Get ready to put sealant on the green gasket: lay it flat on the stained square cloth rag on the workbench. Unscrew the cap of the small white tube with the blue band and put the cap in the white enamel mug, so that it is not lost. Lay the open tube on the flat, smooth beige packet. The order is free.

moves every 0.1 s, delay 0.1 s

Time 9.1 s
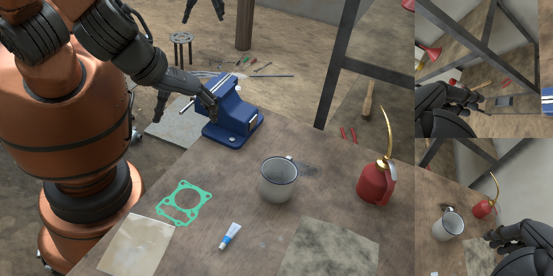C543 R488612386500600500598500519081t513490603i518589604m503590605r489590602e412524414 L497619494500600500402500480081t513510603i518411604m503411605r489410602e406534482

hold
R500502500 L500502500
R500509500e500509500 L500509500e500509500
R500518500e500518500 L500518500e500518500
R500524500e500523500 L500524500e501522500
R500524500e501522499 L500524500e502521501
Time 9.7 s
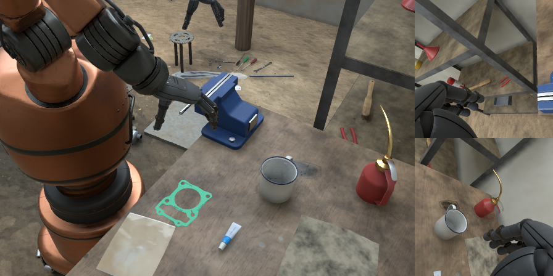C543 R488617386499600500598500519081t513490603i518589604m503590605r489590602e412528414 L497625494499600500402499480081t513510603i518411604m503411605r489410602e407538482

R500523501e501521499 L499523501e501521501
R499518501e499520501 L499518501e498521499
R499510500e497515503 L500510500e496517499
hold
R500499500
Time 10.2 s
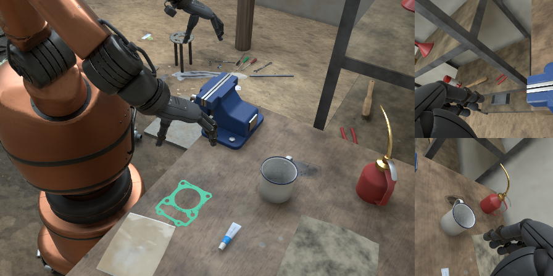C543 R488627386500600500598500519081t513490603i518589604m503590605r489590602e412539414 L497634494500600500402500480081t513510603i518411604m503411605r489410602e407549482

hold
hold
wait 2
Ri501500500r500491501
Rm501500500r500464495
Ri502500500m502500500r502446473
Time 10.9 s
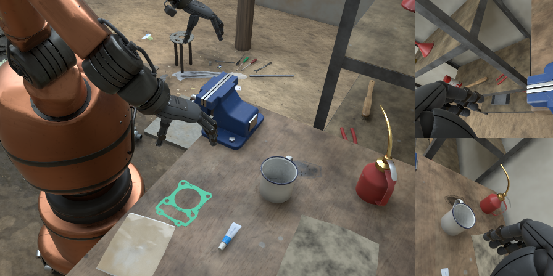C543 R488627386500600500598500519081t513490603i518589604m503590605r489588602e412539414 L497634494500600500402500480081t513510603i518411604m503411605r489410602e406549482

Rr502457456
Rr502480460
hold
hold
R500501500500499500500t500501500i500499500m500499500r500500498
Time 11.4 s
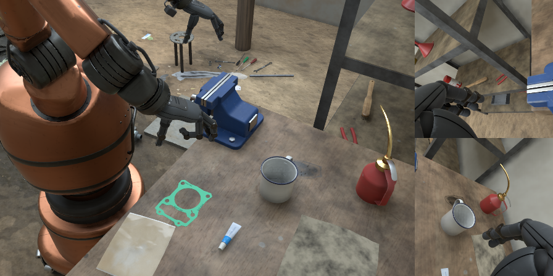C543 R488627386500600500598500519081t513489603i520589604m505590605r491533558e412539414 L497634494500600500402500480081t513510603i518411604m503411605r489410602e406549482

R498506502500491500500t500512501i500485501m500488500
R497512505500483499500t500512501
R497518506501475499500t500514501i500487500m500488500
R496522508501469499500t500512500i500489500m500488500
R495524509501466499500t500512500i500495500m500488500
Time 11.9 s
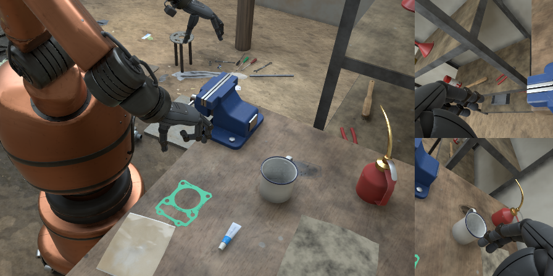C543 R487631387500600501591500542062t513502605i520574605m505578605r491533556e416541410 L497634494500600500402500480081t513510603i518411604m503411605r489410602e406549482

R495524509500466499500t500506500i500495500m500493500
R495524508500466499500t500504500i500496500m500495500
R495524509501466500500t500503500i500497500m500498500r500500499
R495524509501466500500t501515498i500493499m500493498r500500498
R495524509501466500500t500505499i500497499m500497499r500500499
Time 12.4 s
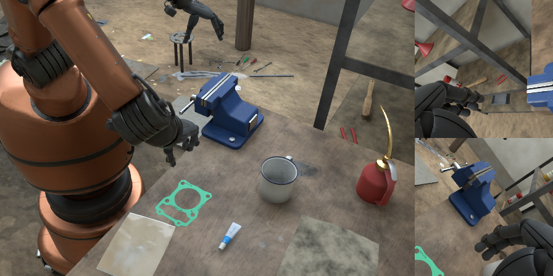C543 R484644392501600503548497588040t513513605i520565605m505566605r491534556e429549400 L497634494500600500402500480081t513510603i518411604m503411605r489410602e406549482

R495524509501466500500t500498500i500501500m500501500r500500501
R496524509501467500500m500503501r500500501
R496524509500467500500m500502501e529517500
R495524509500466500500e538515515
R495524509501466500500e544514527
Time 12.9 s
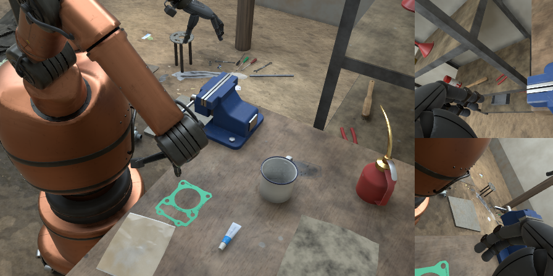C543 R482658397499600504486495599038t513515604i520565605m505565605r491533556e443559396 L497634494500600500402500480081t513510603i518411604m503411605r489410602e406549482

R496523509501466501500e544515534
R496523509500466501500e542516539
R495523509500467500500e537516541
R496519507500472500500e529515537
R497514506500478500500e521513530
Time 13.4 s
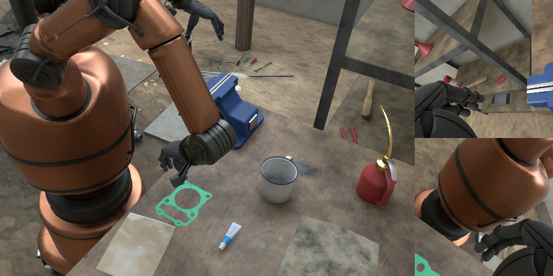C543 R479671401495600504430494571038t513514604i520565605m505565605r491533556e466568414 L497634494500600500402500480081t513510603i518411604m503411605r489410602e406549482

R498508503500488500500e511507517
Re504503506
R500500500500500500500
hold
hold
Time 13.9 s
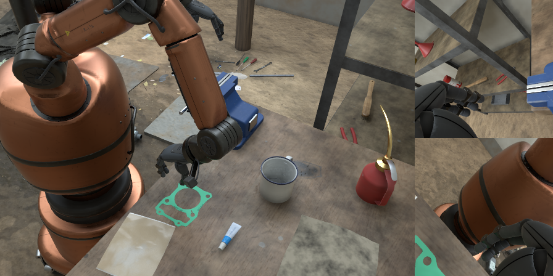C543 R478675403494600504417493555038t513514604i520565605m505565605r491533556e472571422 L497634494500600500402499480081t513510603i518411604m503411605r489410602e407549482

hold
R499506500e505506503
R499513500e510512507
R500518500e513518509
R500520500e513520509
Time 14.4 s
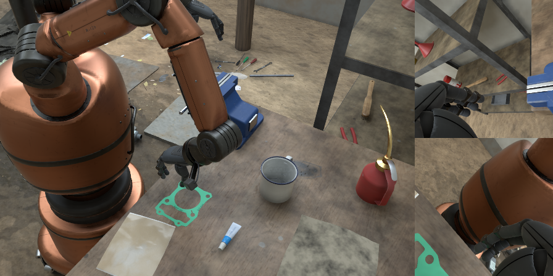C543 R478678403494600504417493555038t513514604i520565605m505565605r491533556e474574424 L497634494500600500402500480081t513510603i518411604m503411605r489410602e407549482

R499517500e510517507
R499512501e507512506
R498508501e505508504
R498506501e504506505
R495504503e503504507
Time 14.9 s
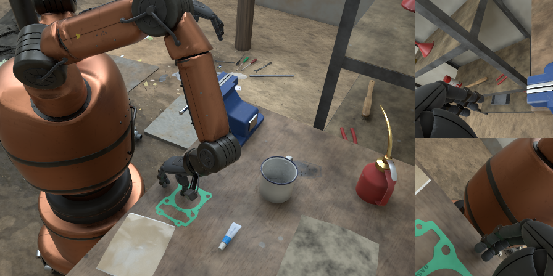C543 R478686403494600504417493555038t513514604i520565605m505565605r491533556e479581427 L497634494500600500402500480081t513510603i518411604m503411605r489410602e406549482

R491504506e503503510
R486504509e502501512
R482504511t500507500e501499510
R481504512t500510500
R481504513t501513500
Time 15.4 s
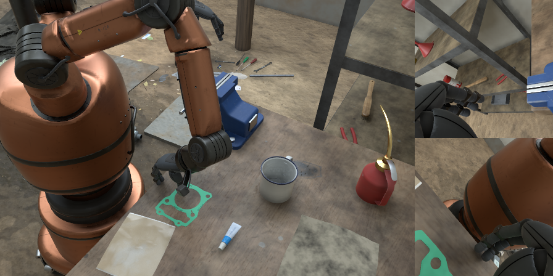C543 R473686406496600503417495556047t512505604i520565605m505565605r491533556e479580433 L497634495500600500402499480081t513510603i518411604m503411605r489410602e407549482

R481504513t501515500
R482504512t501517500
R484504510t501518499
R486504509t501518499
R489504507
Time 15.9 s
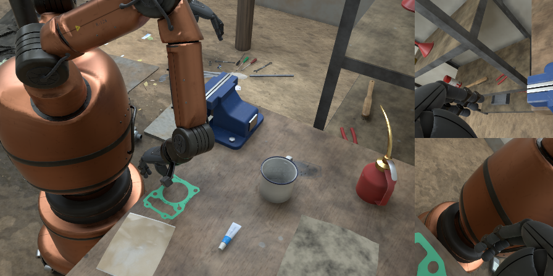C543 R465686412496600502417495556043t512509605i520565605m505565605r491533556e477576435 L497634495500600500402500480081t513510603i518411604m503411605r489410602e407549482

R492504506t502514498
R492504506
R491504506
R490503506t501506499
R491501505t500496501
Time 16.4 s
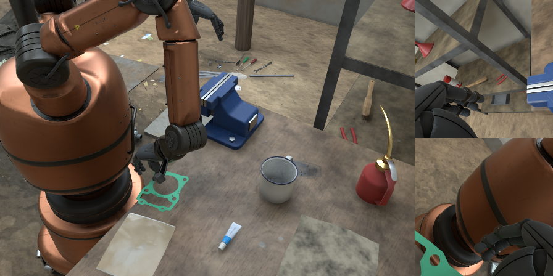C543 R461686415495600503417494555029t513523603i520565605m505565605r491533556e477575436 L497634494500600500402500480081t513510603i518411604m503411605r489410602e407549482

R494500504t499491501
R495500503t499490501
R497499502
R499499501
hold
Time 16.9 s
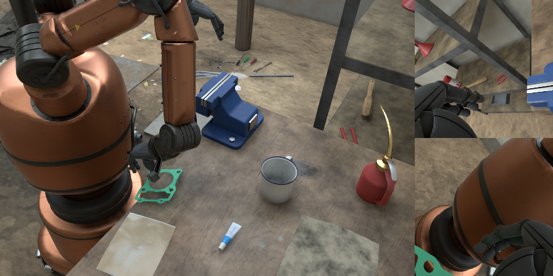C543 R458687417494600504417493555037t513516604i520565605m505565605r491533556e476575436 L497634494500600500402500480081t513510603i518411604m503411605r489410602e407549482

hold
R503499500
R506499499
hold
R501499500
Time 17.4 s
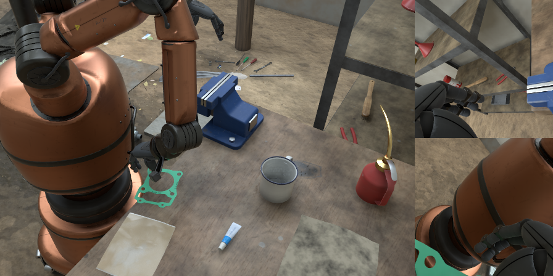C543 R459686417494600504417493555038t512515604i520565605m505565605r491533556e477575437 L497634494500600500402500480081t513510603i518411604m503411605r489410602e407549482

hold
hold
R500502500500500499500
R500504500499500498500
R499506501496500494500
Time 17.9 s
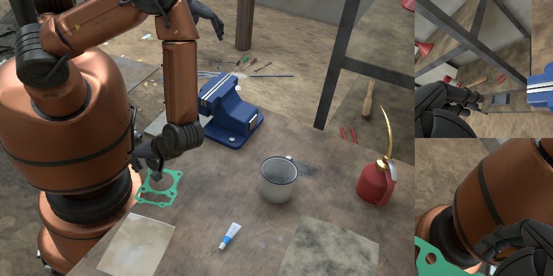C543 R459687417495600504417494555038t512515604i520565605m505565605r491533556e477575436 L497634494500600500402500480081t513510603i518411604m503411605r489410602e407549482

R498508502493500490500
R497509502492500488500
R497508502493500488500
R498507501493500489500
R499506500493500489500t500501500i500499500m500499500
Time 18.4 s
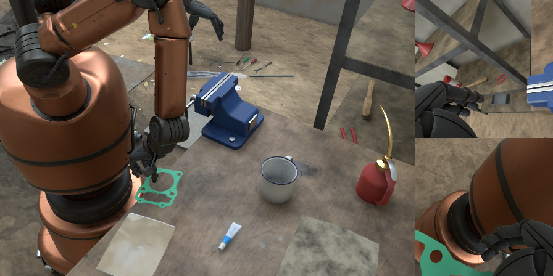C543 R459691417512599492418514555038t512515604i520565605m505565605r491533556e474571436 L497634495500600500402500480081t513510603i518411604m503411605r489410602e407549482

R500503499495501493500t500505500i500498500m500497499r500500499
R501500499i500496500m500495500r500501500
R503499499i500495500m500495500
R503498499t500504500i500495500m500496500r500500501
R503498498i500495500m500495500
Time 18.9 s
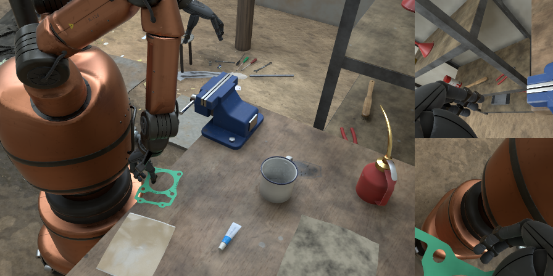C543 R460692416521597485420526554029t513519604i520561605m505561605r491534555e472568434 L497634494500600500402500480081t513510603i518411604m503411605r489410602e407549482

R503499498t500503500i500495500m500495500
R502499498t500503500i500495500m500495500
R502498498t500503500i500495500m500495500
R503498498t500503500i500495500m500495500
R503499498t500503500i500495500m500495500
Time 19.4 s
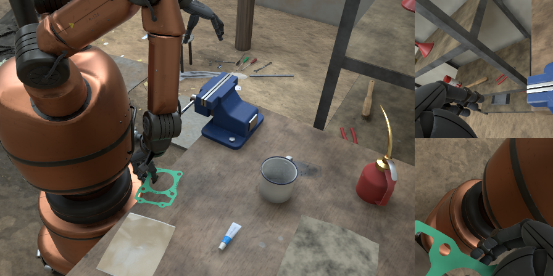C543 R461692415521597485420526554017t513524604i520554605m505553605r491534556e472568434 L497634494500600500402500480081t513510603i518411604m503411605r489410602e407549482

R503499498t500503500i500495500m500495500
R503499498t500502501i500495500m500495500
Rt500502501i500495500m500495500
Rt500502501i500495500m500495500
Rt500504500i500495500m500496500
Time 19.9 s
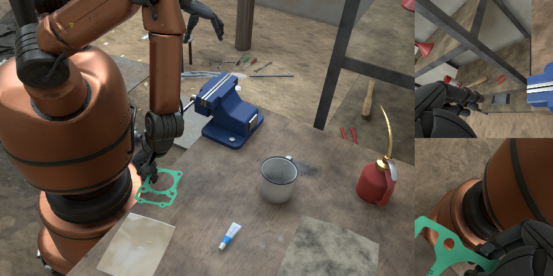C543 R462691415521597485420526554003t513530604i520546606m505546605r491534556e472568435 L497634494500600500402500480081t513510603i518411604m503411605r489410602e407549482

Rt500505500
Rt500505500
Rt500504499i499497499m500498499r500500499
R499499500t501508497i498494498m500496498r500500497
R499494500t501511495i498493497m499494497
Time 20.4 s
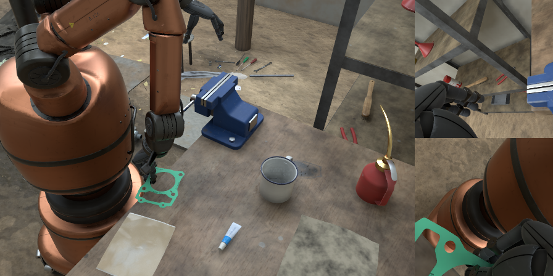C543 R462691414521597485420526554000t513534605i520543606m505542606r491534556e472568435 L497634494500600500402500480081t513510603i518411604m503411605r489410602e407549482

R500488501
R501483501t501511496i498494498m499495498r500500498
R501479499m500495498r500500498
R506474496501499502500r500500498
R511470493502500503500r500500498
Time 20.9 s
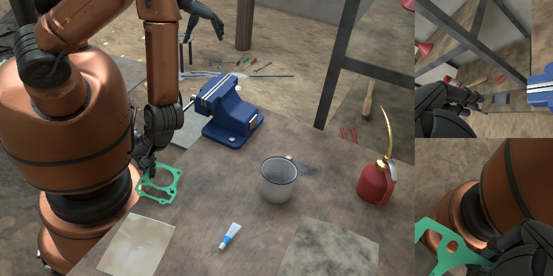C543 R463684414522597485420526554000t513536604i520541605m504540605r491534552e468563437 L497634494500600500402499480081t513510603i518411604m503411605r489410602e407549482

R517466489502503503500r500500498
R520464486503507504500t501509497i499495498m500497498r500501498e494494510
R524461484504512505500r500501498e498499506
R528461483504517504500
R530467480503525503500r500501498
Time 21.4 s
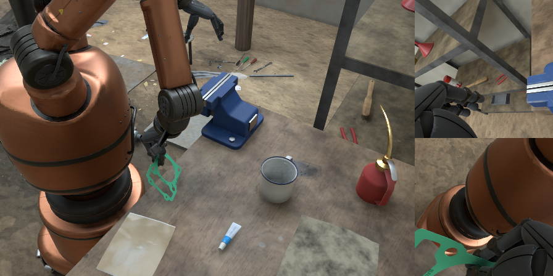C543 R472666408514598489424518563000t513536604i520541605m505540605r491535549e463558442 L497634494500600500402500480081t513510603i518411604m503411605r489410602e406549482

R531475478503532502500
R530482478503534501500r500501499
R529486479502535500500
R528487479502535499500
R528487479502535499500
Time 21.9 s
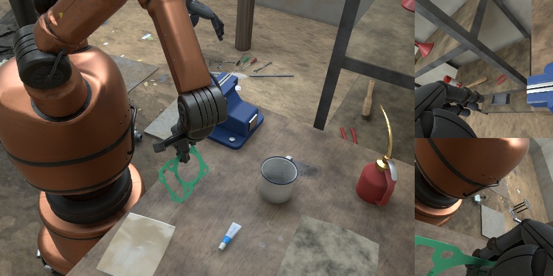C543 R487653397504599489470512595000t513536604i520541605m505540605r491536547e466561433 L497634494500600500402500480081t513510603i518411604m503411605r489410602e406549482

R528487479502535500500e501505482
R528488479502535500500
R528489480502535499500
R528491480501535499500
R529493481501535499500
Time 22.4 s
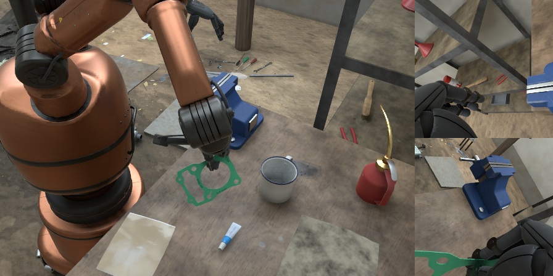C543 R503646385498600492534508594000t513536604i520541605m505540605r491536547e467565424 L497634494500600500402500480081t513510603i518411604m503411605r489410602e407549482

R531495482501535499500
R532498483501535499500
R532500484501535499500
R533503484500535499500
R533505485500535499500
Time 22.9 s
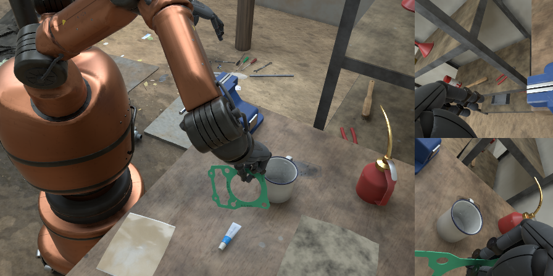C543 R519644376495600497585506553000t513536604i520541605m505540605r491536547e470569423 L497634494500600500402500480081t513510603i518411604m503411605r489410602e406549482

R534506486500535498500
R534506486499535498500
R534508486499535499500
R531510487500534499500e517527514
R525514490500528499500
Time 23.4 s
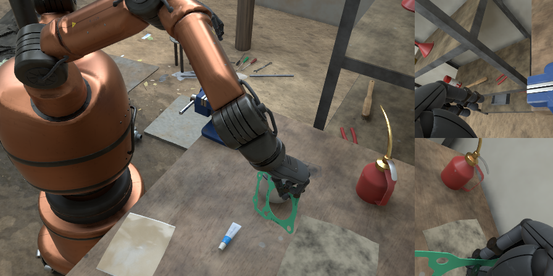C543 R538648367495600500599505490000t513536604i520541605m505540605r491536547e477577428 L497634494500600500402500480081t513510603i518411604m503411605r489410602e406549482

R517516492499521499500
R510515494499515499500
R507513497500510500500 L499499500
R504508499500505500500
R501503500
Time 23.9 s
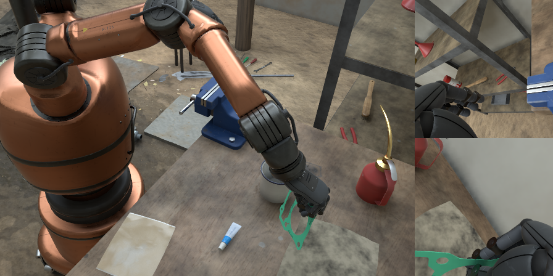C543 R547655363497600502589504454000t513536604i520541605m505540605r491536547e482589432 L497634494500600500402500480081t513510603i518411604m503411605r489410602e407549482

hold
hold
hold
hold
R504504497499502500500
R509509493499505499500
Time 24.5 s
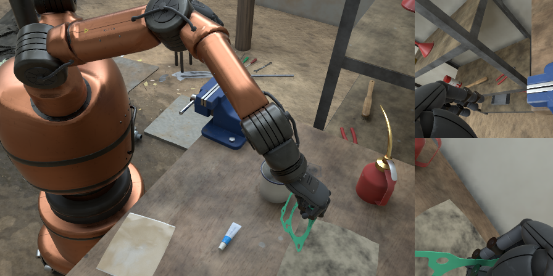C543 R547656363497600502588503453000t513536604i520541605m505540605r491536547e483589432 L497634494500600500402500480081t513510603i518411604m503411605r489410602e406549482

R514514490499506499500
R517517489499507498500
R517518489499507498500
R515517491499506498500
R513516492498503497500
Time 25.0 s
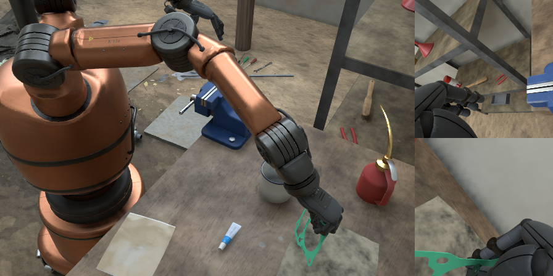C543 R554664358499600500583501444000t513536604i520541605m505540605r491536547e485601427 L497634494500600500402500480081t513510603i518411604m503411605r489410602e406549482

R512515494497501496500
R512514494496500494500
R513514493495500492500
R514516494495500491500
R513517494494500492500
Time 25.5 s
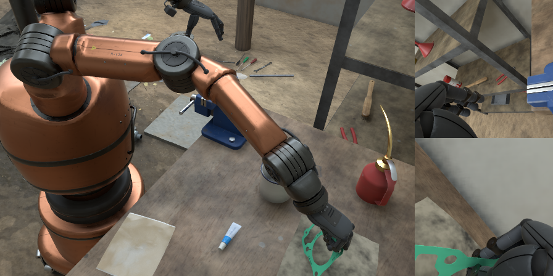C543 R562672353508599494581490442000t513536604i520541605m505540605r491536547e485610423 L497634494500600500402500480081t513510603i518411604m503411605r489410602e406549482

R511517495495500493500
R509517495496500494500t501510496i498494497m500495497
R509516496496500494500
R508515496497500495500
R506512497498500497500i499495498m499496498
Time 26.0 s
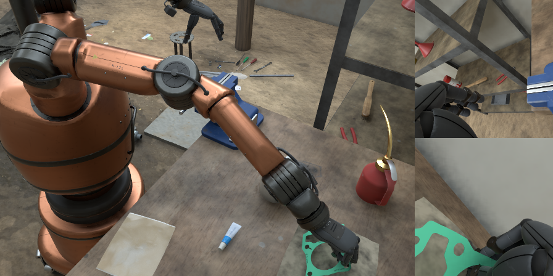C543 R568681350520597485578475443000t513536604i520541605m506540605r491536547e484619419 L497634494500600500402500480081t513510603i518411604m503411605r489410602e406549482

R505509497498500498500
R503505499
R501501500500500499500i498495498
hold
hold
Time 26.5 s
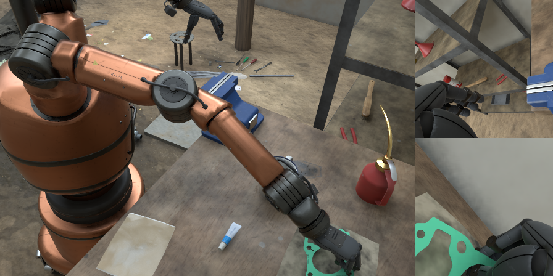C543 R570686349524596483577471444000t513537604i521541605m505540605r491536547e483625416 L497634494500600500402500480081t513510603i518411604m503411605r489410602e406549482

hold
hold
R500499500t500508497i498496498m500497498
Rt500502498i499500499m500502499r500499503
R500498499t500493501i501508501m500510501r500500506
R501498499i501507501m500508501r500498507
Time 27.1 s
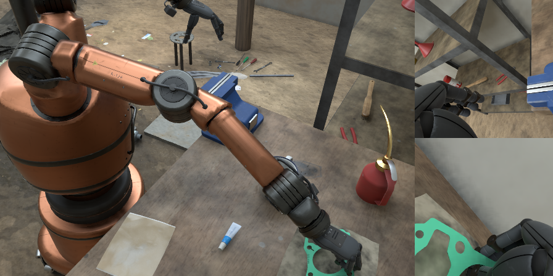C543 R570685349524596483577471444000t513536603i520543605m506542604r491535549e483625416 L497634494500600500402500480081t513510603i518411604m503411605r489410602e406549482

Rt499487501i501511501m500512501r500499506
R500499500t499494501i499505500m500505500r500499503
R501498499t500490500i499509500m500509500
Rt500495500i499504500m500504500
R500499499t500491500i500509500m500509500
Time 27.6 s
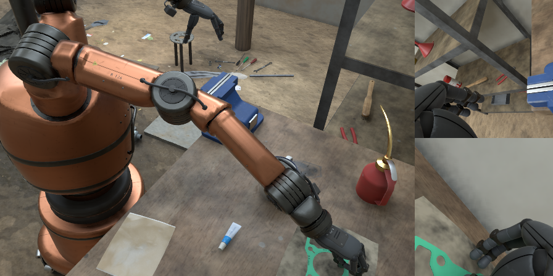C543 R571685348524596483577471444019t513523605i520555606m506555605r491534555e483625415 L497634494500600500402500480081t513510603i518411604m503411605r489410602e406549482

R501498500t500496500i500503500m500503500
Rt500490500i500508500m500508500
R501498500t500493500
R500496500t500495500
R500493500t500501500i500499500m500499500
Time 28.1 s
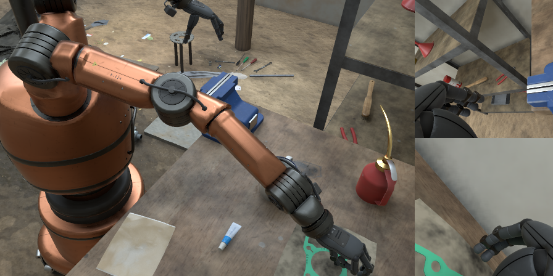C543 R572684348524596483577471444039t512513605i520565606m506565606r491534555e482625414 L497634494500600500402500480081t513510603i518411604m503411605r489410602e406549482

R500488501t500503500
R498483501
R496477502m500499500
R494474503
R494476503
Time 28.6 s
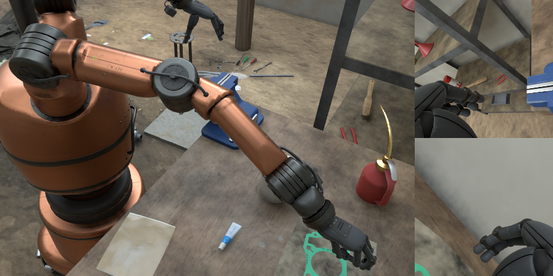C543 R571675349524596483577471444035t512516605i520563606m506563605r491534555e484618418 L497634494500600500402500480081t513510603i518411604m503411605r489410602e406549482

R495482503
R497490501
hold
hold
hold
R489496502t500503499i500496499m500498499e501489511
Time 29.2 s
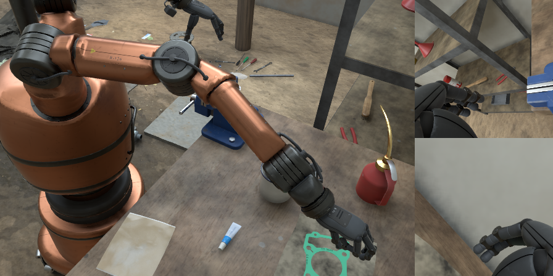C543 R569669350524596483577471444035t512516605i520563606m506563605r491534555e485610422 L497634494500600500402500480081t513510603i518411604m503411605r489410602e406549482

R476493505t501508499i500494499m500496499r500500499e502477522
R465490508500500501500t500502500i500497500m500499500r500499500
R457491509501500502500t500505499i500497499m500497499r500500499
R452495510503499504500t500497500i500502500m500500501r500500501e497474524
R448499510505499507500e495476520
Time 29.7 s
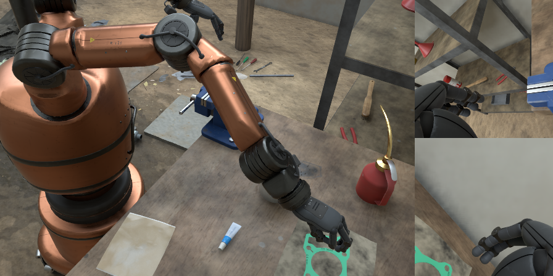C543 R555666353523596484578472444026t513521604i520558605m506560605r491534555e485599432 L497634494499600500402499480081t513510603i518411604m503411605r489410602e407549482

R447502510506499509500t500497501m500501501e494477512
R447503510506499510500e493477507
R447505510507499511500e493479504
R448506510507499511500e494482502
R453511510505499508500e496490501
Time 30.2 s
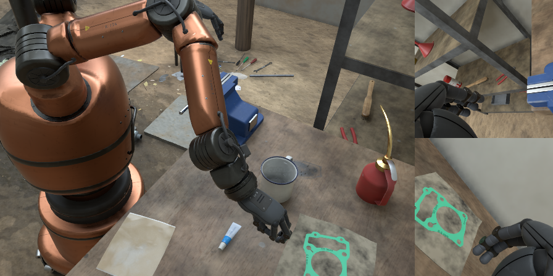C543 R527667359509599494581489443030t513518605i520560605m506560606r491534556e482587439 L497634494500600500402500480081t513510603i518411604m503411605r489410602e406549482

R460516508504499505500e499498500
R470518506502500503500e502505499
R480516504501500502500e503507500
R490510502
hold
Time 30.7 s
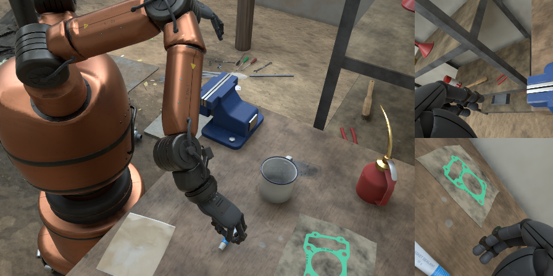C543 R507674364500600500582500443030t513518605i520560605m506560606r491534556e482587439 L497634494500600500402500480081t513510603i518411604m503411605r489410602e406549482

R499500500
hold
R500501500
R501505502500499500500
R501511504500497500500t500501500i500499500m500499500
R502516504500497500500
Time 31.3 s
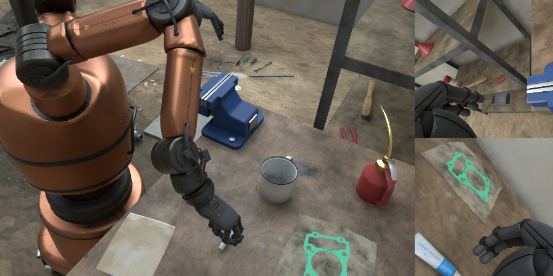C543 R507676364500600500583500444030t513518605i520560605m506560606r491534556e483588439 L497634494500600500402500480081t513510603i518411604m503411605r489410602e406549482

R502517503500497500500
R501515502e505516501
R501513502e504513501
R500510501e502508499
R500507500e501506498
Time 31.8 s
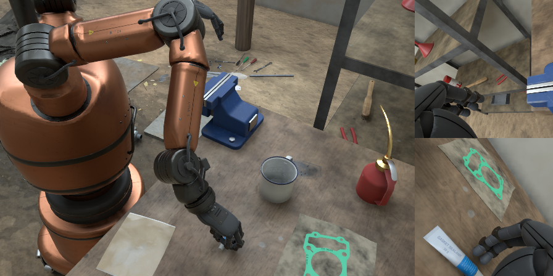C543 R508685366500600500585500448028t513519605i520559605m505560606r491534556e485595439 L497634494500600500402500480081t513510603i518411604m503411605r489410602e406549482

hold
Rt500506500i500495500m500494500
hold
Ri500495500m500494500
R500502500t500507499i500495500m500494499
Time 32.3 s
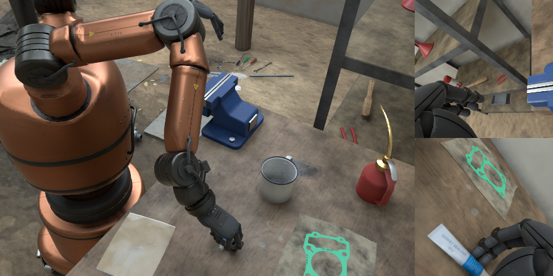C543 R508686366500600500585500447023t513520605i520556605m506555606r491534556e485596438 L496634495500600500402500480081t513510603i518411604m503411605r489410602e406550482

Rt500507499i500495500m500494500
Rt500507499i500495500m500495500
Rt500506500i500495500m500495500
Rt500501500i500494500
Rt500506498i499498499m500498499r500500499
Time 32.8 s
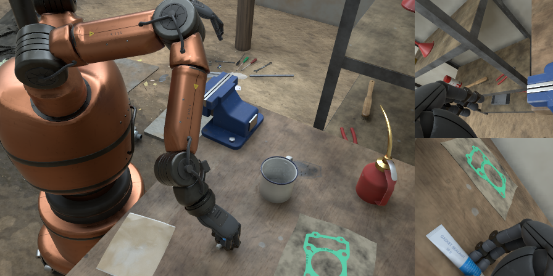C543 R508686366500600500585500447013t513523605i520550606m506548606r491534556e485596438 L496634495500600500402500480081t513510603i518411604m503411605r489410602e406550482

Rt501511497i499497498m499496498r500500498
Rt501517495i499496497m499495497r500500497
Rt501516495
Rt501515496i499494498m500494497r500500498
Rr500500498
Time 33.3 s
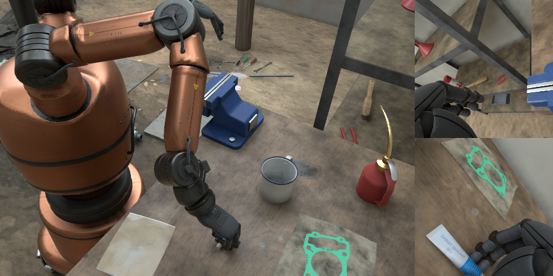C543 R508686366500600500585500447011t513525604i520549605m505547605r491534553e485596438 L496634495500600500402500480081t513510603i518411604m503411605r489410602e406550482

Rr500500498
Rr500500498
Re498493493
R500502499r500501498e495483485
Re493480482
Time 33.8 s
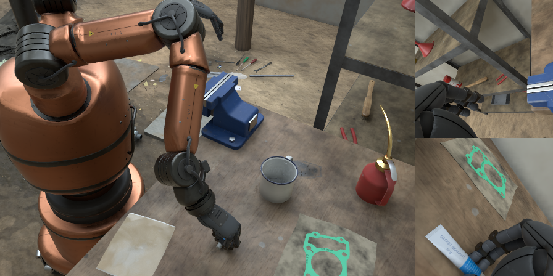C543 R508686366500600500585500447011t513525605i520549605m506547605r491534550e485594437 L497634495500600500402500480081t513510603i518411604m503411605r489410602e406549482

Re492482482
R500499500r500501498e492483485 L501499499499501498500t500490501i500510501m500511500r500511500
R500492500 L503498498496505495500t500489501i500512501m500512500r500512500
R500484500 L504497497493508491500t500487501i500513500m500512500r500511500
R499479503 L505496498490509489500t500489500i500511500m500512500r500512500
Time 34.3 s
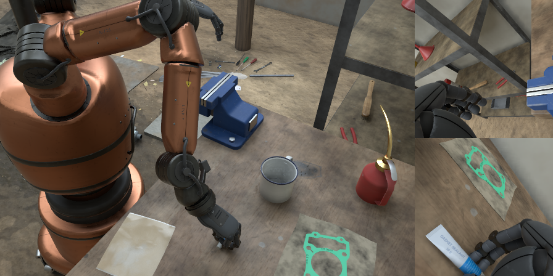C543 R508685365500600500585500447011t513525605i520549605m506547605r491536548e481584430 L497634494503600497401502483071t513503605i518420606m503419605r490419602e407546487

R500476506500501500500 L505494498489510487500t500488500i500512500m500512500r500512500e521483586
R501472514500503500500 L507491496489511485500t500489500i500512500m500512500r500512500
R500468523500505500500e483468523 L508490494489512485500t500489500i500505500m500507500
R500464530500507500500 L507491495489512485500t500497500i500505500m500505500r500505500e517507548
R501463535500509500500 L507492495488513484500t500497500m500504500r500504500e517510536
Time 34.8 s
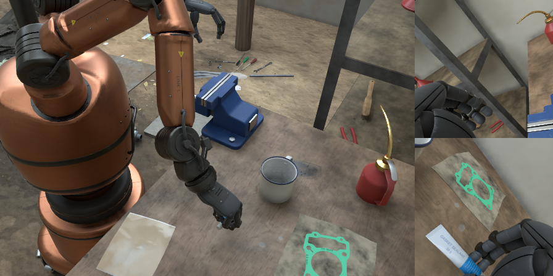C543 R508671371500600500583500444011t513525605i520549605m506547605r491536547e474571435 L501631491524594476403525500038t513486605i518436605m503436605r490435602e418539527

R501463536500509500500 L507493493487513484500i500502500m500501500
R501463537500509500500 L507494493487513485500t501488498i500507499m500504499
R500463537500509500500 L507495494487514485500t500497500i500502500m500501500
R500463537500509500500 L507495494487514484500t500501500i500499500
R501463537500509500500 L508495494487513484500
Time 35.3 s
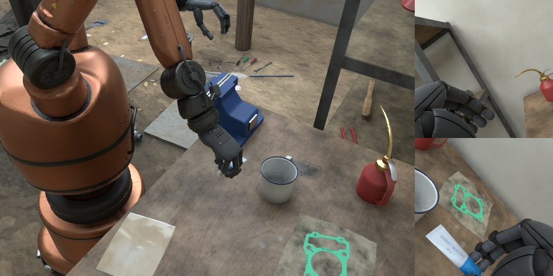C543 R509651391500600500572500431011t513525605i520549605m506547605r491536547e453550446 L506626487540576449416553513024t513478604i518442605m503440605r490439602e428546541

R501463537500509501500 L509495494487513485500t500502500i500498500
R500465538501509501500 L509495494488513485500
R500467541501510500500 L509495495488513484500
R501471543500511500500e483494508 L509495495487513484500
R501475546500511501500 L509495495488513485500
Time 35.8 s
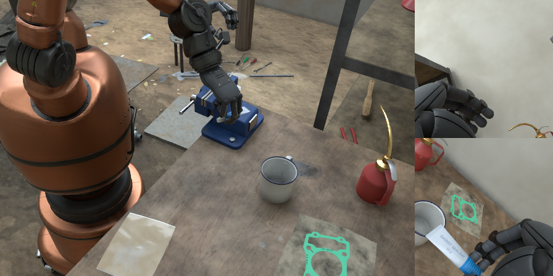C543 R509632412501600500559500420011t513525605i520549605m506547605r491536547e433539443 L511622483543548424439578515030t513482604i518439605m503440605r490439602e443558547

R501479547500511501500 L509495495488512485500
R501482549500512501500 L509495494488512484500
R501484550500512500500 L510495494488513484500
R501484550500512500500 L511495495488513485500
R501485550500512500500 L509495495489511487500
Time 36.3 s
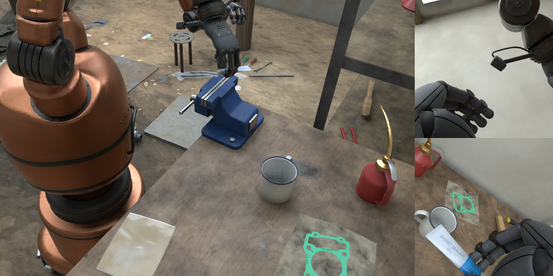C543 R510621438500600500540500409011t513525605i520549605m506547605r491536547e430539456 L516618480532518407467594507030t513482604i518439605m503440605r490439602e456575548

R501485550500512500500 L507496495491508489500
R501487543500510501500 L504498497495505493500
R501489534501508501500
R500494520501505500500
R499498507
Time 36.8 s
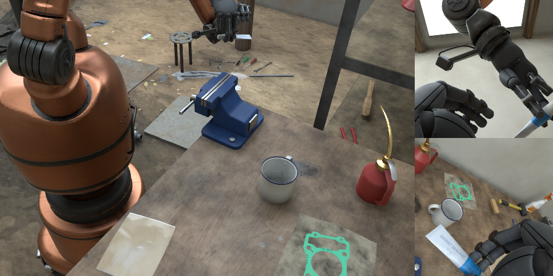C543 R512613462500600500521500402011t513525605i520549605m506547605r491536547e433544471 L519616478520501402483599497030t513482604i518439605m503440605r490439602e462587545

hold
hold
L501499495500500499500t500498500i500502500m500502500r500502500
L502497490500501497500t500496500m500501500r500505500
L503497486500502496500t500496500i500504500m500504500
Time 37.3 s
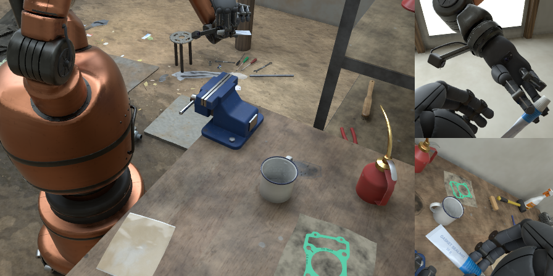C543 R511613464500600500520500402011t513525605i520549605m506547605r491536547e433545472 L519616477520501402484599497029t513481604i518440605m503440605r490439602e463587545

L504497484500502496500t500496499m500502499
L503498485t500490498i500506499m500504499
L502498487500500499500t500498500i500501500m500501500
L502499489t500494499i500504499m500502500
L501499492t500501500i500501500m500500501
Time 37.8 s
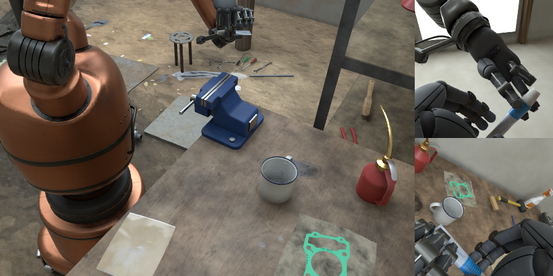C543 R511613464500600500520500402011t513525605i520549605m506547605r491536547e433545472 L521615469518500402489599498015t513473603i518446605m504444605r490444602e465589540

L501499496t500504501i500499500
Li500498501
L500500500
Lt500496500i500504500m500506499r500505500
Li500505500m500506500
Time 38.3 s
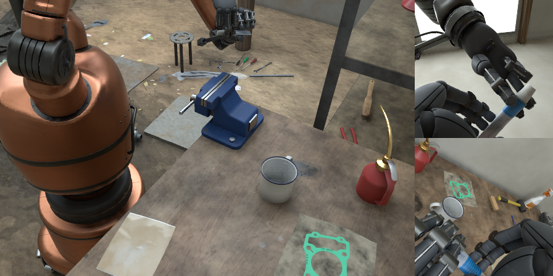C543 R511613464500600500520500402011t513525605i520549605m506547605r491536547e433545472 L521615467518499402489599497020t513476604i518445605m503444606r490444602e465590539

Lt500495500i500505500m500505500r500505500
Lt500496500i500505500m500505500r500505500
Lt500496500i500505500m500505500r500505500
Lt500496500i500506500m500505500r500506500
Lt500496500i500506500m500505500r500506500
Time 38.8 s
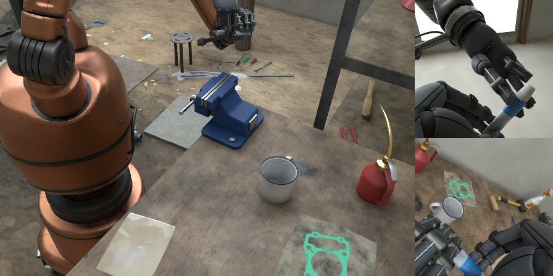C543 R511613464500600500520500402011t513525605i520549605m506547605r491536547e433545472 L521615467518500402489599497005t513470604i518452606m503453605r490452602e465590539

Lt500497499i500503499m500501499r500506500
R500499500 Lt501490496i499505497m500502498
Lt501484493i499509495m500503497
Lt502483493i499509495r501503498
Lt502483494i500511496m500504499r501504498
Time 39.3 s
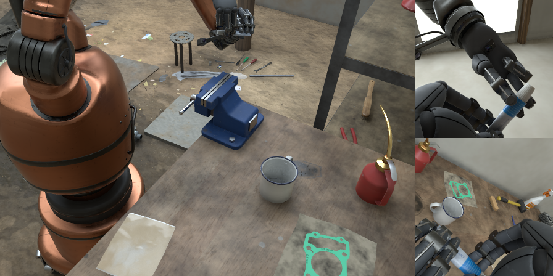C543 R511613464500600500520500402011t513525605i520549605m506547605r491536547e433545472 L521615467518500402489599497001t513468604i517454606m503455605r489458603e465590539

hold
Li499511496r500503499
Li498511495
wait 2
Rt501507498i499497499m500497499
Rt500501500i500499500m500499500
Rt500498500i500502500m500502500
Rt500496500i500504500m500504500
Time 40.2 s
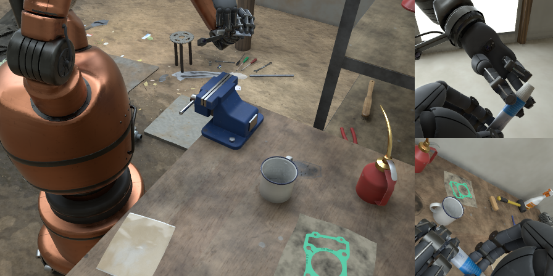C543 R511613464500600500520500402012t513524605i520549605m506548606r491536547e433545472 L521615467518500402489599498000t513468604i517454606m503455605r489459602e465590539

Rt500492500i500510500m500513500r500499502
Rm500511500r500499504
Rt500498500r500499504
Rm500502500r500499505 Lt500484493
Rr500499504
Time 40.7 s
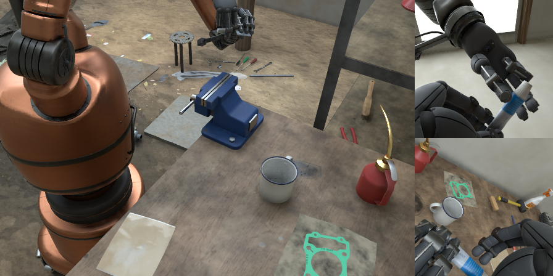C543 R512613464500600500520500402030t512517605i520559606m506560605r491535550e433545472 L521615467518500402489599497000t513468604i517454606m503456605r489459602e465590539

Rr500500503
Rt500501500r500500502
hold
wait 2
R499498500
R499494500500501500500
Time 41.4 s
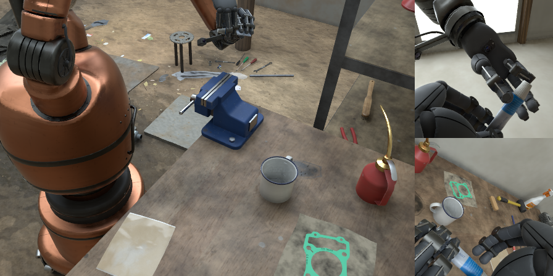C543 R512613464500600500520500402028t513519605i520560606m506560606r491534555e433545472 L521615467518500402489599497000t513467604i517454606m503456605r489459602e465590539

R499490500500504500500 L499504500499500503500
R499487500500507500500 L499513500499500507500
R500488501500510500500 L499522500497499513500
R502491503500515500500 L499528500494498519500
R505495504500519500500 L498526500490494523500
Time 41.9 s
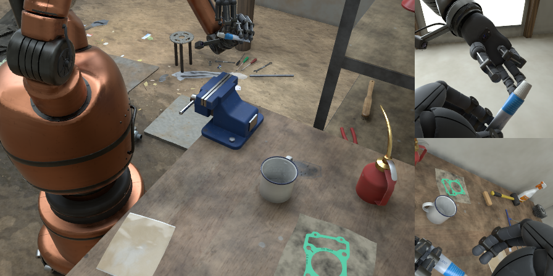C543 R511608464500600500510500401028t513519605i520560606m506560606r491534555e434546472 L521620467519499402478597495000t513467604i517454606m503456605r489459602e466592539

R506499504500520500500 L496522500487490524500e502510504
R506501504500521500500 L494517500486487524500
R505503504500522500500 L493514499485485524500
R505505503500522500500t500501500i500499500m499499500 L493512499484484524500
R505508503500522501500 L493510499484483524500
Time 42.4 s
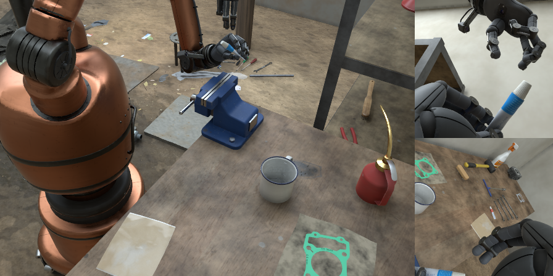C543 R514607466500600500472500404028t513519605i520560606m506560606r491534555e445554478 L519631467540489409443575466000t513467604i517454606m503456605r489459602e467598542

R504510502500522500500 L493510499485483523500
R503513501501521500500m500499500 L494509499485484523500
R502514500501521500500 L494509499484484523500
R502515500500522500500 L494509498484483523500
R502514500500520500500 L494508498486485522500
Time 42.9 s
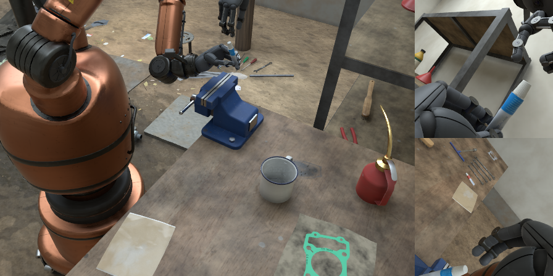C543 R516613467500600500436500423026t513520605i520559606m505559606r491534555e456564479 L517637468570490429435531431000t513467604i517453606m503456605r489459602e468606542

R502512500500516500500 L495506499489488518500t499485494i500512495
R501507501500511500500 L497504500492492512500
hold
hold
hold
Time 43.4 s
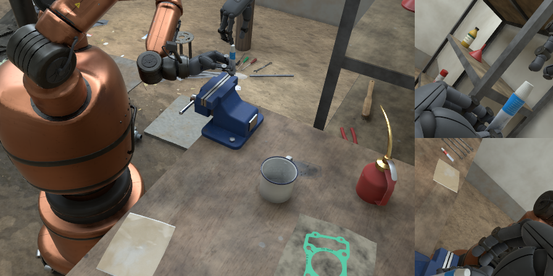C543 R517618467500600500419500442026t513520605i520559606m505558606r491534555e462569478 L515640468583501445445500417000t513468604i519454606m503455605r489459602e469613540

hold
hold
L500499500500499500500
hold
L499499499
hold
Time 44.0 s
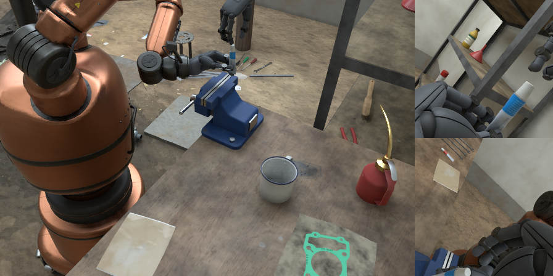C543 R517618467500600500419500442026t513520605i520559606m505558606r491534555e462569478 L515640468584501446446500416000t513468604i519454606m503455605r489459602e469613539

hold
hold
R496507500t500504499i500498499m500498499 L499499502503500502500
R492514501t500509498i500496499m500496499r500500499 L498499503505500503500
R493515502t500503500i500498500m500498500r501500500 L498499502504500502500
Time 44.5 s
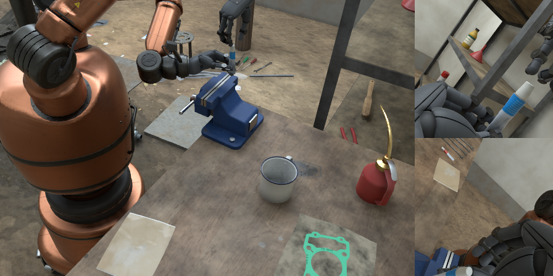C543 R516620467500600500419500442023t513522604i520558605m505557605r491534555e462569478 L515640468584504446446501416000t513468604i519454606m503455605r489459602e469612540

R497512501t500505499i500497500m500498499r500500499
R500508499t500496501i500501501m500501501r500500501
R500503499i500501500
hold
Rt500504500i500495500m500495500 Lt500484494i497512495m501504498
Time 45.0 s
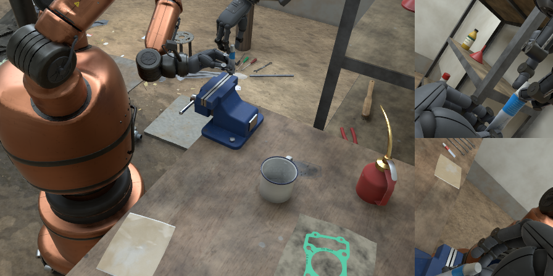C543 R515625468500600500419500442021t513523605i520556605m505557606r492534556e460569480 L515640468584506446445503416000t513468604i519454606m503455605r489459602e469611540

Ri500496500m500494500
Rt500506500i500495500m500494500
Rt500505500i500495500m500494500
Rt500499500i500495500m500494500
Ri500495500m500494500
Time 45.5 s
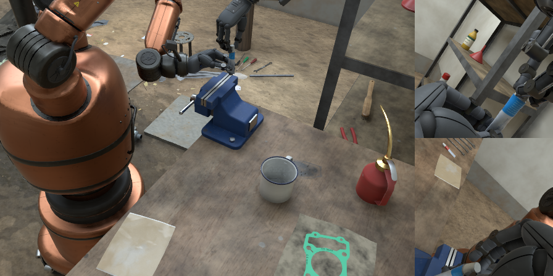C543 R515625468500600500419500442009t513528605i520550605m505549606r492534556e460569480 L515640468584506446445503416000t513468604i516455605m504455605r489459602e469611540

Ri500494500m500494500
Ri500494500m500496499
Rt500504499i499498499
Rt500510498i499499499m500498498r500500499
Rt501515496i499497498m500496498r500500497
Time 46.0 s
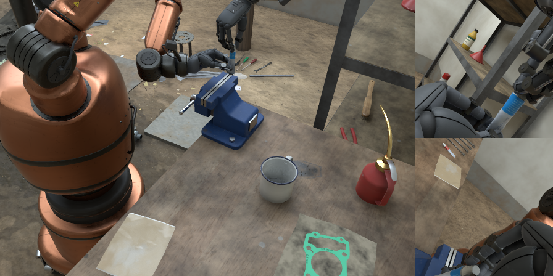C543 R515625468500600500419500442006t513525605i520545606m505543605r492534556e460569480 L515640468584506446446503416000t513468604i516454605m504455605r489459602e469611540

Rt501515496i499495498m500495497
R500499500500498500500t501510496 L500500500500501500500
R500499500500486500500t501508497i499496498m499495497r500500498 L500500500500504500500
R499499500500472500500r500500498 L501500501500507501500
R499499501500459500500t500508498m499496498r500500498 L501499502500510500500
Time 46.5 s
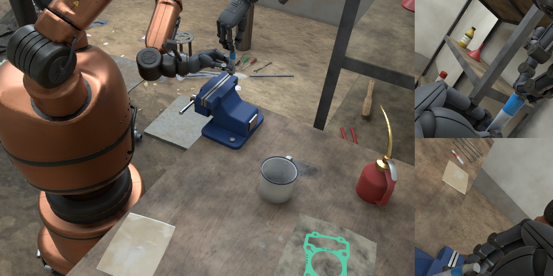C543 R515625467500600500428500431004t514528604i520546605m505543605r492534552e459568481 L515640468582506442442503418000t513468604i516454605m504455605r489459602e469610541

R499499501500450500500t499509498i498495498r500500498 L500499501500513500500
R499499500500446499500t499510497i498493498r500500498 L501500501500514500500
R499498500500445499500t499511497i498492497r500500498 L501500501500514500500
R500498500499444500500t498510496i498491496r500501498 L501500500500515500500
R500499500499444500500t498511496i498489496m500498499 L502500500500515501500
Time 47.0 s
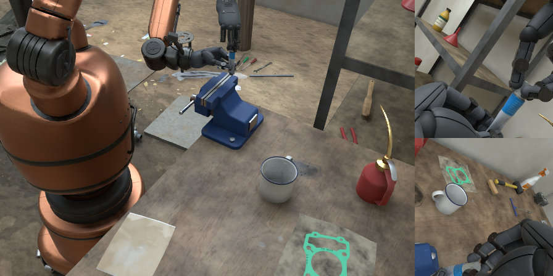C543 R515625468500600500514500401002t514529604i520547606m505540604r492534549e441553481 L515640468565506425424503435000t513468604i516454605m504456605r489459602e466605551

R500499500500445499500r500501499 L502500501500514501500
R500499500500445499500r500501499 L501500501500514500500
R499499500500444500500 L502500500500514500500
R499499500500446500500 L502500500500514500500
R500500500501453500500 L502500500500512500500
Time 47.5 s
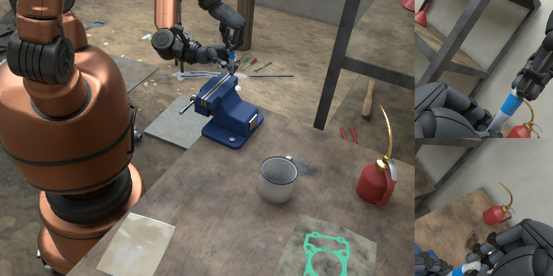C543 R515625468500600499593500463001t513530604i522546606m505541604r492536547e429539460 L515640468543506410410502457000t513468604i516454605m504456605r489459602e461601561

R500500500501460500500 L502500500501510500500t499483493m500503499
R500499500500463500500t499507498i497492497m500500501r500501499 L501500500500509500500
R499499499500467500500 L501499500500509500500
R500499499500471500500 L501499500500508500500
R500499500500473500500 L501499499500507500500
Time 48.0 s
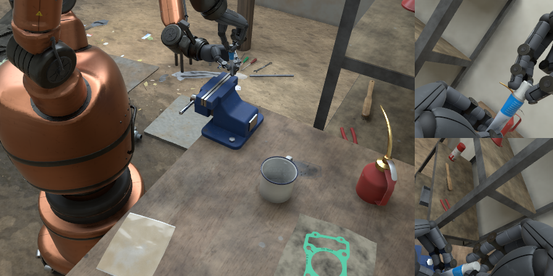C543 R515625468500600500595500532002t513529604i521546606m505540604r492536546e432539432 L515640468526506404403502474000t512468604i516455605m504455606r489459603e458601567

R499499500500473500500 L501500500500507500500
R499499500500471500500 L501500500500507500500
R499500500500469501500 L500500500500508500500
R500500501501468500500 L501500500500508500500
R500500501501463500500 L501500500500509500500
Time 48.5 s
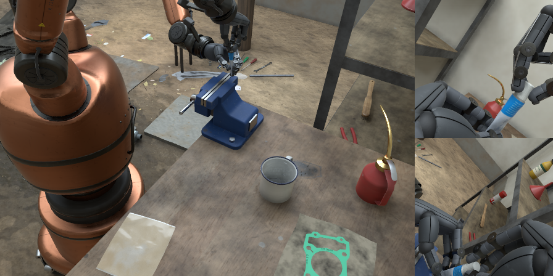C543 R515625467500600499565501576002t513529604i521546606m505541605r492537546e438543420 L515640468512506401401502488000t512468604i516455605m504455606r489459603e456603570

R500500501500454500500 L501499499500512500500
R500500500500450500500 L501499499500513500500
R500500500500454500500t499509497i497491496 L502500500500512500500
R499500500500458500500t499511497i497490496m500499500e518514501 L501500500500511500500e496528506
R499500500500456500500t500512496m500498499 L502500500500510500500
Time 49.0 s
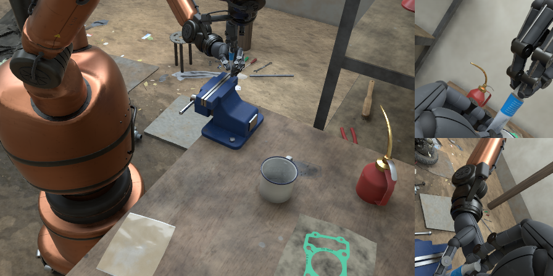C543 R515625468500600500489500599002t512529604i521546605m505541605r492537546e453553417 L516640467491506401400502509000t512468604i516455605m504455606r489459603e454615575

R499500500499450501500t500511497 L502500499500512500500
R500501500499446501500t500509497i497491496m500499499 L501501498500514500500
R500500500500445500500t500510497m500498499 L500500499500515500500
R498499501499451500500t501512496i497490496 L499500500500514501500e510481479
R498499501499460500500m500497499 L499499499500511501500
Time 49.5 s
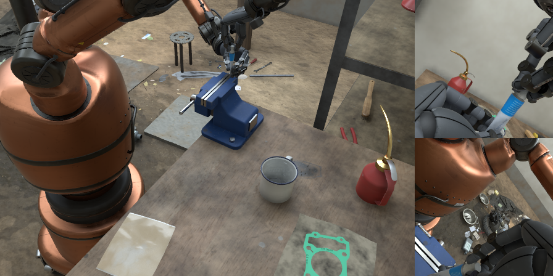C543 R515625467500600501412500548002t512529604i521545605m505541605r492537546e471568426 L516640467469506405405502531000t512468604i516455605m504455606r489459603e458606568

R499499500499473500500 L499499499501507500500
hold
Rt501510497m500499499
Rt501508497i497491496
Rt501508498i497492497
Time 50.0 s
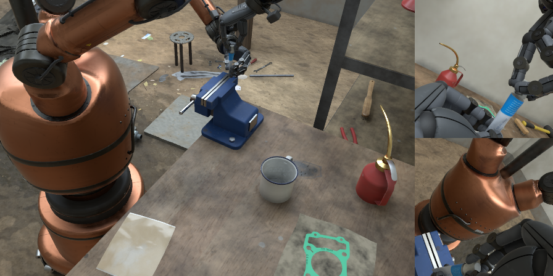C543 R515625468500600500402500518001t512529604i521545606m505541605r492537546e475573433 L515640467461506408408502540000t512468604i516455605m504455606r489459603e460603563

Rt500504499i498496499m500499500 L500500500
Rt500501500i500501500m500500501
Rt500498500i500502500m500502500
Rt500496500i501504500m500505500
Rt500489500i500511500m500515500r500499503
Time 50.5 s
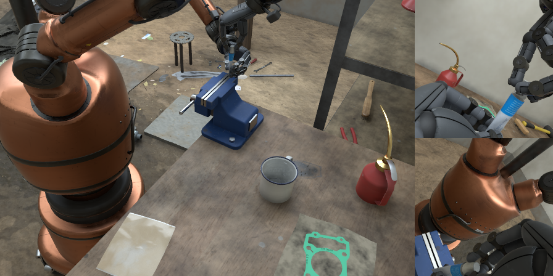C543 R515625468500600500402500519005t512527605i521548606m505542605r492537546e475572433 L516640467461506408408502539000t512468604i516455605m504455606r489459603e460603563

Rt500491500i499512499m500517500r500499504
Rt500497500i499507499m500511500r500499504
Rr500499505
Ri499499500r500499504
Rr500499504
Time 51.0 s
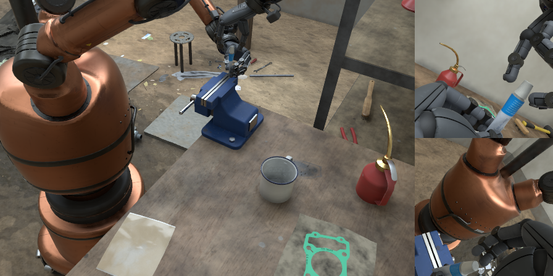C543 R515625468500600500402500519025t512520605i521558605m505558605r492535552e475572433 L516640467461506408408502539000t512468604i516454605m504455606r489459602e460603563

R499500500500508500500 L500499500499498500500
R499500500500521500500 L499499500499494500500
R500499500500536500500 L498500500500490500500
R500499500500547500500 L498500500500488500500e490519521
R499499499501553500500 L499499501500486500500
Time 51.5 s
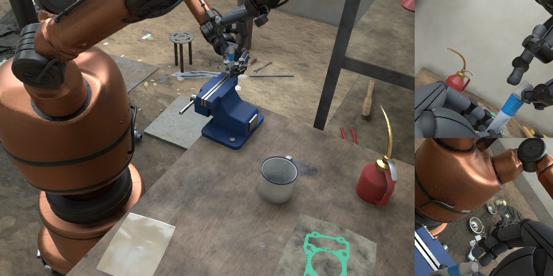C543 R515625468500600499416500555024t512521605i520558605m505558606r492534555e472569428 L516640467471506405404502530000t512468604i516454605m504455606r489459602e459605566

R499499500501555500500 L499499501500485500500
R500499500500550500500 L495498499500489500500e489531515
R500499500500541500500e481485493 L496498501500491500500e499488501
R500499499501536500500e472479496 L500500501501490499500e504470494
R499500498501538499500 L502500501500489499500
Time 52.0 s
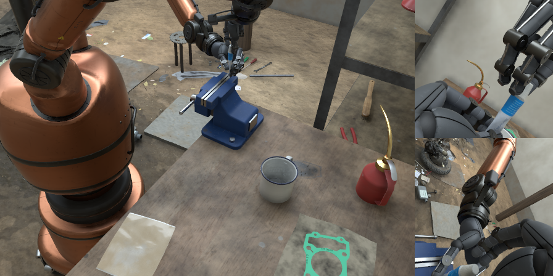C543 R515625468499600500490500600024t512521605i520558605m505558606r492534555e456556417 L515640467492506401400502508000t512468604i516454605m504455606r489459602e454616575

R499499500500546499500 L499499501500487500500
R499499500500548500500 L498501502500487500500
R500499500500541500500 L499500501501489500500
R500500500500534500500 L500500500500491500500
R500500500499532500500 L500500500500491500500
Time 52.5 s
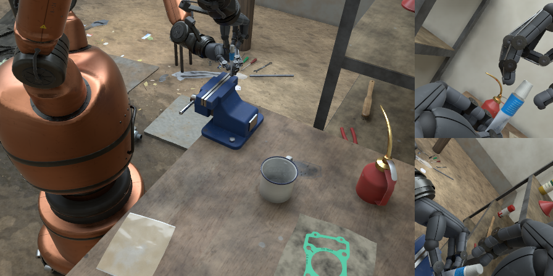C543 R515625468499600500564501577024t512521605i520558605m505558606r492534555e440545419 L515640468513506401401502488000t512468604i516454605m504455606r489459602e456604571

R500499501500530499500 L499500500500492500500i501511496m500504498
R500498501500528499500 L498499500500493500500
R500499501500527500500 L499500500500493500500
R500500501500527500500 L499500500500493500500t500484493i500510496
R500500501500530500500 L499499500500493500500
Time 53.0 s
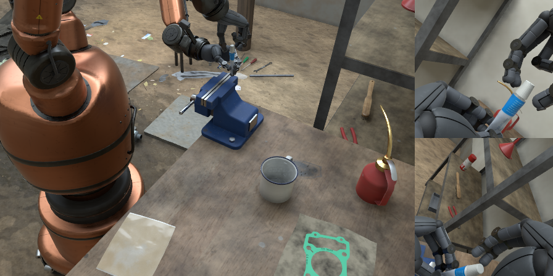C543 R515625468500600500594500534024t512521605i520558605m505558606r492534555e433540428 L515640468527506404404502473000t512468604i518454606m503455606r489459602e458601567

R500499500500533500500 L498499499500492500500
R500498500500535500500 L499499500500491500500
R500498500500541499500 L499500500500489500500
R500499500500549499500 L498500499500488500500
R500499501500553500500 L498499499500486500500
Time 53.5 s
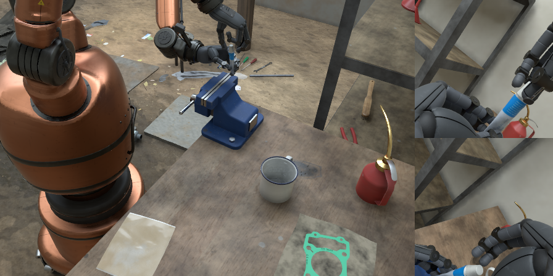C543 R515625467500600500594500467024t512521605i520558605m505558606r492534555e429538449 L515640468543506410410502457000t513468604i519454606m503455606r489459602e460601563

R500500501500555500500 L498499499500486500500
R500501501500555500500 L498500499500486500500
R500501500500555500500 L499500499500486500500
R499501500501554500500 L498500499500486500500
R499501500501554500500 L498499499500486500500
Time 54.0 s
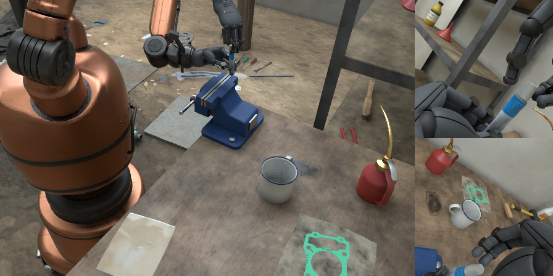C543 R515625468501600500520500402024t512521605i520558605m505558606r492534555e437548475 L515640468565506424424502435000t513468604i519454606m503455606r489459602e464604554

R499500500500554501500 L498499498500486500500
R500500500500554501500 L499500498500486500500
R500500499501548501500 L499500498500487499500
R499499498501539501500t500503500i500498500m500497500 L499499499500489499500
R499498499500524501500t500506500i500495500m500495500 L498499499500494500500
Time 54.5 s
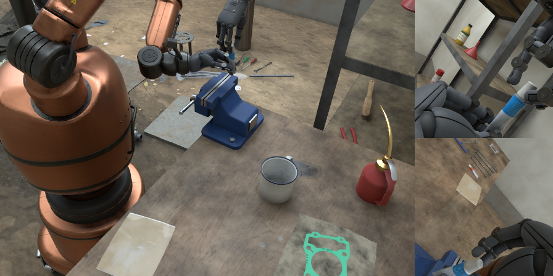C543 R515625468500600500432500427024t512521605i520558605m505558606r492534555e456565481 L515640468581506442442503418000t513467604i519454606m503455606r489459602e468609542

R499498500500509500500m500494500
Rt500505500i500495500m500494500 Lt501484494m500505497r500501500
Rt500505500i500495500m500494500
Rt500505500i500495500m500494500
Rt500505500i500494500m500494500
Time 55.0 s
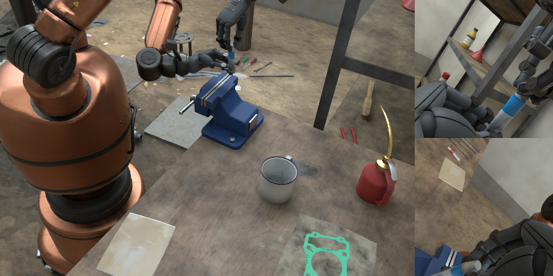C543 R515624468500600500422500438009t513529605i520551606m505549606r492534555e460567479 L515640468583506445445503417000t513467604i519454606m503455605r489459603e469610540

Rt500502500i500499500m500494500
Rt500504499i499498499m500498499
Rt501509496i499496498m500498497r500500499
Rt501511496i499495498m500497497r500500497
Ri499494498
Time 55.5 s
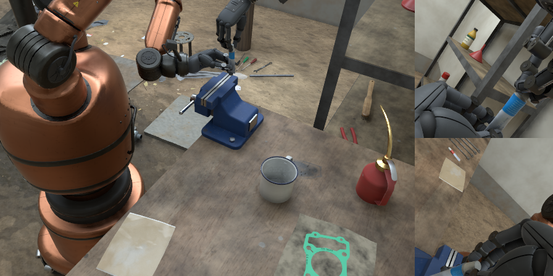C543 R515624468500600500422500438004t513531604i520549606m505546605r492534555e460567479 L515640468583506445445503417000t513467604i519454606m503455605r489460603e469610540

Rm500495498
Rr500500498
Rr500500498
Rt500508498m500496499r500500498 Lt500485494m500504498r501502499
R500500500500491500500t500507498i499495499m500497499r500500498 L500500500500502500500t500489496i498508497m500503499r501501499
R500500500500477500500t500506498i499496499m500498499 L501500501500506500500t500491497i498507497m500502499
R499499500500463500500t500506498r500501499 L501499501500509500500t499493498i499506498
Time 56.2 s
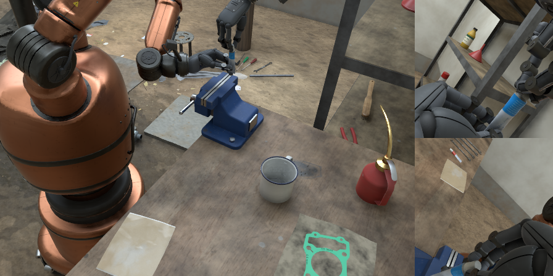C543 R515624468500600500425500434004t513531605i520549606m505546606r492534550e459567480 L515640468583506444444503417001t513467604i519454606m503455605r489460602e469610541

R499499501500452500500 L500499501500512500500t499494498r500499500
R499499500499446499500e462468494 L500499501500514500500t499497499i500504498m501502499
R499499500499445499500r500500501 L501499501500515500500
R499499500500445500500 L501500500500514500500
R500499500500445500500 L502500501500514500500i499504499
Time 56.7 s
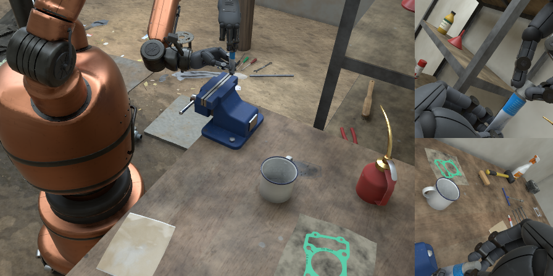C543 R515624468500600500503500400005t513530605i520549606m505546605r492535549e442553478 L515640468568506427427502432002t513469604i518454606m503455605r490459602e466605550

R500499500500445499500 L502500501500514500500m500501500r500501500
R500499500500446499500 L502500501500514500500
R500500500500446500500 L501500500500514500500
R500500500500446500500 L502500500500514500500
R500500500500452500500t500506499r500500501 L502500500500513500500
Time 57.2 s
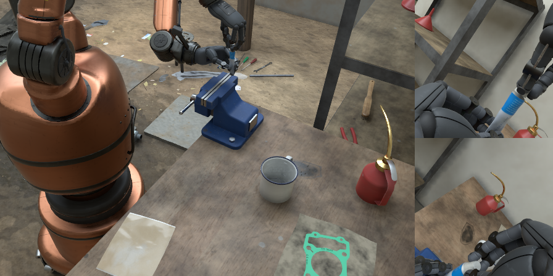C543 R515624468499600500587500451005t513530605i520549606m505546605r492535550e430539457 L515640468547506412412502453002t513469605i518454606m503455605r489459603e461601560

R500499500500460500500 L501499501500511500500
R500499500500465500500 L501499501500509500500
R500500499501468500500 L501499500500508500500
R500500499501471500500 L501500499500508500500
R500499499500472500500 L501499500500507500500
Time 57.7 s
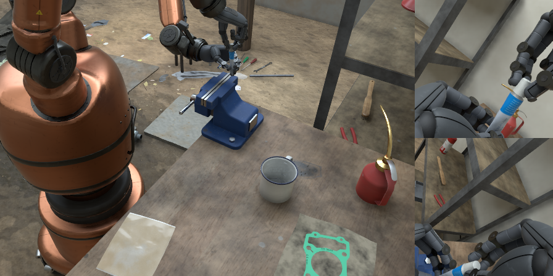C543 R515625468499600500597501524005t513530605i520549606m505546605r492535551e432539432 L515640468529506404404502471002t513469605i517454606m503455605r489459603e458600566

R500499500500473500500 L501499500500507500500
R500500500500472500500 L501499500500507500500
R500501500500469500500 L500500500500508500500
R500500500500467500500 L501500500500509500500
R499500500500464500500 L501500500500509500500
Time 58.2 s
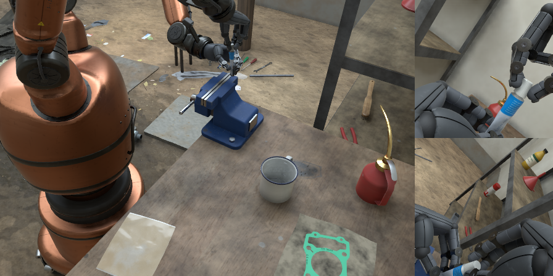C543 R515624468499600499571501570005t513530605i520549606m505546605r492535551e437543421 L515640468515506401401502485002t512469605i517454606m503455605r489459603e456603569

R499500500500456500500 L501499499500511500500
R500500500501450500500 L501499499500513500500
R501500500501451500500 L501500500500513500500
R500501500500455500500e520515501 L501500500500512500500e495528508
R499500500500455500500 L502500501500511500500
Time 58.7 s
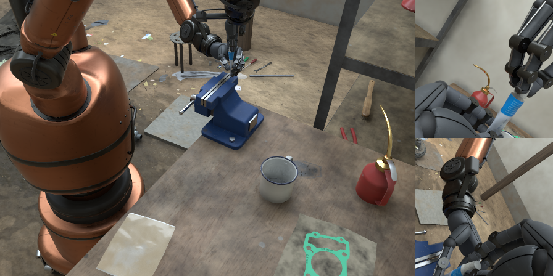C543 R515624468500600500498500600005t513530605i520549606m505546605r492535551e452553417 L515640467494506400400502506002t512469605i517454606m503455605r489459603e454614575

R499500501499450500500 L501500500500512500500t501495499i500503499r500502499
R500501500499446500500 L501501498500514500500
R500500500500445500500 L500500498500515500500
R499500500499450500500 L499499499500514500500
R498500501499459500500 L499499499500511501500
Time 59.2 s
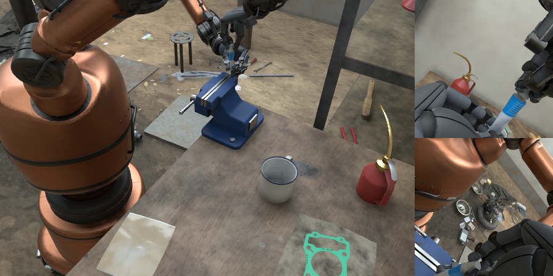C543 R515624468500600501418500557005t513530605i520549606m505546605r492535551e470567426 L516640467472506404404502529003t513470605i518454606m503455605r489459602e458606568

R498498501499473500500 L500499499500507501500
R499496500499488500500 L500499499500503500500
R499493499
R499490500 L499500500
R499486500500500500500
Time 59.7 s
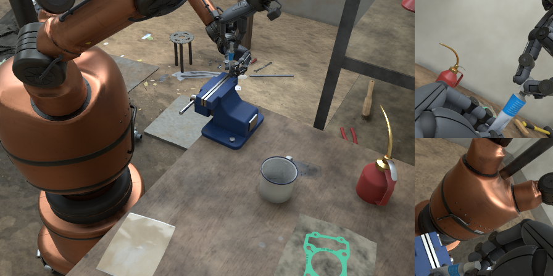C543 R515623468500600500402500518005t513530605i520549606m505546605r492535551e474571434 L516640467461506408408502539003t513470605i518454606m503455605r489460602e460602562

R500485500
R500488500
R500494500t501506498i500497499m500498499
hold
hold
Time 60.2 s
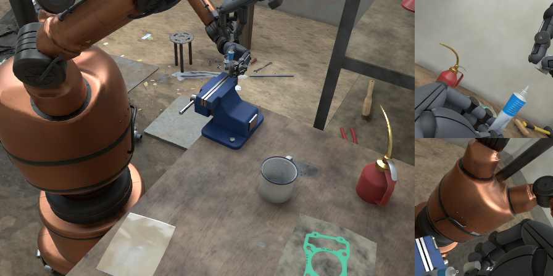C543 R515617468500600500402500518005t513530605i520549606m505546605r492535551e474570435 L516640467461506408408502539003t513470605i518454606m503455605r489460602e460603563

R503500489500508500500
R508500476500518500500
R513500465500526500500
R515501459500531500500 L499498498
R516504459500533500500 L492495494501501498500
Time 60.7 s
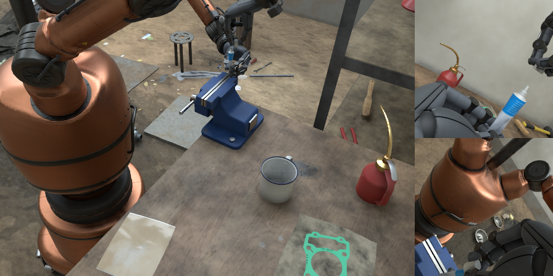C543 R518617459500600500409500540005t513531605i521549606m506546605r492535551e473570428 L516640467461506408408502539003t513470605i518454606m503455605r489460602e460603563

R515508461500533500500 L484490487501502497500e497497504
R513513464500533499500 L477487480502502495500
R512517466500533499500 L472486473502503492500
R512519468500533500500 L468489463504505487500
R512522469501533500500 L466495455506506482500e507507489
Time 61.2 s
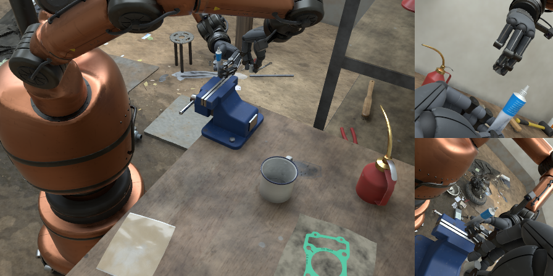C543 R526623438500600500450500586005t513531605i521549606m506546605r492535551e468570414 L506635459459511410410508542003t513469605i518454606m503455605r489460602e459600564

R511524470500533499500 L466498452506507480500e510512484
R510524471500533500500 L467500450506508479500e512515479
R511523471500533500500 L470504449507508479500e514515471
R511524471500533499500 L473508448507508479500e514516466
R511525470500533499500 L477512447507508479500e513516461
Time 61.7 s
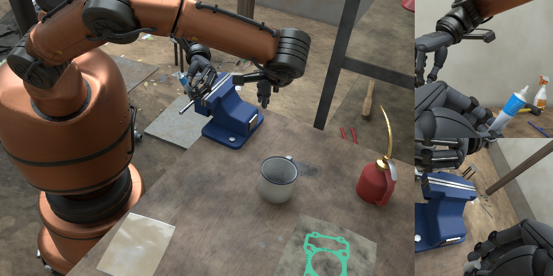C543 R532636422499600500510500600005t513531605i521549606m506546605r492535551e461569404 L488636433456537418424533556003t513469605i518454606m503455605r489460602e465606553

R511527469500531500500 L480516447507508479500
R512530470500525500500 L483519447507507479500
R511531471500518499500 L484520447507507479500t500494498
R509528477500510499500 L484520447506507479500
R506521484 L483521447506508479500
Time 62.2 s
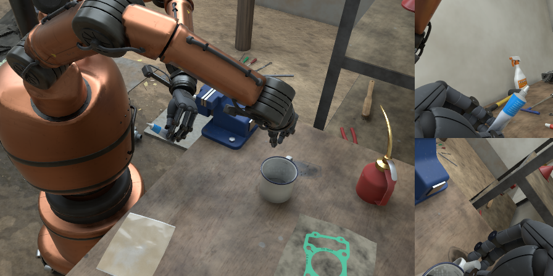C543 R538651406500600500557500582004t513531605i521549606m506546605r492535551e460572398 L477646405464563431451550571002t513469605i518454606m503455605r489460602e470612528

R503512492 L483522448507508479500
L483522449507507479500
R499499500 L485525456506506481500
L487527465505506484500
L489529472504505486500
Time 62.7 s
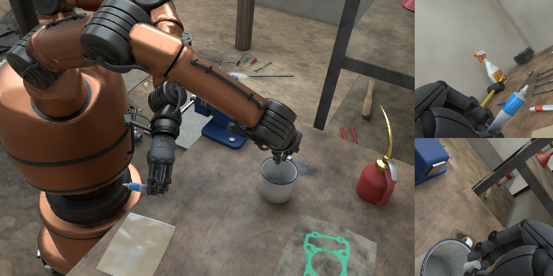C543 R540657401500600500560500580004t513531605i521549606m506546605r492535551e462577396 L469659378483581444483554582002t513469605i518454606m503455605r489460602e464611496

L491529476504504487500
L493525481504503489500
L494519486502503492500
L496511493501501496500
hold
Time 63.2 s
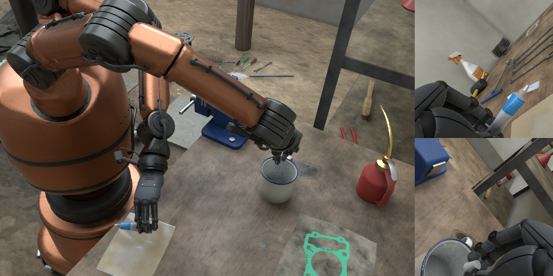C543 R540657401500600500559500580004t513531605i521549606m506546605r492535551e462577396 L465674366497587450501550587002t513469605i518454606m503455605r489460602e455616480

L500499500500500499500
hold
R499501501
R499507502 L500503501
R499514503 L500508501
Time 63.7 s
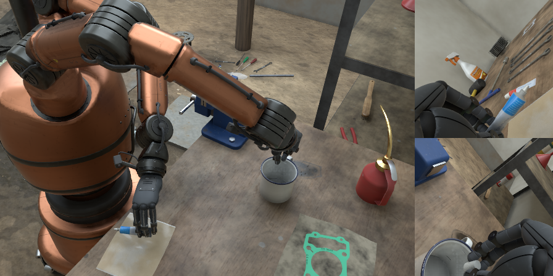C543 R540657401500600500559500580004t513531605i521549606m506546605r492535551e462577396 L465675365499587450502550587002t513469605i518454606m503455605r489460602e455617479

R500521503 L501513501
R500524502 L501516501
R499523501 L501514501
R499520501 L500510501
R500515501 L500506500
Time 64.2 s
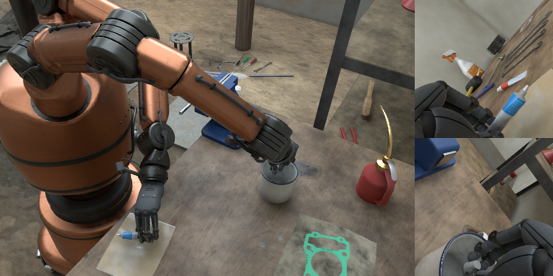C543 R539668402500600500559500580004t513531605i521549606m506546605r492535551e464582394 L465681366499587450502550587002t513469605i518454606m503455605r489460602e454622478

R500511501t501504499m500499500 L500505500t500496499i500503499m499500500r501500500
R500506500t500501500i500499500 Lt500499500i500501500m499500500r501500500
Rt500499500i500501500m500501500 Lt500501500i500499500m500499500r500499500
Rt500497500i500503500m500503500 Lt500503500i500497500m501497500r499496500
Rt500495500i500505500m500505500 Lt500505500i500495500m501494500
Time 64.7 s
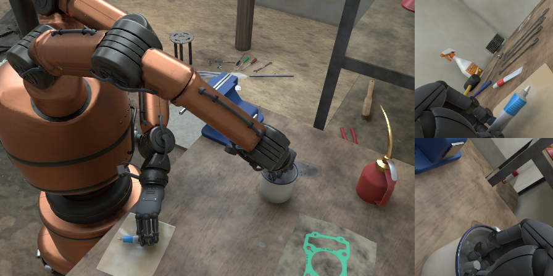C543 R540674403500600500559500580006t513529605i521550606m506547606r492535551e465586394 L465684366499587450502550587004t513470605i518453606m503455606r490459602e454624478

Rt500494499i499506499m500508499r500499502 Lt500511500i500488500m500489500r500483501
Rt500497500i499503500m500506500r500499503 Lt500508500m500489500r500487500
Rm500503500r500499504
Ri500499500 Lt499505500r500495499
Lt499505500
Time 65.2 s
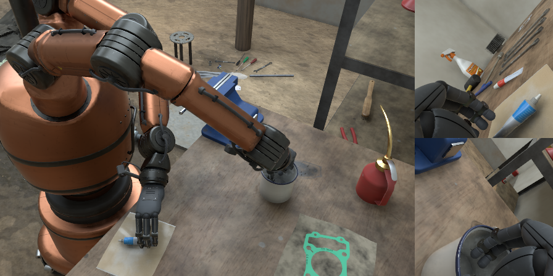C543 R539673403500600500559500580018t513524605i520555606m506555605r492534554e465586394 L465683366499587450502550587023t513477604i518442606m503442605r489444602e454624478

hold
Lt499506500i500501499
hold
hold
L499500500t500505501
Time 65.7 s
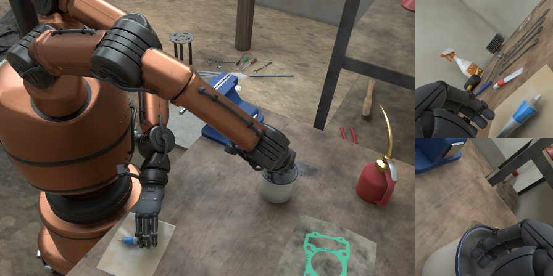C543 R539673403500600500559500580017t513524605i520554605m506554605r492534555e465586394 L465683366499587450502550587025t513479604i518442605m503441605r489441602e454624478

L499499500t500505501
L500498500t500505501
L500498500
L500497500
Lt500502501
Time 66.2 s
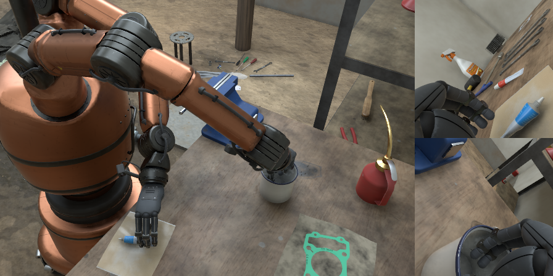C543 R540673403500600500559500580017t513524605i520554605m506554605r492534555e465586394 L465683366499587451502550587028t512482604i518442605m503441605r489441602e454623478

Lt500499501
Lt500497500
Lt500496500
Lt500497499
hold
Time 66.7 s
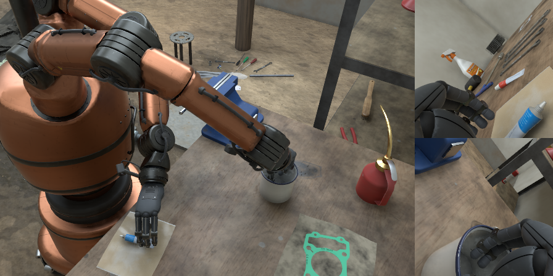C543 R540673403500600500559500580017t513524605i520554605m506554605r492534555e465586394 L465682366499587450502550587028t512482605i518442605m503441605r489441602e454623478

hold
R499493500t500503499i500499500m500499500 L500494501t500502500i500497501m500498500r501498500
R499485500t500507498i499498499m500497499r500500499 L500487503t500506500i500493500m500494500r501493500
R500478500t500502500i499500500m500499500r500500501 L500481505t500507500i500493500m500494500
R500474501t500502500i500499500m500499500r500500501 L500477508r500495500
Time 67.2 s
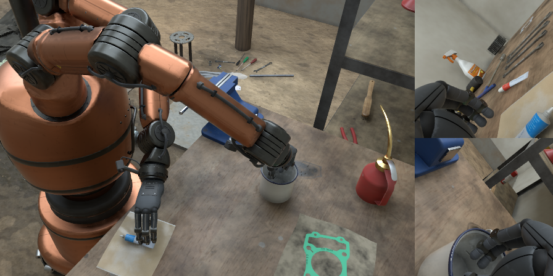C543 R539669402500600500560500580012t513528604i520553605m506553605r492534555e464584394 L465679366499587450502550587033t512483604i518438605m503438606r490437602e455621479

R502469502t500497500i500502500m500502500r500500501 L501471516
R505465503t500493500i501505500m500505500 L502467525
R509460505t500490500i500507500m500507500 L503465529
R510458507m500506500 L503466529
R509463505i500503500 L502471525
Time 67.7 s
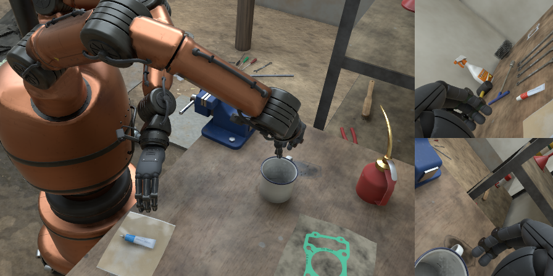C543 R542651404500600500559500580025t513521604i520558605m506558605r492534556e462576397 L466662377499587450502550587040t512487604i518434605m503435606r490434602e462609492

R507471504 L501479520
R504484502 L501489511
L500496503
hold
hold
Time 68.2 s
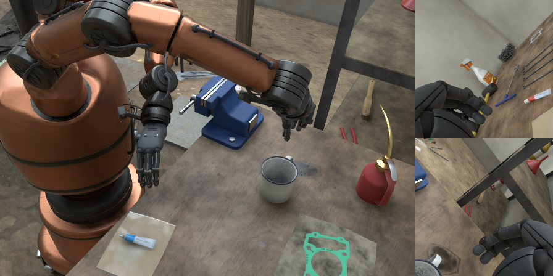C543 R545641405500600500559500580030t513518604i520560605m506560605r492534556e462573401 L467655384499587450502550587040t512487604i518434605m503435606r490434602e464600501

hold
hold
hold
hold
hold
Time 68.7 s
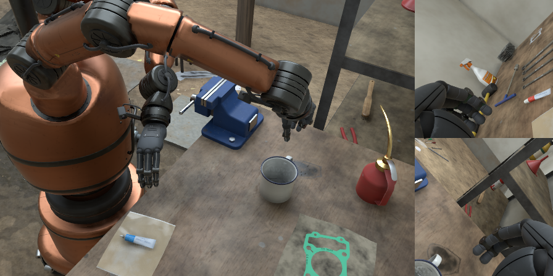C543 R545641405500600500559500580030t513518604i520560605m506560605r492534556e462573401 L467655384499587450502550587040t512487604i518434605m503435606r490434602e464600500

hold
hold
hold
hold
hold
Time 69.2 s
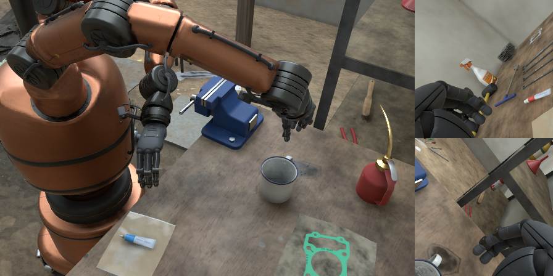C543 R545641405500600500559500580030t513518604i520560605m506560605r492534556e462573401 L467655384499587450502550587040t512487604i518434605m503435606r490434602e464600500

done
